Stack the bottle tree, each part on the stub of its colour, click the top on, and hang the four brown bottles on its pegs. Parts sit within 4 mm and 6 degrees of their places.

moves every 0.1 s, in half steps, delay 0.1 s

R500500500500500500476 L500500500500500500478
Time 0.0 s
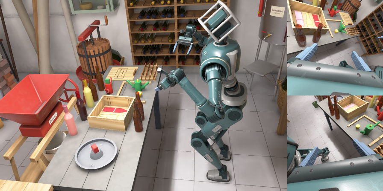C534 R550712698455564437418500557110e611726777 L507704583462561570568468565110e575726523

R498510514 L500520503499500501500
R490524537 L503550508499498504500
R484538562 L505580515496498507500
R479550582 L504602522496498510500
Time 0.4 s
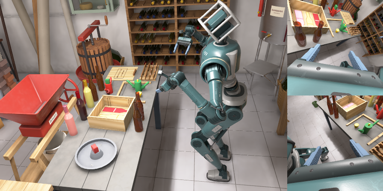C534 R549716704456564437418500557086e615727777 L507711584460560569568470566088e578729524

R477558596 L500616533496498510500
R476564603e555520491 L495618541495496509500e556546525
R473564606e536524487 L488614554493496510500e543530518
R473564606e521522489 L483606566493498510500
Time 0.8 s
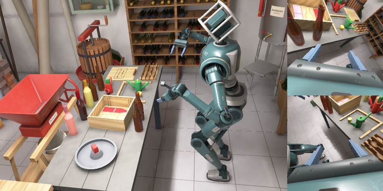C534 R544728725456563437418500557086e630730776 L506736592454560565569477569088e589742530

R479560608503502500500e515516492 L478596577493496510500
R489556609 L470582589493496510500
R496548602 L466564602493496510500e431520518
R499542586501500501500 L462546606491496510500e415540542
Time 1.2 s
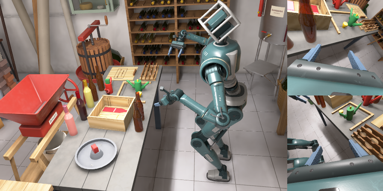C534 R541741748455564437418499558086e634734774 L501756609448559561569486571088e588745532

R500534568 L463528605491496510500
R499528551 L467514595492496512500
R498516531 L473504576493496510500
L478498559493496507500
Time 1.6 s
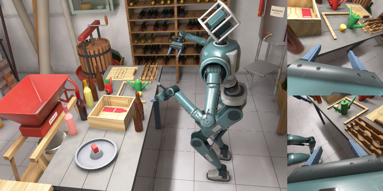C534 R541748762455563437418499558086e633735774 L493762632441558556567497574088e569759548

L486496536
L495498514499500501500
R500500500 L499500501
hold
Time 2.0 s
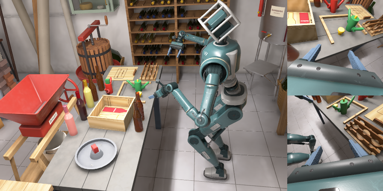C534 R541748762455564438418499558086e633735774 L491762637439558554567500575088e565761553

hold
B505500497
B517499490
B533498482
B546497475
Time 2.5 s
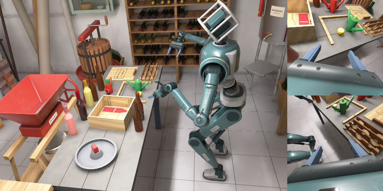C534 R539748765453564439419498559086e630735776 L487761641440558555568500573088e556761557

B553496471
B553496470
B546497473
B535498479
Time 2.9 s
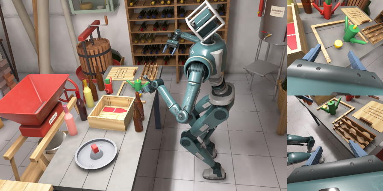C534 R529748779449564442424499565086e623735781 L468762659445558560573500568088e534761568

B519499489
hold
hold
hold
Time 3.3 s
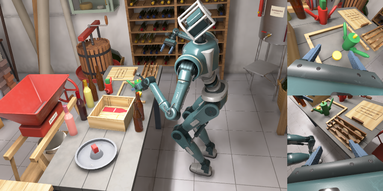C534 R525748786447564444427499568086e619735785 L459762669447559562576500565088e521761575

hold
hold
hold
L479500514497498497500
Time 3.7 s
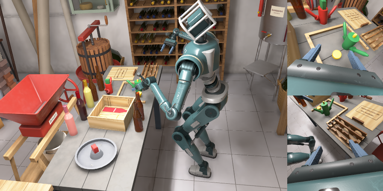C534 R526748785447564444427499568086e619735784 L460762668447558562576500565088e522761575

L454498529494496495500
L431496543491496492500
L417496552488494492500
L408496556488494492500
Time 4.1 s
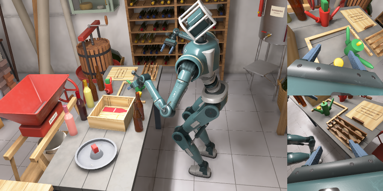C534 R526748785447564444427499568086e619735784 L446761676448565556573500568088e509760589

L403496558487494491500
L401494558488492489500
L400492555490492491500
L403494552490492491500
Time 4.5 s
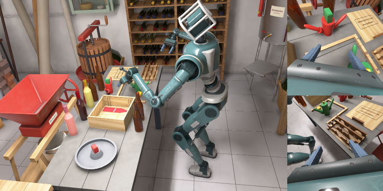C534 R526748785447564444427499568086e619735784 L425760688452573548570499572088e494752609

L409494546490494493500
L421494539493494496500
L437494527496494496500
L454498517497494497500
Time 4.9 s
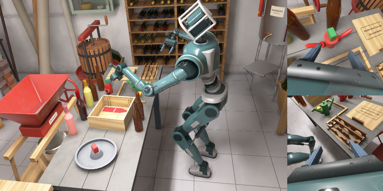C534 R526748785447564444427499568086e619735784 L408759697454578542567499574088e485739625

L468498511497494500500e485466522
L483500506
hold
L500502500
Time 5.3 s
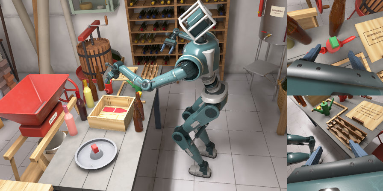C534 R526748785447564444427499568086e619735784 L404759698453579539565500576088e483734628

hold
hold
hold
L485524502501498501500
L471548505
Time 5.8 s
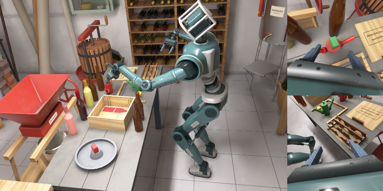C534 R526748785447564444427499568086e619735785 L404760698453579540565500576088e484734629

L468554514501498499500
L472544518
L478536518
L481530515
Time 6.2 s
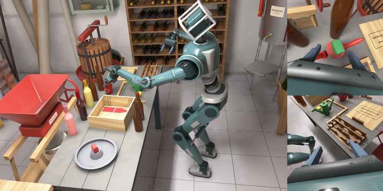C534 R526748785447564444427499568086e619735785 L397771701453579540564499577088e484730637

L488516510
hold
L499500499
hold
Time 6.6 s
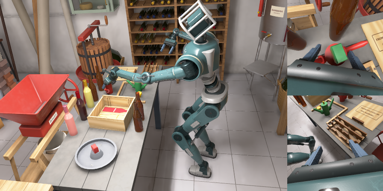C534 R526748785447564444427499568086e619735785 L395774703453579540564499577088e484727641

L500502500499500501460
L500500500499500501460
L500500500500500500460
hold
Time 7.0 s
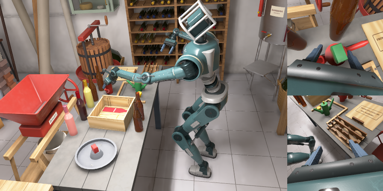C534 R526748785447564444427499568086e619735785 L395774703452579539564500577069e484727641

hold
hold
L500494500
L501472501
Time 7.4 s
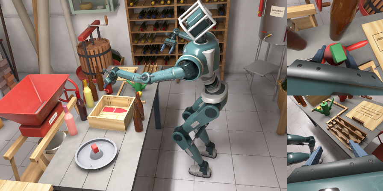C534 R526748785447564444427499568086e619735784 L395774703453579540564500577057e484727641

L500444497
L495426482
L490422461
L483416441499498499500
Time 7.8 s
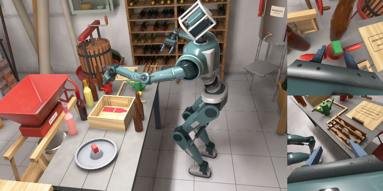C534 R526748785447564444427499568086e619735785 L395764702452579539564500577058e482726637

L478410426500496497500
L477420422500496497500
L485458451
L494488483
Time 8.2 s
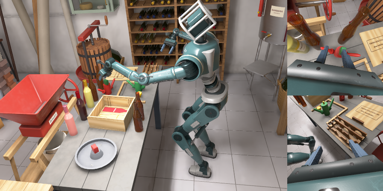C534 R526748785447564444427499568086e619735784 L390744685452579538562499579043e478720626

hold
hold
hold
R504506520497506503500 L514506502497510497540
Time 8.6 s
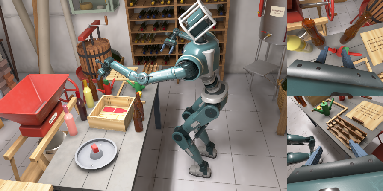C534 R526748785447564444427499568086e619735784 L390744685453579538562499578043e478720626

R507514539495510506500 L528512504495518493540
R507516542495510506500 L528516502495520493540
R507512534497506506500 L521512501496518496533
R504506520 L511508500
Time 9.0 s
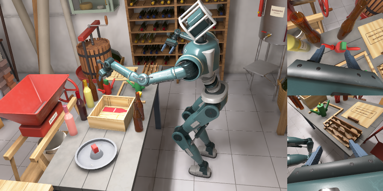C534 R527751793441560446431498572086e621736784 L395746685460582541571499570069e478721625

L504502501500504500500
hold
hold
hold
hold
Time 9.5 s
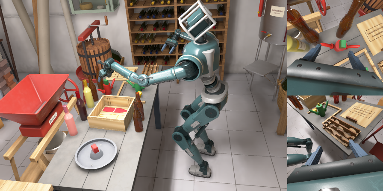C534 R527751794441559446431498573086e620736783 L396747685462582542573499568088e478722624

B503498500
B513491500
B525483500
L499504504499500499500 B532478499
B530479499
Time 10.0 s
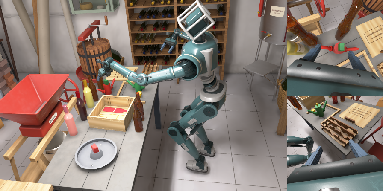C534 R524751799440559446431497573086e617736789 L393746691462582542573499568088e475722630

B521485500
hold
hold
hold
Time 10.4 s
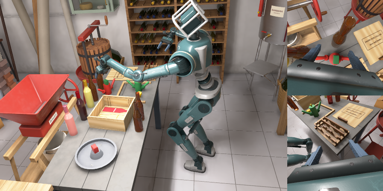C534 R519751810441559446431498573086e612736799 L387747701462583542573499568088e469722640

hold
hold
hold
L516518485496518499500
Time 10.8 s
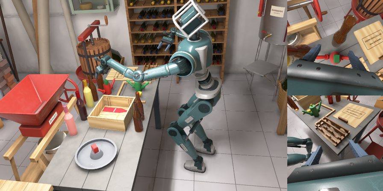C534 R519751809441559446431498573086e612736798 L387747701462583542573499568088e469722640

L534540472494538497500
L538550464494546497500
L537546469494544497500
L529534478497536497500
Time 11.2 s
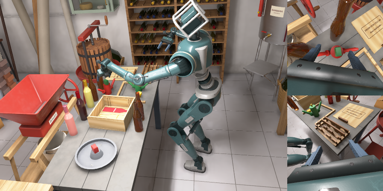C534 R519751809441559446431498573086e612736798 L393753696473584546586500550088e470726633

L518524487501524499500
L508512494503512500500
hold
hold
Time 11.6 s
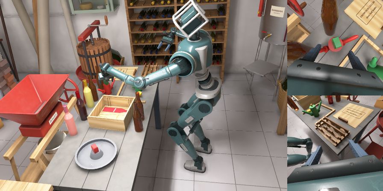C534 R519751809441559446431498573086e612736798 L398759692483584551595500532088e471729630

hold
hold
L496524516499498499500
L491548530
L489554533500498500500
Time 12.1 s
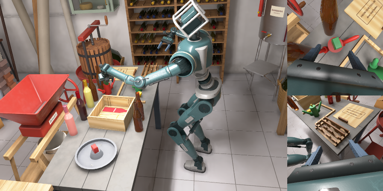C534 R519751809441559446431498573086e612736798 L397764696483585550594499533088e471729633

L490544526
L492538523
L492532520
L495520512
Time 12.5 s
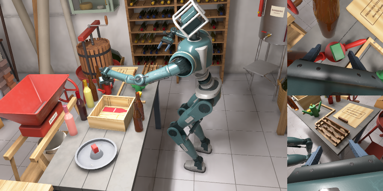C534 R519751809441559446431498573086e612736798 L395772700483585550594500534088e472729639

hold
hold
hold
L500500500500500500460
L500500500500500500460
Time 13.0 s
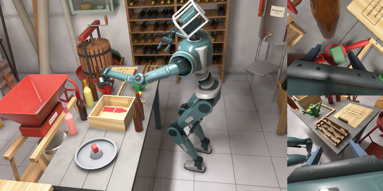C534 R519751809441559446431498573086e612736798 L395774701482585550594500534088e472728641

L500500500500500500461
hold
hold
hold
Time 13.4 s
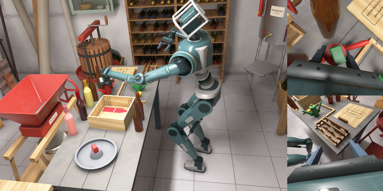C534 R519751809441559446431498573086e612736798 L395774701482585550594500534058e472728641

L500494500
L500472500
L499444499499496499500
L494426489497482494500
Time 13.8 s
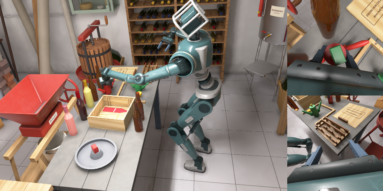C534 R519751809441559446431498573086e612736798 L395772701482585550594500534057e471727641

L489418474495466490500
L482410451494452486500e491470483
L477406430494442483500
L477414413495440485500
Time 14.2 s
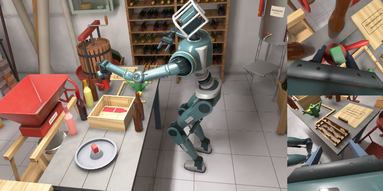C534 R519751809441559446431498573086e612736798 L392752693477588541581494559057e468719637

L476428396495446485500
L478448385497454486500
L478462379498462490500
L479476375498470493500
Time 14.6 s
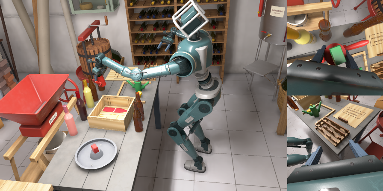C534 R519751809441559446431498573086e612736798 L388739674474592530555489583057e467713630

L481488373498476493500
L481500373498482496500
L484506379498488496500
L486510392500492497500
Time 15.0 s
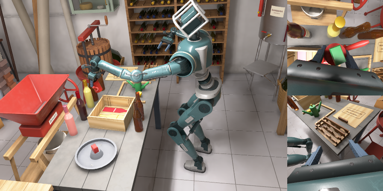C534 R519751809441559446431498573086e612736798 L383736643473593523537488592057e467709616

L489514406
L491514427
L493510445
L497504473
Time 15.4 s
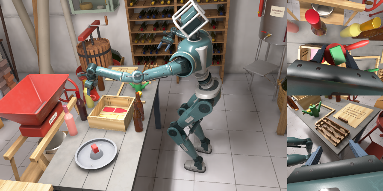C534 R519751809441559446431498573086e612736798 L381739626474594523534487593057e468707611

L500502492
L500500500500498500500
hold
hold
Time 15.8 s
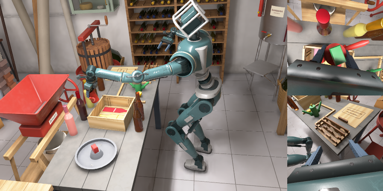C534 R519751809441559446431498573086e612736798 L381739622473594523534487593057e468706610

hold
B499504505
B498511514
B497518525
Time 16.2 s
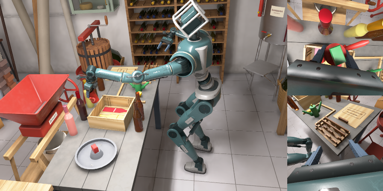C534 R516751807441559445430498572086e609736797 L381739618473594522532487594057e469706606

L500502497500500500500 B496525533
B496529539
B495532542
L500498500 B495532544
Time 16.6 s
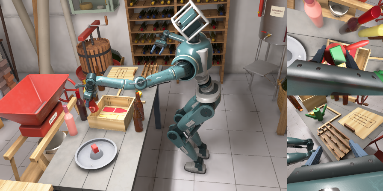C534 R499751787448559439423498563086e592736788 L386740584471594518521488597057e474706583

B494531543
B495528539
B496524532
B498517523
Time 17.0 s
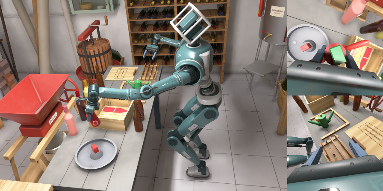C534 R484751766455560433416498555086e579736779 L394740552469594516511487599057e481706563

B499510514
hold
hold
hold
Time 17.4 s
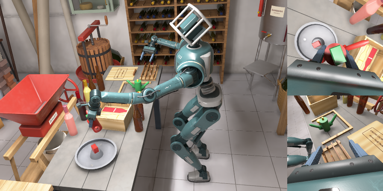C534 R480751759457560432414498552086e572736774 L397739542468594514507487599057e484706554

hold
hold
hold
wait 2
L498510476499496507500
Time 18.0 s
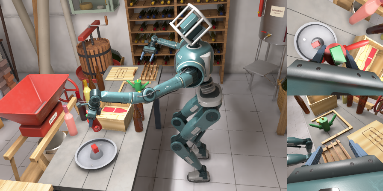C534 R480751760457559432414498552086e572736774 L397739543468594514507487599057e484706554

L494522451496490516500
L493534434492486520500
L493536428491486522500
L494534435490488520500
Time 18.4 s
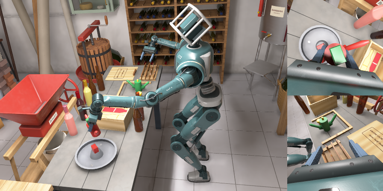C534 R480751760457559432414498552086e572736774 L396745532457590507501492600057e490714547

L495530449488492516500
L497528470491496510500
L501528487495498506500
L500528497
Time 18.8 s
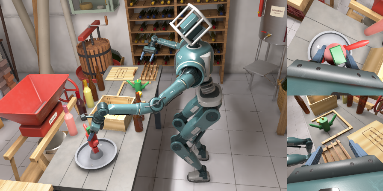C534 R480751760457559432414498552086e572736774 L395751522448585498496499600057e495719543

L500526500
L501516501
hold
hold
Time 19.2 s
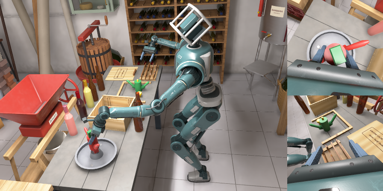C534 R480751760457559432414498552086e572736774 L395756522447585497495500600057e496721542

hold
hold
L500516503
L500534503
L500542503
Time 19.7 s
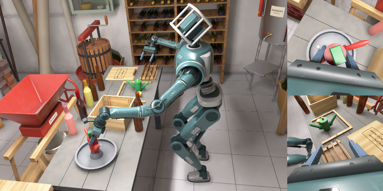C534 R480751760457559432414498552086e572736774 L395759522447585497495500600057e496722543

L500536503
L501522501
hold
hold
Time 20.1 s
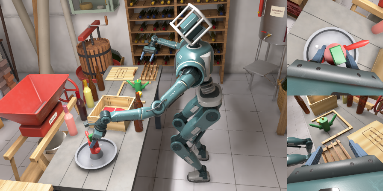C534 R480751760457559432414497552086e572736774 L395763522447585497495500600057e496723543

L500504500500500500531
L501500499
hold
hold
hold
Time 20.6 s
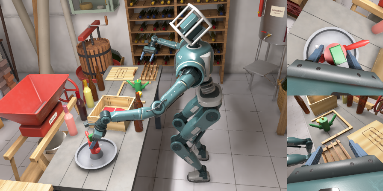C534 R480751760457559432414498552086e572736774 L395763522447585497495500600076e496724543

hold
hold
hold
L513482501
L528462504501500499500
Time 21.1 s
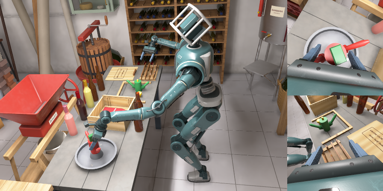C534 R480751760457559432414498552086e572736774 L395763522447585497495500600088e496723543

L537450504
L537446507500502500500e531498469
L535438527496514507500
L536432552492528514500
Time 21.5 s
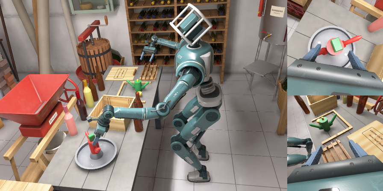C534 R480751760457559432414498552086e572736774 L403751523446584498497500600088e506723534

L543432577488536519500
L549434594487538520500
L548442604488536519500
L548452610490534520500
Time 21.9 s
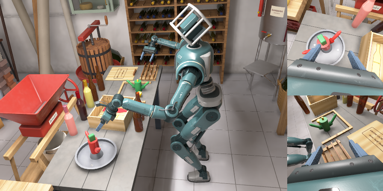C534 R480751760457559432414498552086e572736774 L411738538436577504518510598088e515721527

L549462615492532517500
L550468620492530514500
L549478618493528513500
L549486621495526514500
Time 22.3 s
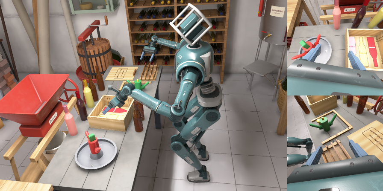C534 R480751760457559432414498552086e572736774 L423728566428568515540523589088e522718522

L546492621496524513500
L545496623498522509500
L545502626497520506500
L545506623497520506500
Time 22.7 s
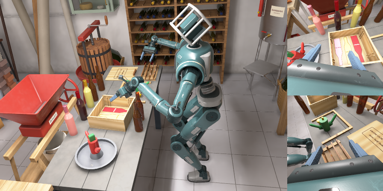C534 R480751760457559432414498552086e572736774 L433727592427563525552530580088e516725528

L545510623497520506500
L543514621499518504500
L543518621501516501500
L543522619500514500500
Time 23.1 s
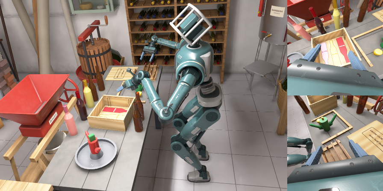C534 R480751760457559432414498552086e572736774 L442730619428561534562533572088e503735542

L543526619501514499500
L543530621501514496500
L542534620501512493500
L540536619501510493500
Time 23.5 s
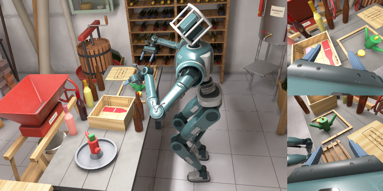C534 R480751760457560432414498552086e572736774 L450735641433562540568531566088e496741556

L539540617501510490500
L537544616501510487500
L536548615502508483500
L533550609501504479500
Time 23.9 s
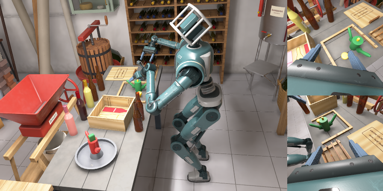C534 R480751760457560432414498552086e572736774 L458744667441567545575525561088e490746579

L528552599499502475500e492494582
L522550585497498470500e492488571
L514544562497494470500
L509536541495494473500
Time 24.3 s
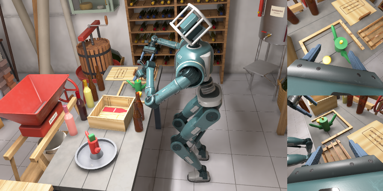C534 R480751760457559432414498552086e572736774 L464756691457578545579509561088e490747601

L502526521495494479500
L500514508497496486500
L500506503
hold
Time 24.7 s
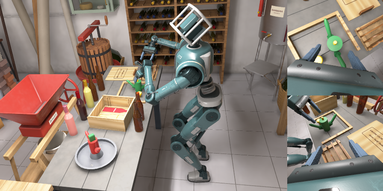C534 R480751760457559432414498552086e572736774 L465761695466585541577500563088e490746606

hold
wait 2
L486524509500498500500
L474548519500496500500
L474554522
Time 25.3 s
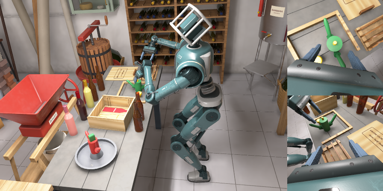C534 R480751760457559432414497552086e572736774 L464763696466585541577500564088e490747606

L478546521
L482540519
L485534516e502498507
L492520509e499496501
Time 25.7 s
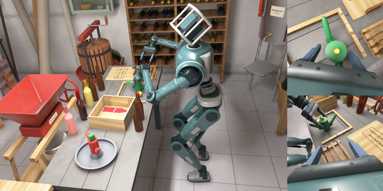C534 R480751760457559432414498552086e572736774 L458775701466585540576500565088e492748609

Le499498499
hold
L500498500
hold
hold
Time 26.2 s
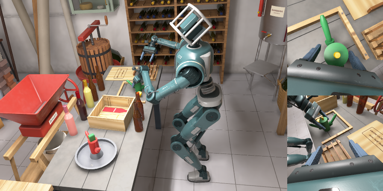C534 R480751760457559432414498552086e572736774 L458776702466585540576500565088e492747609

L500500500500500500460
L500500500500500500460
L500500500500500500460
L500500500500500500465
hold
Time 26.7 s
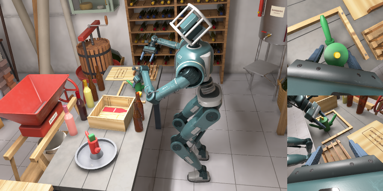C534 R480751760457559432414498552086e572736774 L458776702466585540576500565060e492747609

hold
hold
hold
L500484500
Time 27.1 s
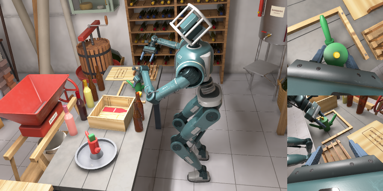C534 R480751760457559432414498552086e572736774 L458776702466585540576500565057e492747609

L500458500
L499438486500496500500
L503438459500490500500
L498442428500486500500
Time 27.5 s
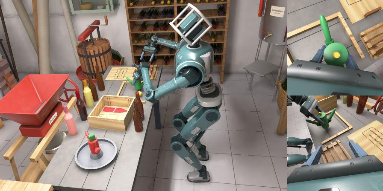C534 R480751760457559432414498552086e572736774 L458767699465585540575500566057e490745609

L490442404503482500500
L483444389501480499500e479484416
L477450381500478500500e479472407
L470454382500480500500
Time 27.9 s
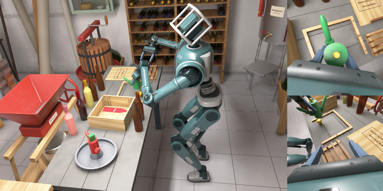C534 R480751760457559432414498552086e572736774 L455754675459584535564499577057e485741590

L465456384500480500500
L460460381500480500500
L457462381500480500500
L454466382500482500500
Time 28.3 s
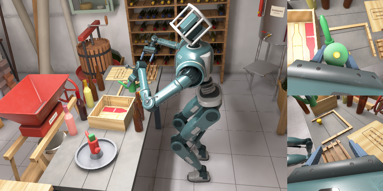C534 R480751760457559432414498552086e572736774 L447745650454584529552499586057e486737571

L453468383500482500500
L451470382500482500500
L450472383500482500500e526482434
L448474385500480500500
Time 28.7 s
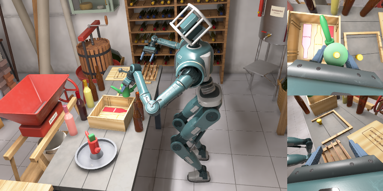C534 R480751760457559432414498552086e572736774 L437738624450584523540499592057e491732555

L448474385500480500500
L447474383500482500500
L446476385500482500500
L446478385501482501500
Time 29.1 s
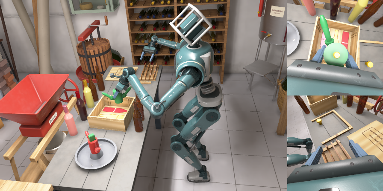C534 R480751760457559432414498552086e572736774 L427733602448584517529498596057e496729546

L444478383501482501500
L447480383500482500500
L447482386499480501500
L449482390499480501500
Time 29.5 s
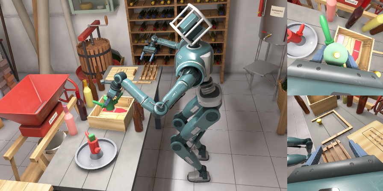C534 R480751760457559432414498552086e572736774 L416729577446584511516498599057e500723539

L455484399499482501500
L462486414500484503500
L472490433500486503500
L481494453500490500500
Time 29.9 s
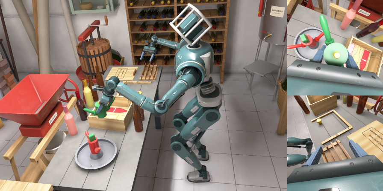C534 R480751760457559432414498552086e572736774 L407726556444583504503497600057e500719538

L490496472500494500500
L495498487
L498498493499498501500
L498498496
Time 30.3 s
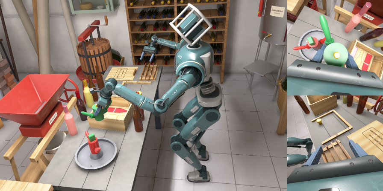C534 R480751760457559432414498552086e572736774 L405725550444583501499497600057e499717538

hold
hold
hold
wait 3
L490502472499498499500
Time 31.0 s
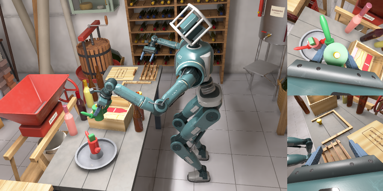C534 R480751760457559432414498552086e572736774 L405725550444583501499498600057e499717538

L478504441
L468508416499498499500
L466510407499496499500
L469510412496496499500
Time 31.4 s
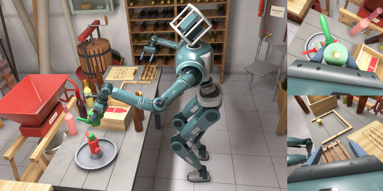C534 R480751760457559432414498552086e572736774 L399727534446584500497498600057e496713540

L473512426496496499500
L482516451
L492522473497498500500
L497526489
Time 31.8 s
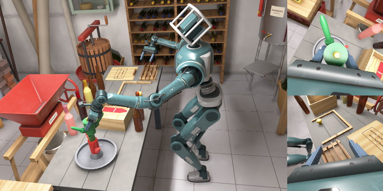C534 R480751760457559432414498552086e572736774 L395731523446584497495500600057e493710543

L500528497
L500518500
hold
hold
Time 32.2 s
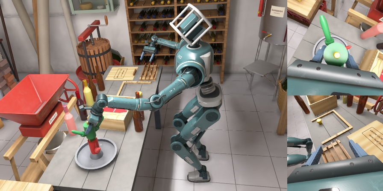C534 R480751760457559432414498552086e572736774 L395736522446584497495501600057e493712542

hold
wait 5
L500516503
L500534503
L500542500
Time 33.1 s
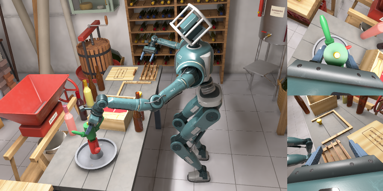C534 R480751760457559432414498552086e572736774 L395739523446584496495501600057e494713542

L500536500
L501520501
L501506501501500499500
hold
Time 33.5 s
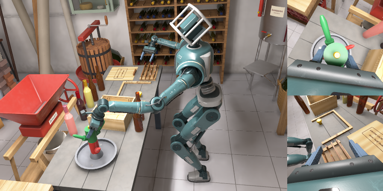C534 R480751760457559432414498552086e572736774 L395743522446584496495501600057e495716541

hold
L501500501500500500531
hold
hold
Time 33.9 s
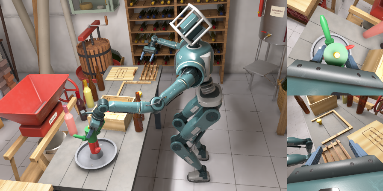C534 R480751760457559432414498552086e572736774 L395744522446584496494501600061e495716541

L500498500
hold
hold
hold
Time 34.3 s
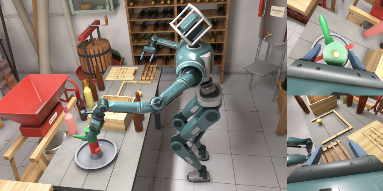C534 R480751760457559432414498552086e572736774 L395743522446584497495501600088e495716541

hold
L513480501e507504493
L528458502
L538446500
L540444504500502497500
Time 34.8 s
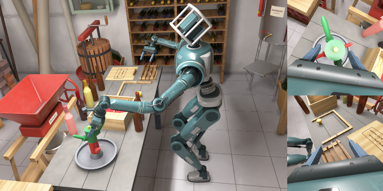C534 R480751760457559432414498552086e572736774 L400736523446584496495501600088e498716538

L546448526495512493500
L555454553491524489500
L561468581490532491500
L562482604493536493500
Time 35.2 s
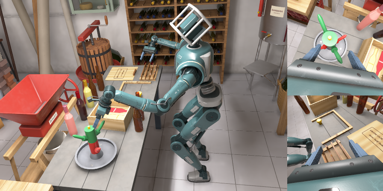C534 R480751760457559432414498552086e572736774 L411726533450587499510507599088e504714533

L561494613495536493500
L560500618497538494500
L557506618497536497500
L554510618499534499500e503518503
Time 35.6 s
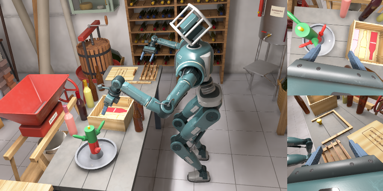C534 R480751760457559432414498552086e572736774 L424725558454588508536510593088e508716530

L555514621501534499500e498524509
L553516622501534499500
L553520622501534499500
L550522620503532500500
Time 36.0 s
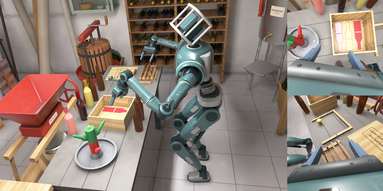C534 R480751760457559432414498552086e572736774 L435728584457588519557511581088e506721533

L549526618503530500500
L547530620503530500500
L547532617504528501500
L547536617504526501500
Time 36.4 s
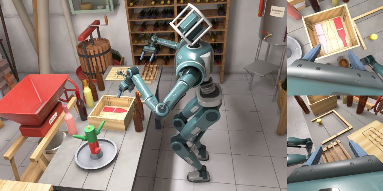C534 R480751760457559432414498552086e572736774 L444734606461588528572510569088e501725538

L546540616504524501500
L543544616506524500500
L541548612506524500500
L539554609506522500500
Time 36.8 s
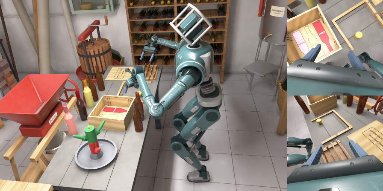C534 R480751760457559432414498552086e572736774 L454744634468586538584508553088e494735553

L537560607508518500500
L534564602510516498500e500550562
L529568595510514498500
L525566585507510498500
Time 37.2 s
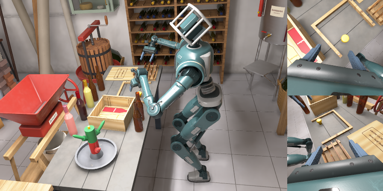C534 R480751760457559432414498552086e572736774 L461758657474584547590504543088e493745566

L520560567507506498500
L512552549507502498500
L505536529504502498500
L504522517504500498500
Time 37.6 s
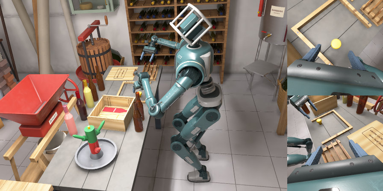C534 R480751760457559432414498552086e572736774 L464769668477583551592501540088e495751573

L502516513
L502514510
L502508507
hold
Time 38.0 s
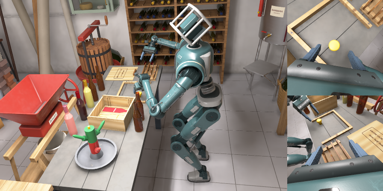C534 R480751760457559432414498552086e572736774 L465772670477582552591500541088e496752574

hold
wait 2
L491520510501502499486
L481542521
L483548525
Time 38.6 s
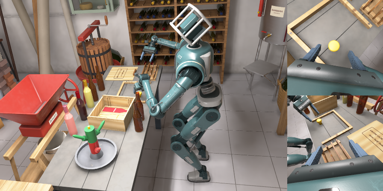C534 R480751760457559432414498552086e572736774 L463775672478582553592499540079e497753576

L488542525
L491534522501500501500
L491530519
L495518512
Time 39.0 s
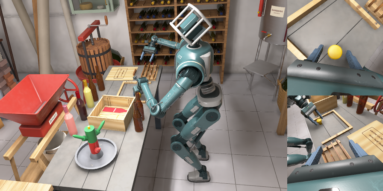C534 R480751760457559432414498552086e572736774 L460784677478582553592499540074e498755580

hold
hold
L500500500500500500460
L500500500500500500460
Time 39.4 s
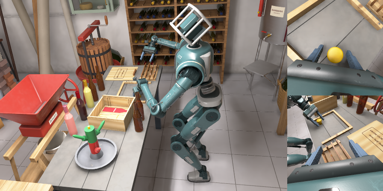C534 R480751760457559432414498552086e572736774 L460785678477582553592499540074e498755580

L500500500500500500460
L500500500500500500465
hold
hold
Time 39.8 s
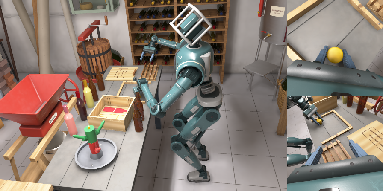C534 R480751760457559432414498552086e572736774 L460785678478582553592499540043e498755580

hold
hold
L500494500
L500472500
L499448499500498500500
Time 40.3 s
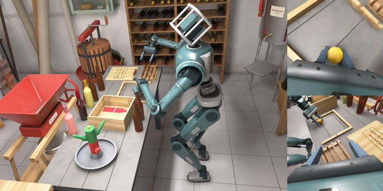C534 R480751760457559432414498552086e572736774 L460784678478582553592499540042e497755580

L497430489499488501500
L491422478500476500500
L477416454500466500500
L465416432500462500500
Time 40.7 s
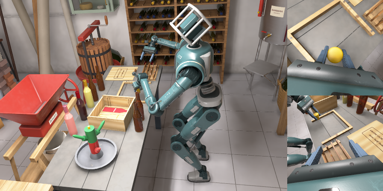C534 R480751760457559432414498552086e572736774 L459769674471582550586499551042e493750580

L457422417500460500500
L452432407500462500500e493476463
L449442402500466500500
L448448400497468500500
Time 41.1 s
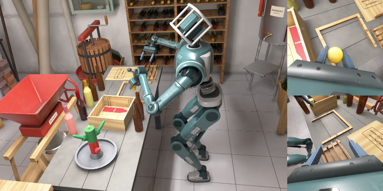C534 R480751760457559432414498552086e572736774 L449752656458581540568499573042e492745571

L448454397497468500500
L445458395500470500500
L445462392500470500500
L445464392500470500500
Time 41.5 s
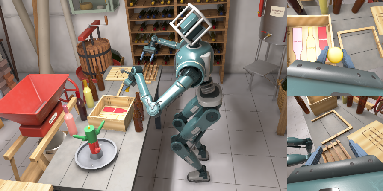C534 R480751760457559432414498552086e572736774 L438742633450581529550500587042e492739560

L446466393499472501500e511478458
L446468390499472501500
L447472389500472500500
L447474389500472500500
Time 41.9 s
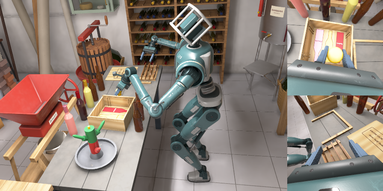C534 R480751760457559432414498552086e572736774 L428736612445581519533500594042e494735553

L446476388499472501500
L446478388499472501500
L449480388499474501500
L450480386499474501500
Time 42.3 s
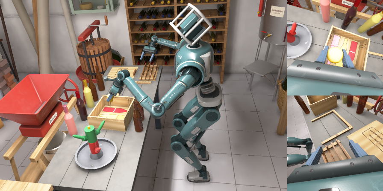C534 R480751760457559432414498552086e572736774 L415730585442581506510500599042e497727545

L451482387499472501500e497480492
L453484392500472500500
L456488400500474500500
L462490411499478501500
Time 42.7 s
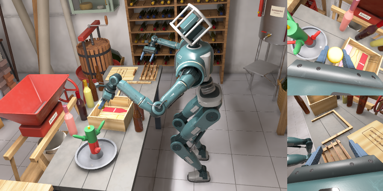C534 R480751760457559432414498552086e572736774 L405727561442582495490500600042e496723543

L472494433499484501500
L480494451499488501500
L486496468499492501500
L489498479497494500500
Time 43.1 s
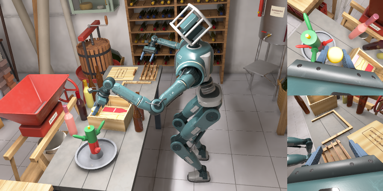C534 R480751760457559432414498552086e572736774 L400725548443581488480500598042e494720543

L492498485499496499500
L494498489500496500500
L497500492
L498500496
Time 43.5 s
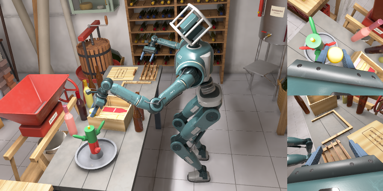C534 R480751760457559432414498552086e572736774 L398725544444581485476501597042e493718544

L500500497
hold
hold
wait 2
L493494472500498500500
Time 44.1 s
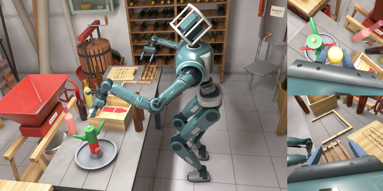C534 R480751760457559432414498552086e572736774 L398725543443581485476501597042e493718544

L488490442
L484486426503498500500
L487488423
L489492433500496500500
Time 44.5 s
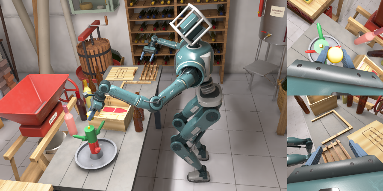C534 R480751760457559432414498552086e572736774 L396723531444582486475499597042e492713544

L491496445
L493506469501498501500
L497514486
L500518494
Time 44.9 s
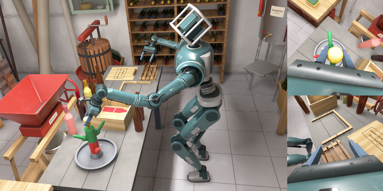C534 R480751760457559432414498552086e572736774 L394724521444582485473499596042e492710544

L500518500
L501518501
L501518501
L500510500
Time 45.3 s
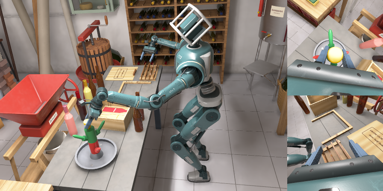C534 R480751760457559432414498552086e572736774 L394727521444581485473499596042e493712543

hold
hold
L500510500
L500522500
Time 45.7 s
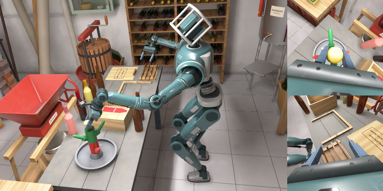C534 R480751760457559432414498552086e572736774 L394728521444581485473499596042e493713543

L500528500
L500528500
L500532500
hold
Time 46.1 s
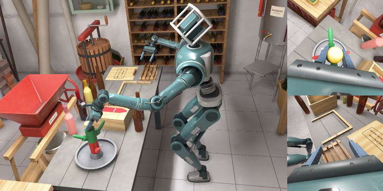C534 R480751760457559432414497552086e572736774 L394730521442580485473499596042e494714542

hold
L500540500
L500548500
hold
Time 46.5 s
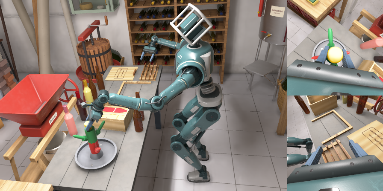C534 R480751760457559432414497552086e572736774 L394730521442580485473499596042e494715542

L499550499
hold
hold
L500528500
L500508500
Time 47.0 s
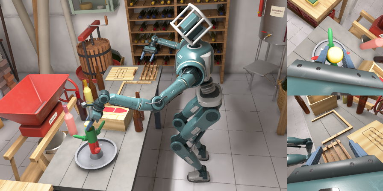C534 R480751760457559432414497552086e572736774 L394730521441580485473499596042e494715542

L499504499
hold
hold
hold
L501500499500500500532
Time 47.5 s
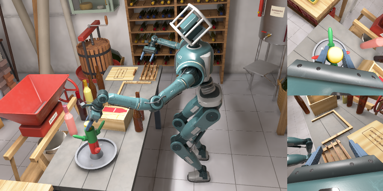C534 R480751760457559432414498552086e572736774 L394730521443581485473499596042e493714543

hold
hold
hold
hold
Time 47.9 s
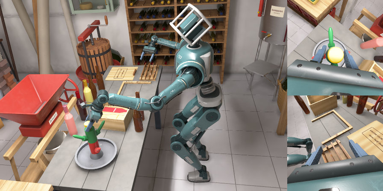C534 R480751760457559432414497552086e572736774 L394730521443581485473499596060e494714542

hold
hold
hold
L514480505e504504496
L530458509
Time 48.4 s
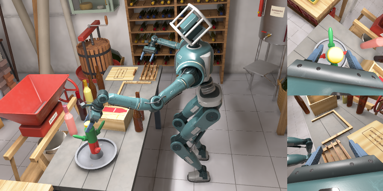C534 R480751760457559432414498552086e572736774 L395730521443581485473499596074e494714542

L539448508500502500500
L539454511500506503500
L537470515499522516500
L541486521498538528500
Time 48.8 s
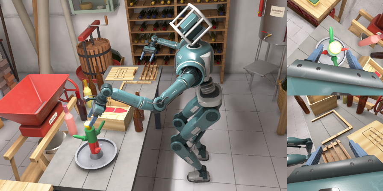C534 R480751760457559432414498552086e572736774 L402719524440579487477498597074e501716535

L545500522500540530500
L543508524501536525500
L542512525502532521500
L542512525504528517500
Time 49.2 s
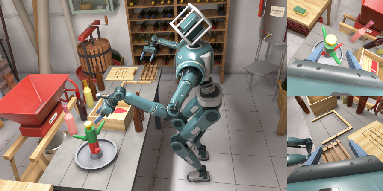C534 R480751760457559432414498552086e572736774 L412719529424565505504498600074e521719523

L541514527505526515500e559524483
L545520531505528515500e544566505
L558534534506532514500e542598522
L580542543508538518500
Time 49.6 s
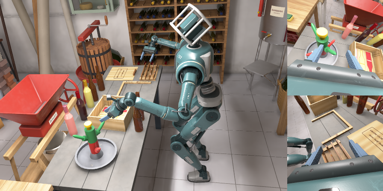C534 R480751760457559432414498552086e572736774 L421722535420555523525497597074e533730523

L596554555509544519500
L602560558509544517500
L600564560508542512500
L600570560507540510500
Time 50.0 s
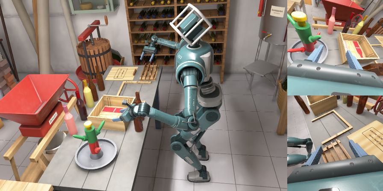C534 R480751760457559432414498552086e572736774 L439732545423544546551497586074e544748531

L596570558506538505500
L590570556501534501500
L580566552497530497500
L567560545493526496500e541516527
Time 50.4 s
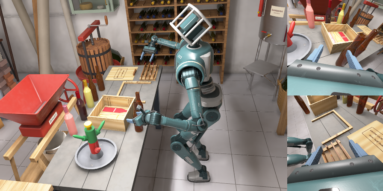C534 R480751760457559432414498552086e572736774 L461748558438540568573498568074e561760542

L547548535490520493500e525506515
L525530520487512491500
L509516511488506492500
L502508504493504496500
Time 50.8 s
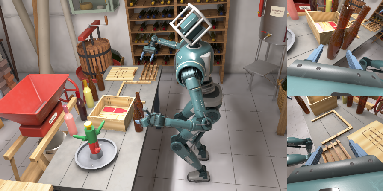C534 R480751760457559432414497552086e572736774 L470756564449548571581500559074e565760543

hold
L499500499500500500500
hold
L500500500
hold
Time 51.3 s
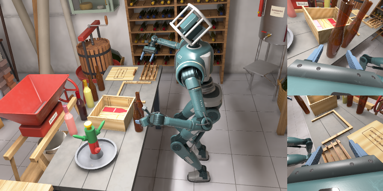C534 R480751760457559432414498552086e572736774 L470757565450550571582500558074e564760543

hold
L483512522500500500512
L464522543
L462526547
L471526541
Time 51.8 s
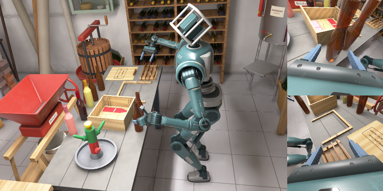C534 R480751760457559432414498552086e572736774 L464761571450550571582500558086e561761544

L476526535
L479520529
L488512519
hold
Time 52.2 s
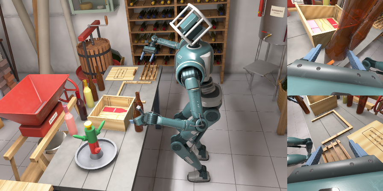C534 R480751760457559432414498552086e572736774 L460766578450550571582500558086e558763546

L500500500
hold
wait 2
L500500500500500500460
L500500500500500500460
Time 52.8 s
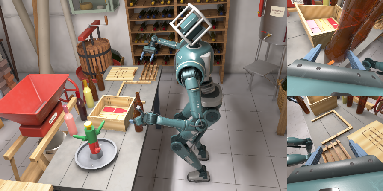C534 R480751760457559432414498552086e572736774 L460766578450550571581500558082e558763546

L500500500500500500461
hold
hold
hold
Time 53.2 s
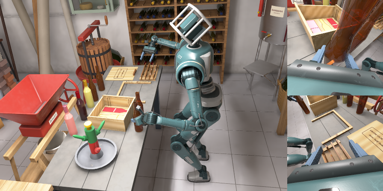C534 R480751760457559432414498552086e572736774 L460766578450550571581500558057e558763546

hold
hold
L500486500
L500460500
L495434493504494498500
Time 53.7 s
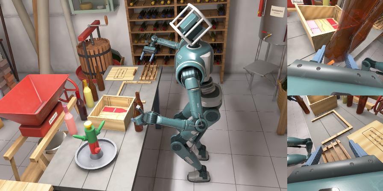C534 R480751760457559432414498552086e572736774 L460762578450550571581500558057e557762544

L485422484511482497500
L469412472520466496500
L450402460528452493500e469498498
L439398452535446494500
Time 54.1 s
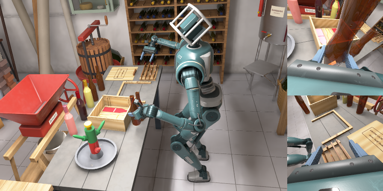C534 R480751760457559432414498552086e572736774 L454743572436543564566488574057e552760542

L431396445538442497500
L431400442538442500500
L431402442538444503500
L431406442537450504500
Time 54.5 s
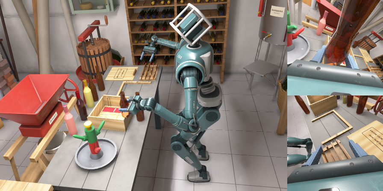C534 R480751760457559432414498552086e572736774 L439721560413527542531464588057e541758541

L434412445533454506500
L443426450526462507500
L453440460520472508500
L463456469516480506500
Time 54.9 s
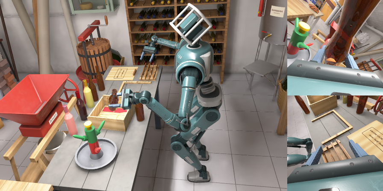C534 R480751760457559432414498552086e572736774 L427705549403516520509447584057e529753539

L476470478510486504500
L487482488
L494492495
hold
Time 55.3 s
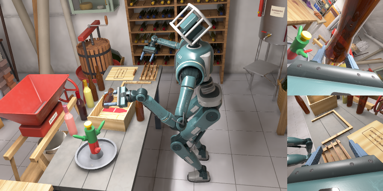C534 R480751760457559432414498552086e572736774 L423700546402513515505443582057e525751539

hold
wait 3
L480502506513496501500
L458506516528492502500
L436510525543492501500
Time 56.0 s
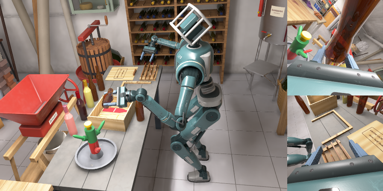C534 R480751760457559432414497552086e572736774 L420701546402512514503438578057e522752542

L421512530552490502500
L409516534558490505500
L401518537563490506500
L398522537564492504500
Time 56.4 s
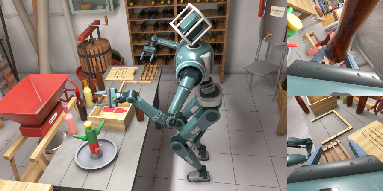C534 R480751760457559432414498552086e572736774 L402705552401505511501412548057e507755559

L398526537565494506500
L398534537565494506500
L400542535565496506500
L406552531565498506500
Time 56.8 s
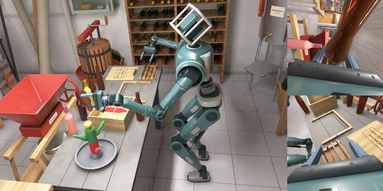C534 R480751760457560432414498552086e572736774 L380712560400496506504400501057e495751579

L417560522567498507500
L442558509564498507500
L467552500561500505500
L488534495555500505500
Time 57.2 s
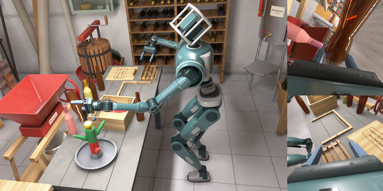C534 R480751760457559432414498552086e572736774 L365724564401488501510411455057e489746584

L497518494547500505500
L500506494536502503500
L501500496526502502500
L501498499514500502500
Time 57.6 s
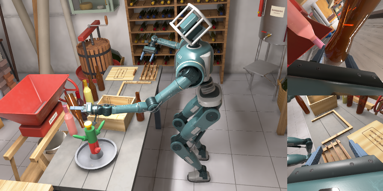C534 R480751760457559432414498552086e572736774 L364728563401485498512429431057e489746586

hold
hold
hold
L502508491
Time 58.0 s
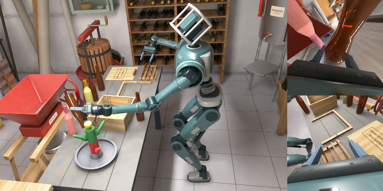C534 R480751760457559432414498552086e572736774 L364728563401485497513433427057e489746587

L505518483500502500500
L509524481
L512522481
L515524478
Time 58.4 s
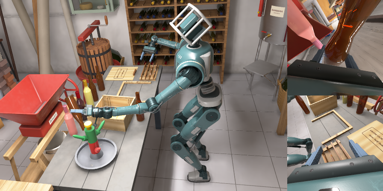C534 R480751760457559432414498552086e572736774 L365731560401485498512433427057e490747585

L517528475
L520536469
L523538466
L521536468
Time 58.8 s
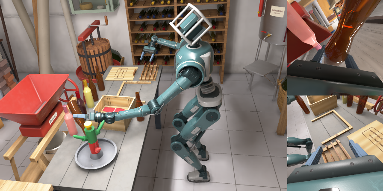C534 R480751760457559432414498552086e572736774 L369739554401484498512434426057e494751583

L519532474
L509522487
L501514501
L499504507
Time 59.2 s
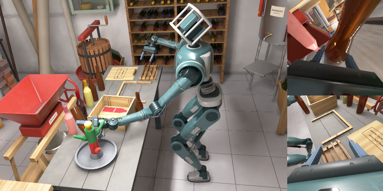C534 R480751760457559432414498552086e572736774 L372745549401484498512433426057e495753582

hold
L500500503
L499500501501500501500
hold
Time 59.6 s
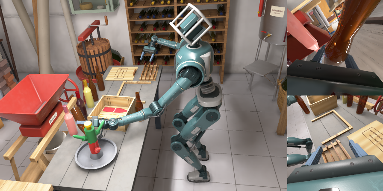C534 R480751760457559432414498552086e572736774 L372745550401485498512433427057e495753582

hold
L500500500500500500529
hold
L501498499
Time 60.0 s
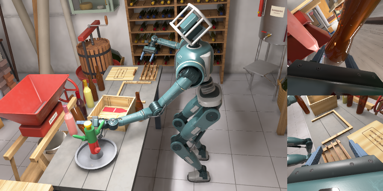C534 R480751760457559432414498552086e572736774 L372746550401485498512433427057e495753582

hold
hold
hold
hold
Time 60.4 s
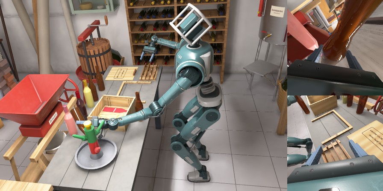C534 R480751760457559432414498552086e572736774 L372745550401485498512433427082e495753582

hold
L524506503
L550510505501502501500
L564514504e560556506
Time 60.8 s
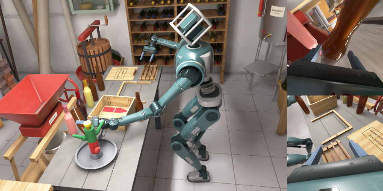C534 R480751760457559432414498552086e572736774 L376746550401485498512433427086e500758582

L567512501499500501500
L565512503486500498500
L565514506469502496500
L572516507452504494500
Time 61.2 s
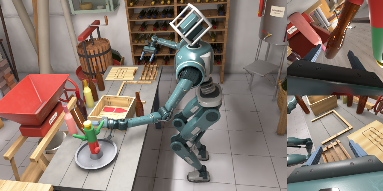C534 R480751760457559432414498552086e572736774 L390748551401485499511427432086e514768581

L575520510439506493500
L580520511432506494500
L580520514429508494500
L580518514430510496500
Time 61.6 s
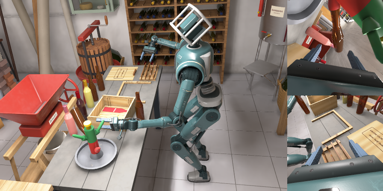C534 R480751760457559432414498552086e572736774 L405752553401492507505406465086e528773575

L581518515431512499500
L584520518431514501500
L586520522431514501500e590488458
L584518523431516504500e589482462
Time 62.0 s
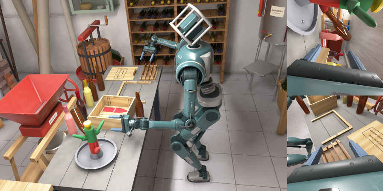C534 R480751760457559432414498552086e572736774 L422756557402501517502402517086e547773564

L585518526432518506500
L588516529434520507500
L591516534435522511500
L591514543435524514500
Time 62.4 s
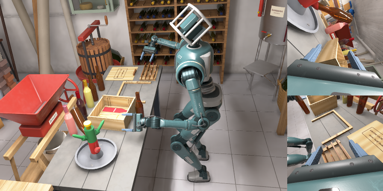C534 R480751760457559432414498552086e572736774 L444760564405511529512427567086e572766555

L590514550437526515500
L585510559446530518500
L578508563454534520500e559480522
L565504568463538526500e540496531
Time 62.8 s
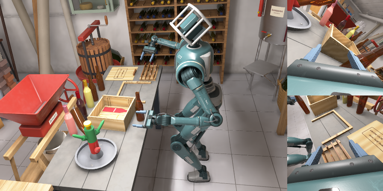C534 R480751760457559432414498552086e572736774 L463763576411516542535465587086e588759555

L554498569471544528500e517508529
L538496556483546528500
L523496540490546526500
L511496521497538521500
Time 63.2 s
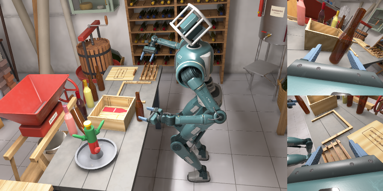C534 R480751760457559432414498552086e572736774 L473763588423512563562488578086e590760559

L506496511499528516500
L503498506499520510500
L500500503499512507500
L500500500
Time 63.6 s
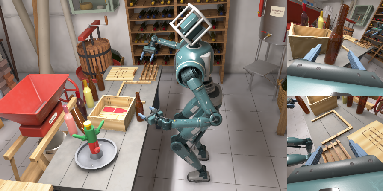C534 R480751760457559432414498552086e572736774 L474762591439504579579499561086e582763557

L500500500500502500500
L500500500
hold
hold
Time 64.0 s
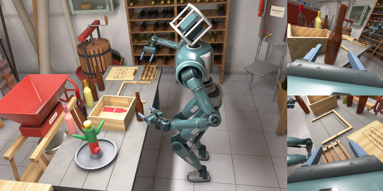C534 R480751760457559432414498552086e572736774 L474762591440504580580500560086e582763557

L485502516
L467506533
L462506541
L466504540499500501500
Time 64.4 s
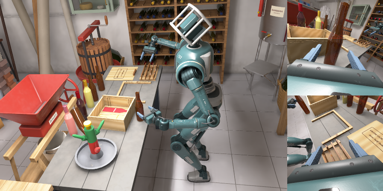C534 R480751760457559432414498552086e572736774 L470763596440504580580500560086e577766557

L472502534
L476500529
L480500528
L484500523
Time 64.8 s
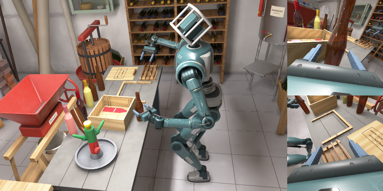C534 R480751760457559432414498552086e572736774 L464764602440504580580500560086e572768558

L491502513
hold
L500500500
hold
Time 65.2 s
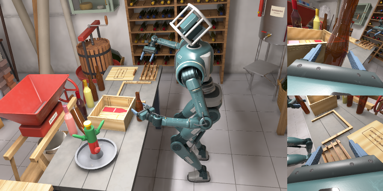C534 R480751760457559432414498552086e572736774 L462764606440504580580500560086e570769558

L500500500500500500460
L500500500500500500460
L500500500500500500460
hold
hold
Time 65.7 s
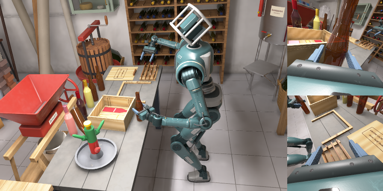C534 R480751760457559432414498552086e572736774 L462764606440504580580500560061e570769558

hold
L500496500
L500472500
L500444500499500501500
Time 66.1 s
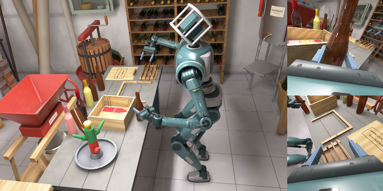C534 R480751760457559432414498552086e572736774 L462764606440504580580500560057e570769558

L503424500489500512500
L499412499477498522500
L483398501463496534500
L466390504454494544500
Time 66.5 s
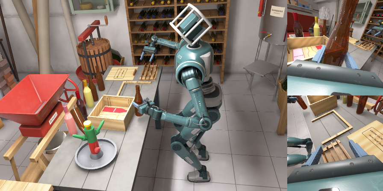C534 R480751760457559432414498552086e572736774 L462749606439506579579512560057e567765551

L446392505448496547500
L429400506447498546500
L415406506445500545500
L408416508445502542500
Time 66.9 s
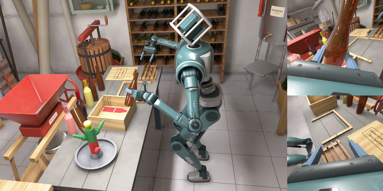C534 R480751760457559432414498552086e572736774 L449723607433515573563563545057e538751535

L406428508448502539500
L405438505451502536500e390446513
L410446507455504532500e398466537
L413450512457504529500
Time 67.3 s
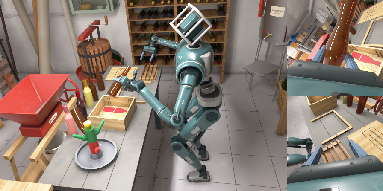C534 R480751760457560432414498552086e572736774 L429708609429523567542590514057e513738536

L426462513464504524500
L441472511472504518500
L463484507482504511500
L486496506
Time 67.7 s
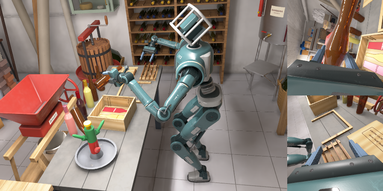C534 R480751760457560432414498552086e572736774 L414700610427527562528596491057e501732542

hold
hold
hold
hold
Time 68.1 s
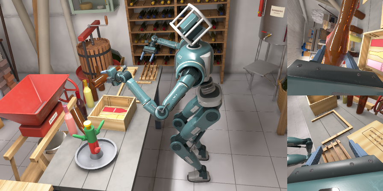C534 R480751760457559432414498552086e572736774 L413700611427528562527596489057e501732543

hold
B501503502
B503507504
B506512507
B508517510
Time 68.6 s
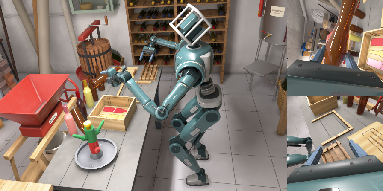C534 R477751756458559431414498551086e569736772 L412700607426528562527596490057e500732539

B510522513
B511525515
B512528517
B513531518
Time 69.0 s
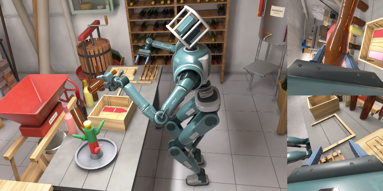C534 R466751742461559430412498547086e557736762 L408700590424528558528596491057e498732527

B515534520
B516536521
B516537522
B516538522
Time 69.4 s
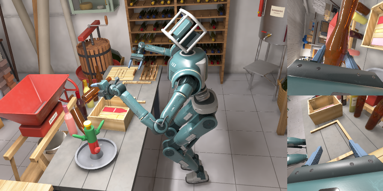C534 R451751721466559427409498541086e541736746 L402700565420528553528596493057e497732508

B516538523
B516537522
B516537522
B515535521
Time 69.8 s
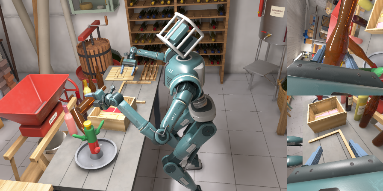C534 R437751698471559425406498535086e525736729 L399700539417528548529596495057e497732488

B514533519
B513529517
B511526516
B510522514
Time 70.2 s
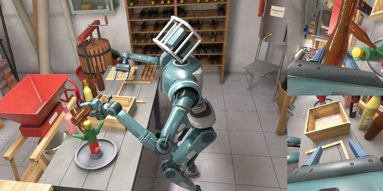C534 R426751678475560424405498530086e513736714 L397700518414528543529596496057e498732472

B508518511
B506514508
B504510505
B502505503
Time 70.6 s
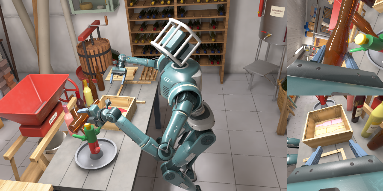C534 R422751668477560423404498527086e507736707 L397700507413528541529596497057e499732465

hold
hold
hold
hold
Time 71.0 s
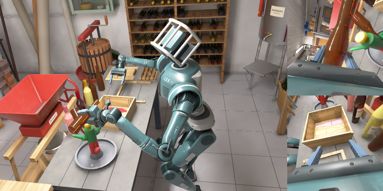C534 R422751668477559423404498527086e507736706 L397700507413528541529596497057e499732464

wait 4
L472500496486504503500
L442502490471506505500
L416506485456510506500
L401510480447512508500
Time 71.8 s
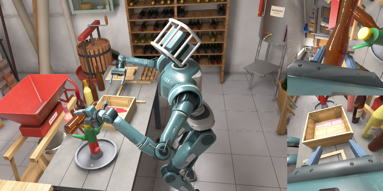C534 R422751668477559423404498527086e507736706 L389700505414532540527595483057e491728468

L394512476438512508500
L397516473435512508500
L405516473437512507500
L414516472436512504500
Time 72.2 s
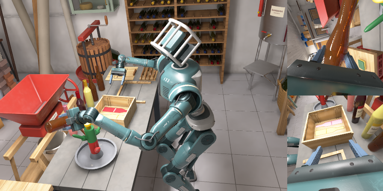C534 R422751668477559423404498527086e507736706 L369703501415542533520582446057e479719475

L430514476441510502500
L444512478448508501500
L465508484460504499500
L483504489469500498500
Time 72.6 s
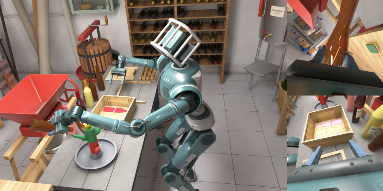C534 R422751668477559423404498527086e507736706 L352708496418554518513549414057e467704489

L493500493482500499500
hold
hold
hold
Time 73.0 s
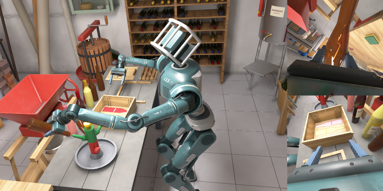C534 R422751668477559423404498527086e507736706 L351708495418556512513539409057e466703490

L506508505
L510516512
L512522514
L515520514
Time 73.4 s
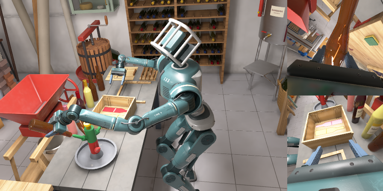C534 R422751668477559423404498527086e507736706 L352710496418556512513539409057e467705489

L516518512
L515516511
L510512507
L506504503501500499500
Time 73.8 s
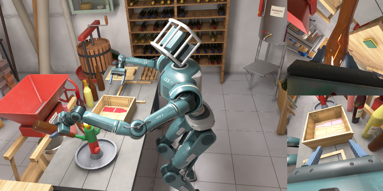C534 R422751668477559423404498527086e507736706 L355715498418556512513539409057e470710485

L501498501
hold
L501500501
L512514508e508522494
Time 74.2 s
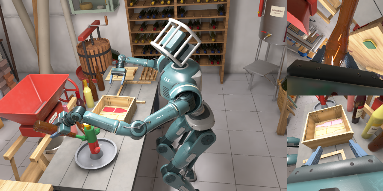C534 R422751668477559423404498527086e507736706 L355715499418556513513540409057e470710485

L523528516
L529534519
L528532517
L526532519
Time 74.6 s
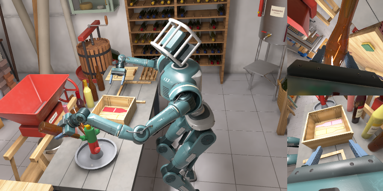C534 R422751668477559423404498527086e507736706 L361721502418556512513539409057e474717481

L525528515
L516518506
L507506495
L501502496
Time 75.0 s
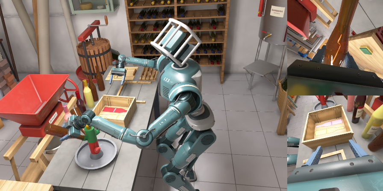C534 R422751668477559423404498527086e507736706 L364725504418556512514540409057e477720479

hold
hold
L501500501500500500529
hold
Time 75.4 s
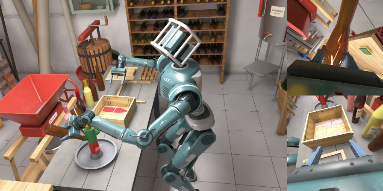C534 R422751668477559423404498527086e507736706 L364725503418556512514540409058e477720479

L501500501
hold
hold
hold
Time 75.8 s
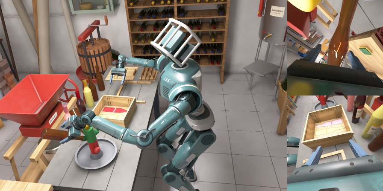C534 R422751668477559423404498527086e507736706 L364725504418556512514540409086e477721479

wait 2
R487508526492512503500 L521486495
R471516555482526508500 L544470491
R458524581474538511500 L555462491
R448526598470548515500 L558464491501500499500
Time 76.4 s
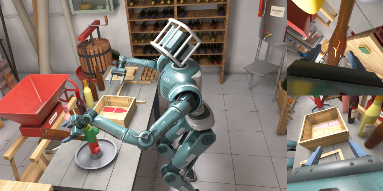C534 R419753673468554422407497536086e509738706 L369722503418556512514540409086e479720475

R441530609468554520500 L563464487512494492500
R437528613470556524500 L576462483528486485500
R432524612473556527500 L595464476541476476500
R434522605477556528500 L611468468550470470500
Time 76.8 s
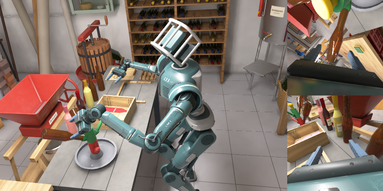C534 R405759699430526434431498572086e508749698 L386713500421560514523550417086e489717465

R443518589481550523500 L617472464552464467500e558490458
R452512570487542520500 L620474461551462465500e561488461
R464506548491532513500 L619476460549460464500
R477502528495524506500 L614476461544460464500
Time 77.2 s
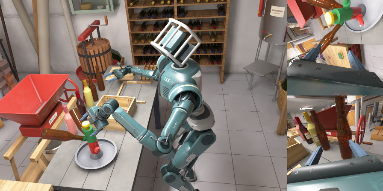C534 R394763716409506459459499591086e501754691 L411707492432571520555567450086e503714456

R488500513497514503500 L602480466538462467500
L587482471531466472500
L566486476523474478500
L549490482515482484500
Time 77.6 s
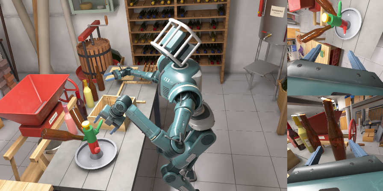C534 R392764719406503467467500594086e501755690 L432702486442579523578561485086e514710451

L525496490508490491500
L508500497504496496500
hold
hold
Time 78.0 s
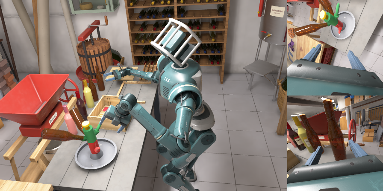C534 R392764719406503467467500594086e501755690 L437701484445580523582557493086e517709450

R472504496
R446506491
R441504487
R451502485
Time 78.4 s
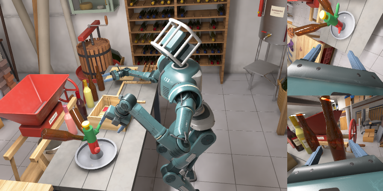C534 R384764717406503467466500594086e492751689 L436702484446581524582557493086e517709450

R457502485
R464502489
R479500494
hold
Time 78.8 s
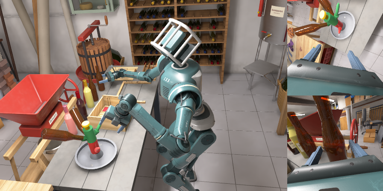C534 R376765714406503467467500594086e484747687 L436702484446581524582557493086e517709450

hold
hold
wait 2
R500500503
hold
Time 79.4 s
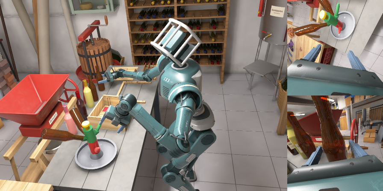C534 R375765715406503467467500594086e484747687 L436702484446581524582557493086e517709450

hold
R500500500
hold
R500500500500500500460
R500500500500500500460
R500500500500500500463
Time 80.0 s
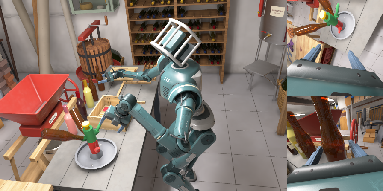C534 R375765715406503467467500594075e484747687 L436702484446581524582557493086e517709450

hold
hold
hold
R500486500
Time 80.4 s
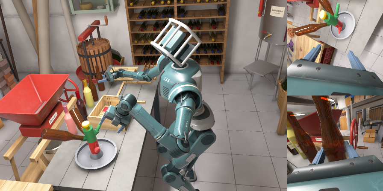C534 R375765715406503467467500594057e484747687 L436702484446581524582557493086e517709450

R500460500
R503434494494494497500
R506422484483484492500
R507414469470474486500e491468522
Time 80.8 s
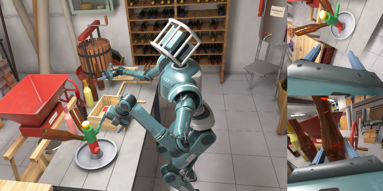C534 R376755714407504464464504593057e487746690 L436702484446581524582557493086e517709450

R508404453461464478500e481456518
R510398433456460471500
R512402419459460468500
R512410408463464469500
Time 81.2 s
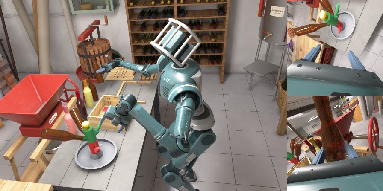C534 R377735702421506440446538575057e483737694 L436702484446581524582557493086e516709450

R511420399469466469500
R511432391473470470500
R511438385476472470500
R511446382479474473500
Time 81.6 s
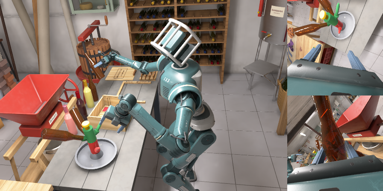C534 R380719680439507421443565550057e479734693 L436702484446581524582557493086e516709450

R512454381482476472500e476504476
R515460380486478474500e478508471
R515466378488480475500
R515470378488480475500
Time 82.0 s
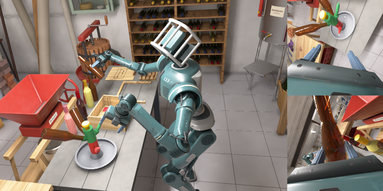C534 R382709654455508411451581532057e474735687 L436702484446581524582557493086e516709450

R518474378490480475500
R519476379492480476500
R522480376492482476500
R522484376493482475500
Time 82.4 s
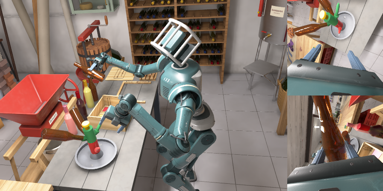C534 R386704627470509405463591520057e468735680 L436702484446581524582557493086e517709450

R523488377495482473500
R525488384495482476500
R525492393496484478500e472500447
R522494409498486482500
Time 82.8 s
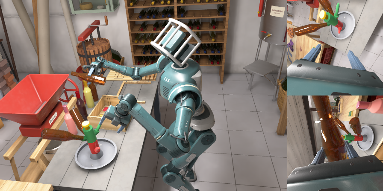C534 R391701601485509402479597512057e461734670 L436702484446581524582557493086e517709450

R518494427498488485500
R513498450500492489500
R509498470500496492500
R506498479500496494500
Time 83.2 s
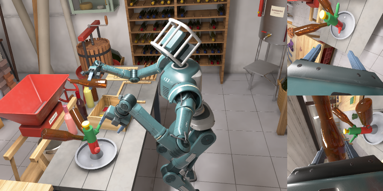C534 R395701586493509401489599510057e459733664 L436702484446581524582557493086e517709450

R505498483500496497500
R504500487500498497500
hold
hold
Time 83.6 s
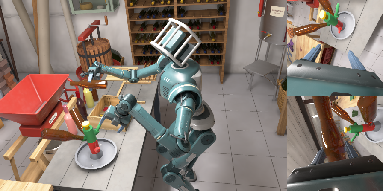C534 R396701583495509401491599510057e458733662 L436702484446581524582557493086e517709450

hold
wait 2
R522498482499492486500
R545498463497482470500
R568500443498476460500
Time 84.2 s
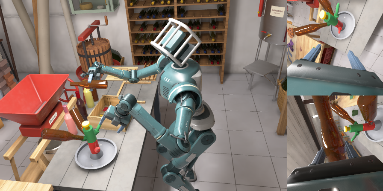C534 R399701581500509400498600509057e457733661 L436702484446581524582557493086e517709450

R579502434499470453500
R586504430504466449500
R585506429506466446500
R585508429511464447500
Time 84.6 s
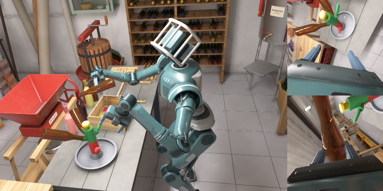C534 R416701566525506403531594514057e457735653 L436702484446581524582557493086e517709450

R582510431513464450500
R574510437514466456500e496506445
R560510447513472463500e498506446
R545510460510476471500
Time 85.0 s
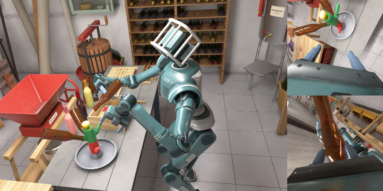C534 R433703552550501414556576533057e456737642 L436702484446581524582557493086e517709450

R529506475506480479500
R515504487505488488500
R504500496
hold
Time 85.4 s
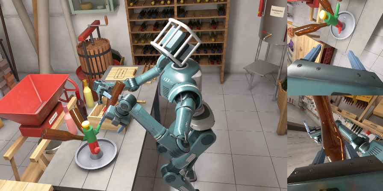C534 R438705547560497420561566544057e455736638 L436702484446581524582557493086e517709450

hold
R493506496499500499500
R487514493
R486516492
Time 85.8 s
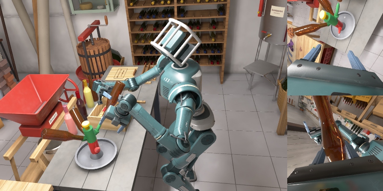C534 R437706547560497420561566543057e455736636 L436702484446581524582557493086e517709450

R487516491
R487518491499502501500
R488516492
R494510495
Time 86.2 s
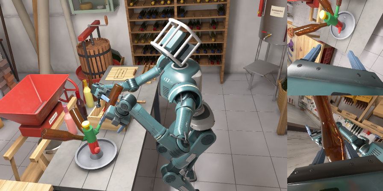C534 R435709545560497420561566543057e455736635 L436702484446581524582557493086e517709450

hold
hold
hold
R488514492
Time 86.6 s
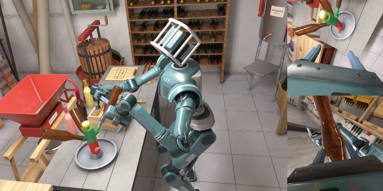C534 R434710544560497420561567543057e455736634 L436702484446581524582557493086e517709450

R477528484
R474534481
R474534481
R475534483
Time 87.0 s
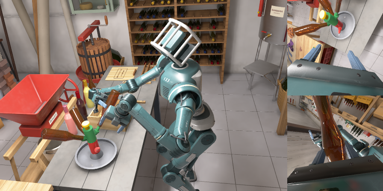C534 R429717541560496420561567543057e455733628 L436702484446581524582557493086e517709450

R480530484
R494522495
R506516505
R507510507
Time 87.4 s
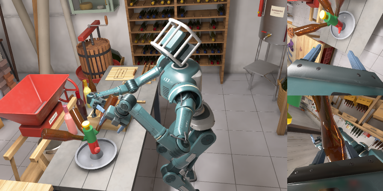C534 R427722539560496420561567542057e455732625 L436702484446581524582557493086e517709450

R503506503503500497500
hold
hold
R500500500501500499529
R503498500499500499500
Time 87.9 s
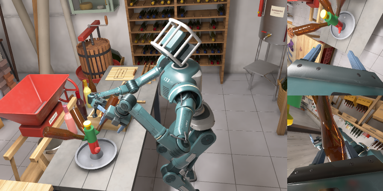C534 R427723540560496420561568542061e455734626 L436702484446581524582557493086e517709450

hold
hold
hold
hold
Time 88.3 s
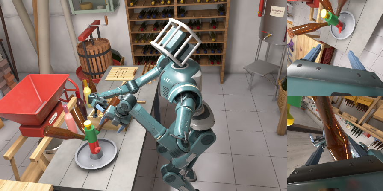C534 R428722540560495420561568541086e456734627 L436702484446581524582557493086e517709450

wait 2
R481502521503500500500
R464506543504500498500
R458506554
R460504555501500501500
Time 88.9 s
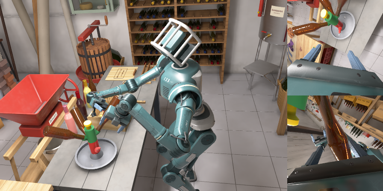C534 R424723544560496420561567542086e454732628 L436702484446581524582557493086e517709450

R463504564498506514500
R468508576494512527500
R469512596490518543500
R469514607488520554500
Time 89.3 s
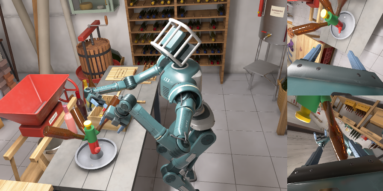C534 R416724558556500417556573539086e453730635 L436702484446581524582557493086e517709450

R472518616490522558500
R474520620491522560500e531528596
R475522621494520560500
R477522617497518560500
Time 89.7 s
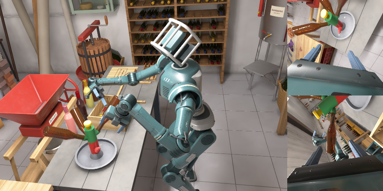C534 R409729586536516408520595524086e459736662 L436701484446581524582557493086e517709450

R478524618501516558500
R480524620502516557500
R481526621504516558500
R482526620507514558500
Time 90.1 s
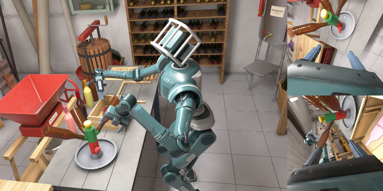C534 R404734612514528405481595525086e469738679 L436702484446581524582557493086e517709450

R484528621511514556500
R484530621512514555500
R482532620515514555500
R482532620518514554500e546502539
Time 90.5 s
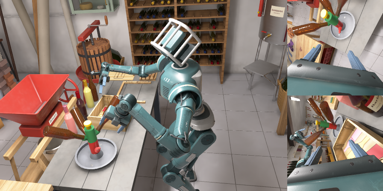C534 R401739635493535407451580534086e477738689 L436702484446581524582557493086e517709450

R482534620519514553500e544504532
R481538621522514553500
R475540621523516551500
R469542616525518550500
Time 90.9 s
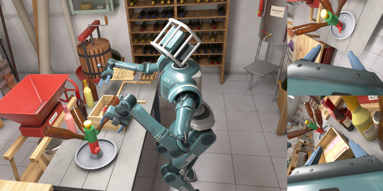C534 R397748665465541416427545552086e489738697 L436701484446581524582557493086e517709450

R465544601523520549500
R457544585520522546500
R451538556513522539500
R453530527505520529500
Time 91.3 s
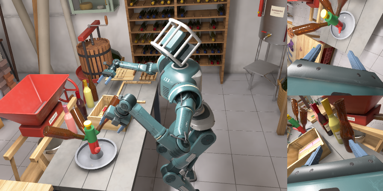C534 R389757685440536429427509567086e491742696 L436701484446581524582557493086e517709450

R462520509501514520500
R474512498499510510500
R486506495499506504500
hold
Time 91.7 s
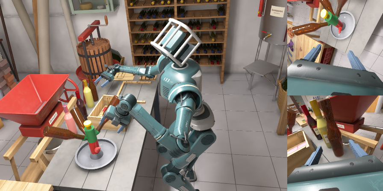C534 R382761687429529435432500574086e489744693 L436702484446581524582557493086e517709450

hold
hold
R500500500
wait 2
R485506484
R469512469
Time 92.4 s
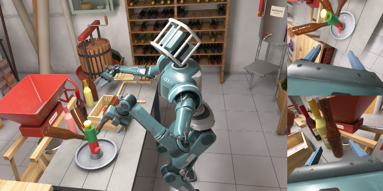C534 R381761687429528436433500574086e488745692 L436702484446581524582557493086e517709450

R460516461499500501500
R462514465
R466512472
R472510477
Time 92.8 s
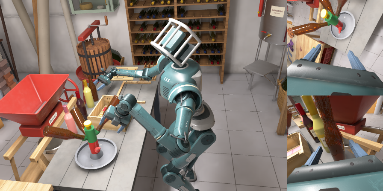C534 R374764680428527436433500574086e483745687 L436702484446581524582557493086e517709450

R476510478
R479510481
R487506488
hold
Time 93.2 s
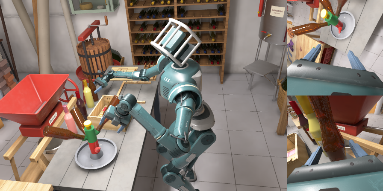C534 R368766674429527435433500574086e477744683 L436702484446581524582557493086e517709450

hold
R500498500500500500460
R499500501500500500460
R499500501500500500460
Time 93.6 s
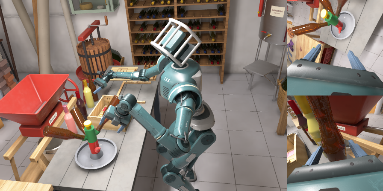C534 R368766674428527436433500574080e477744683 L436702484446581524582557493086e517709450

R500500500500500500467
hold
hold
R500496500
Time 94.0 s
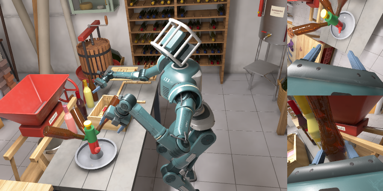C534 R368766674428527436433500574057e476744683 L436702484446581524582557493086e517709450

R500474500
R501446501499500499500
R507428504496504496500
R516420504491508492500e525498529
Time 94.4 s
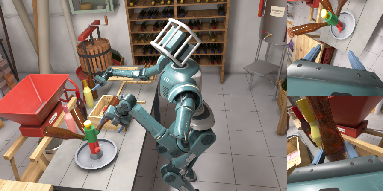C534 R368757675428528436434502575057e479742686 L436702484446581524582557493086e517709450

R524406503488510486500
R528390499485512484500
R529384489484514482500
R526388475482514484500
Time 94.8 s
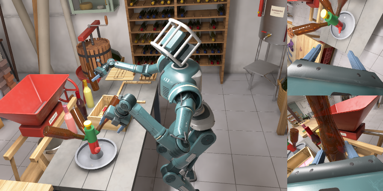C534 R373735674426530440443517580057e485738695 L436701484446581524582557493086e517709450

R518390460482516484500
R511394447481516482500
R503402435479516481500e473466500
R494410429479518481500e457470485
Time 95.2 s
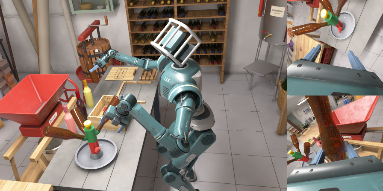C534 R376715665423533445454532583057e486731699 L436702484446581524582557493086e517709450

R484416423478520480500
R477424425477520481500
R476436432478520483500
R475448442480518484500
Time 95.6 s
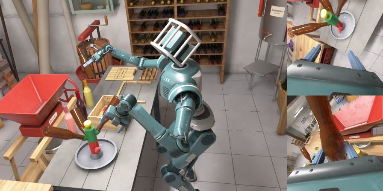C534 R371697647420536452475552582057e471723692 L436702484446581523582557493086e516709451

R478460456482514487500
R484472467487510491500
R492484485493506496500
R498494496
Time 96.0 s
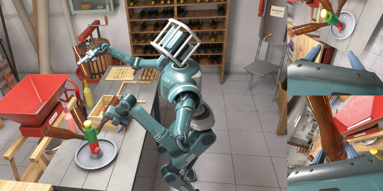C534 R367690640419538455485561578057e465719685 L436702484446581524582557493086e516709451

R500498500
hold
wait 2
B499501501
B496504505
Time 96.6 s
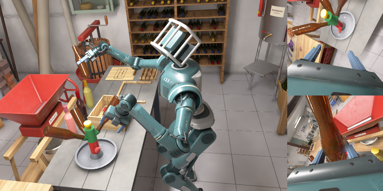C534 R367690640419538455485561578057e465719685 L437702484446581523582557493086e517709450

B492509512
B487514518
B483519523
B480523528
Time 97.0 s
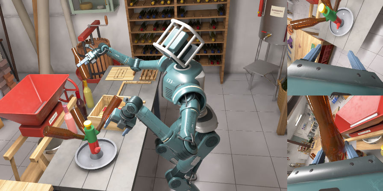C534 R370690629421538452482561577057e465719680 L445702476445581521582557496086e524709447

B477527533
B473530537
B471532540
B469534543
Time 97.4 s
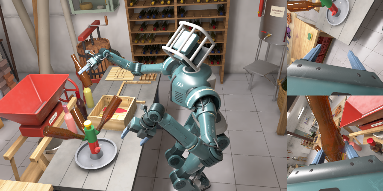C534 R379690596427538443473561574057e468719656 L472702453443581515582557506086e557709432

B468535544
B467535545
B467535545
B468535544
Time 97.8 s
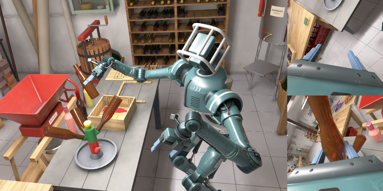C534 R395690560436538433463561570057e475719632 L507702431441581507580557517086e593709422

B469534542
B471532540
B473529537
B476526534
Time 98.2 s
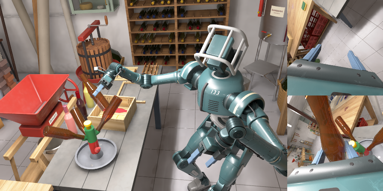C534 R414690530444538426455561565057e484719611 L540702415441581500577557527086e627709417

B480523529
B484519523
B487514517
B491509512
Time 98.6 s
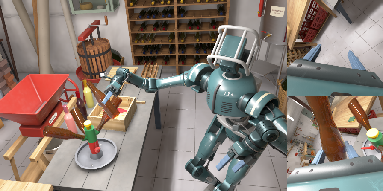C534 R426690513450538422450561562057e491719599 L561702408441580495575557533086e647709416

B496505506
hold
hold
hold
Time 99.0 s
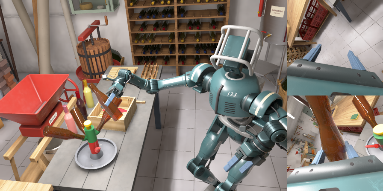C534 R428690511451538422450561561057e492719597 L564702407441581495575557533086e650709416

hold
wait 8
R501498499
hold
hold
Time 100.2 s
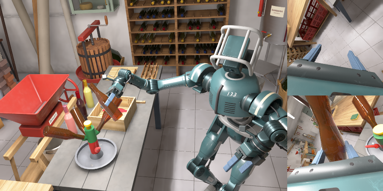C534 R428690511450538422450561561057e492719597 L564702407441581495575557533086e650709416

hold
R499516477487504491500
R497536451472510477500
R493558428460514466500
R492568417452514461500
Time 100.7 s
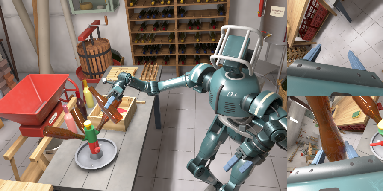C534 R428694505451534420457571556057e492722594 L564701407441581495575557533086e650709416

R491578413447514457500
R489578417447512454500
R490578428450512451500
R488572442453510448500
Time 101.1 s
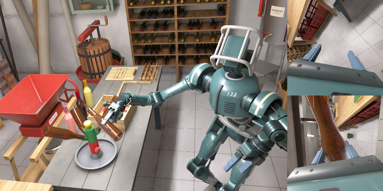C534 R426712485450517415494597523057e500740578 L564702407441581495575557533086e650709416

R487562461454508447500
R489550476455506445500
R491538489458506445500
R493528496460506446500
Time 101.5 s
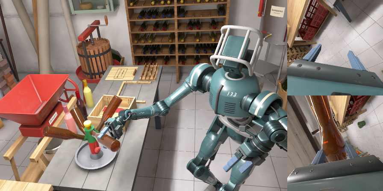C534 R424724478450509414529595493057e504745571 L564702407441581495575557533086e650709416

R493518502465504452500
R496512504471502460500
R497506503479502470500
R497504503485502478500
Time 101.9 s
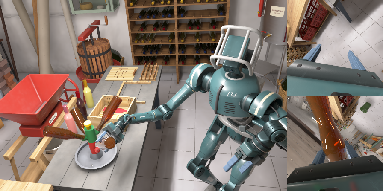C534 R422729478449505414560574468057e508749566 L564702407441581495575557533086e650709416

R499500501491500489500
R500500503496500496500
hold
hold
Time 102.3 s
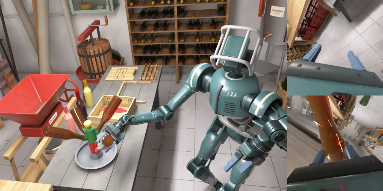C534 R422730478449503414567564462057e509750565 L564702407441581495575557533086e650709416

R497506506501500501500
R493516513500500503500
R489522517
R489522517
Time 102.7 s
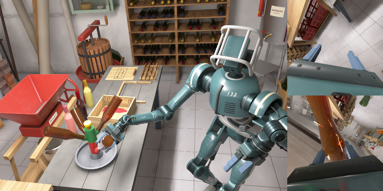C534 R421732480449503414566565462057e510751567 L564702407441581495575557533086e650709416

R487524520
R483530525
R481534529
R481538529
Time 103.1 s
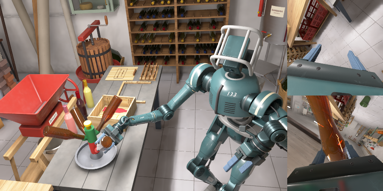C534 R418738485449503414566565462057e510751569 L564702407441581495575557533086e650709416

R481536526
R483532525
R493522513
R504512501
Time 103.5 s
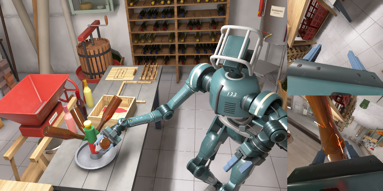C534 R414745490449503414566565462057e509751570 L564702407441581495575557533086e650709416

hold
R504504496
R503502497500502497500
hold
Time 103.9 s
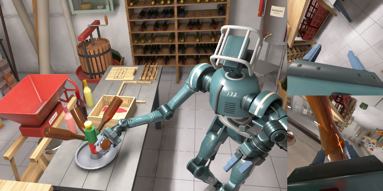C534 R415747490449503414566566463057e510752570 L564702407441581495575557533086e650709416

hold
R501498499500500500529
R501496499
R501496499500502500500
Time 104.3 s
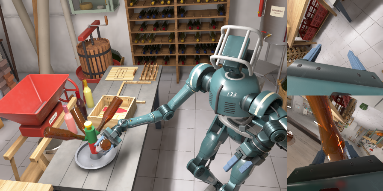C534 R415747490449503414565567464064e510752570 L564702407441581495575557533086e650709416

hold
hold
hold
hold
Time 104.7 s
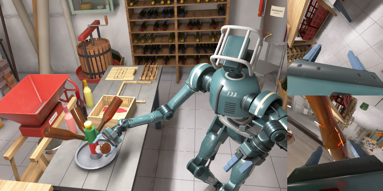C534 R415746490448503415565567463086e510752570 L564702407441581495575557533086e650709416

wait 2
R512502525499500499500
R528504550498498496500
R535502562
R541500559
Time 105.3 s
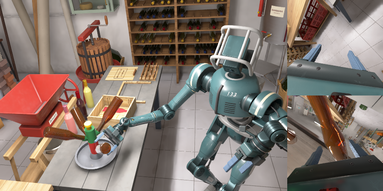C534 R419747497449503414566565463086e514758579 L564702407441581495575557533086e650709416

R557506547497500503500e549544550
R575516536496500507500e567550542
R587524526496500507500
R589526519495500506500
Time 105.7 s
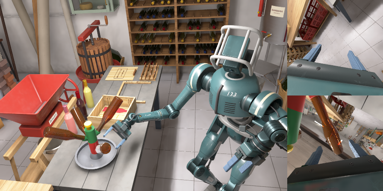C534 R433749507448501414564566462086e527768590 L564702407441581495575557533086e650709416

R576524512496500504500
R557518506
R531510502
hold
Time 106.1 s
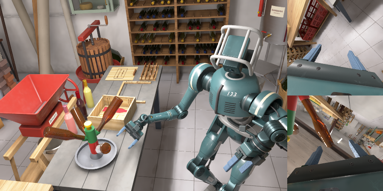C534 R446753509448498415562567460086e536772594 L564702407441581495575557533086e650709416

R501502499
hold
hold
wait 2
R499502499
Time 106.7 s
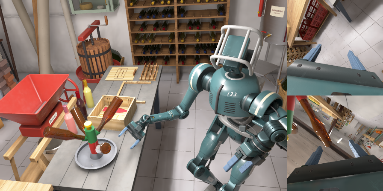C534 R448754509448498414563567460086e538773594 L564702407441581495575557533086e650709416

hold
hold
hold
hold
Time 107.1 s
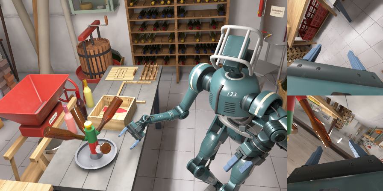C534 R448754509448498414563567460086e538773594 L564702407441581495575557533086e650709416

hold
hold
hold
hold
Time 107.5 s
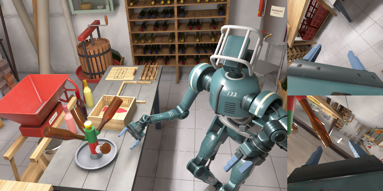C534 R448754509448498414563567460086e538773594 L564702407441581495575557533086e650709416

hold
hold
hold
hold
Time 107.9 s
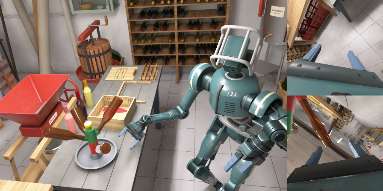C534 R448754509448498414563567460086e538773594 L564702407441581495575557533086e650709416

done
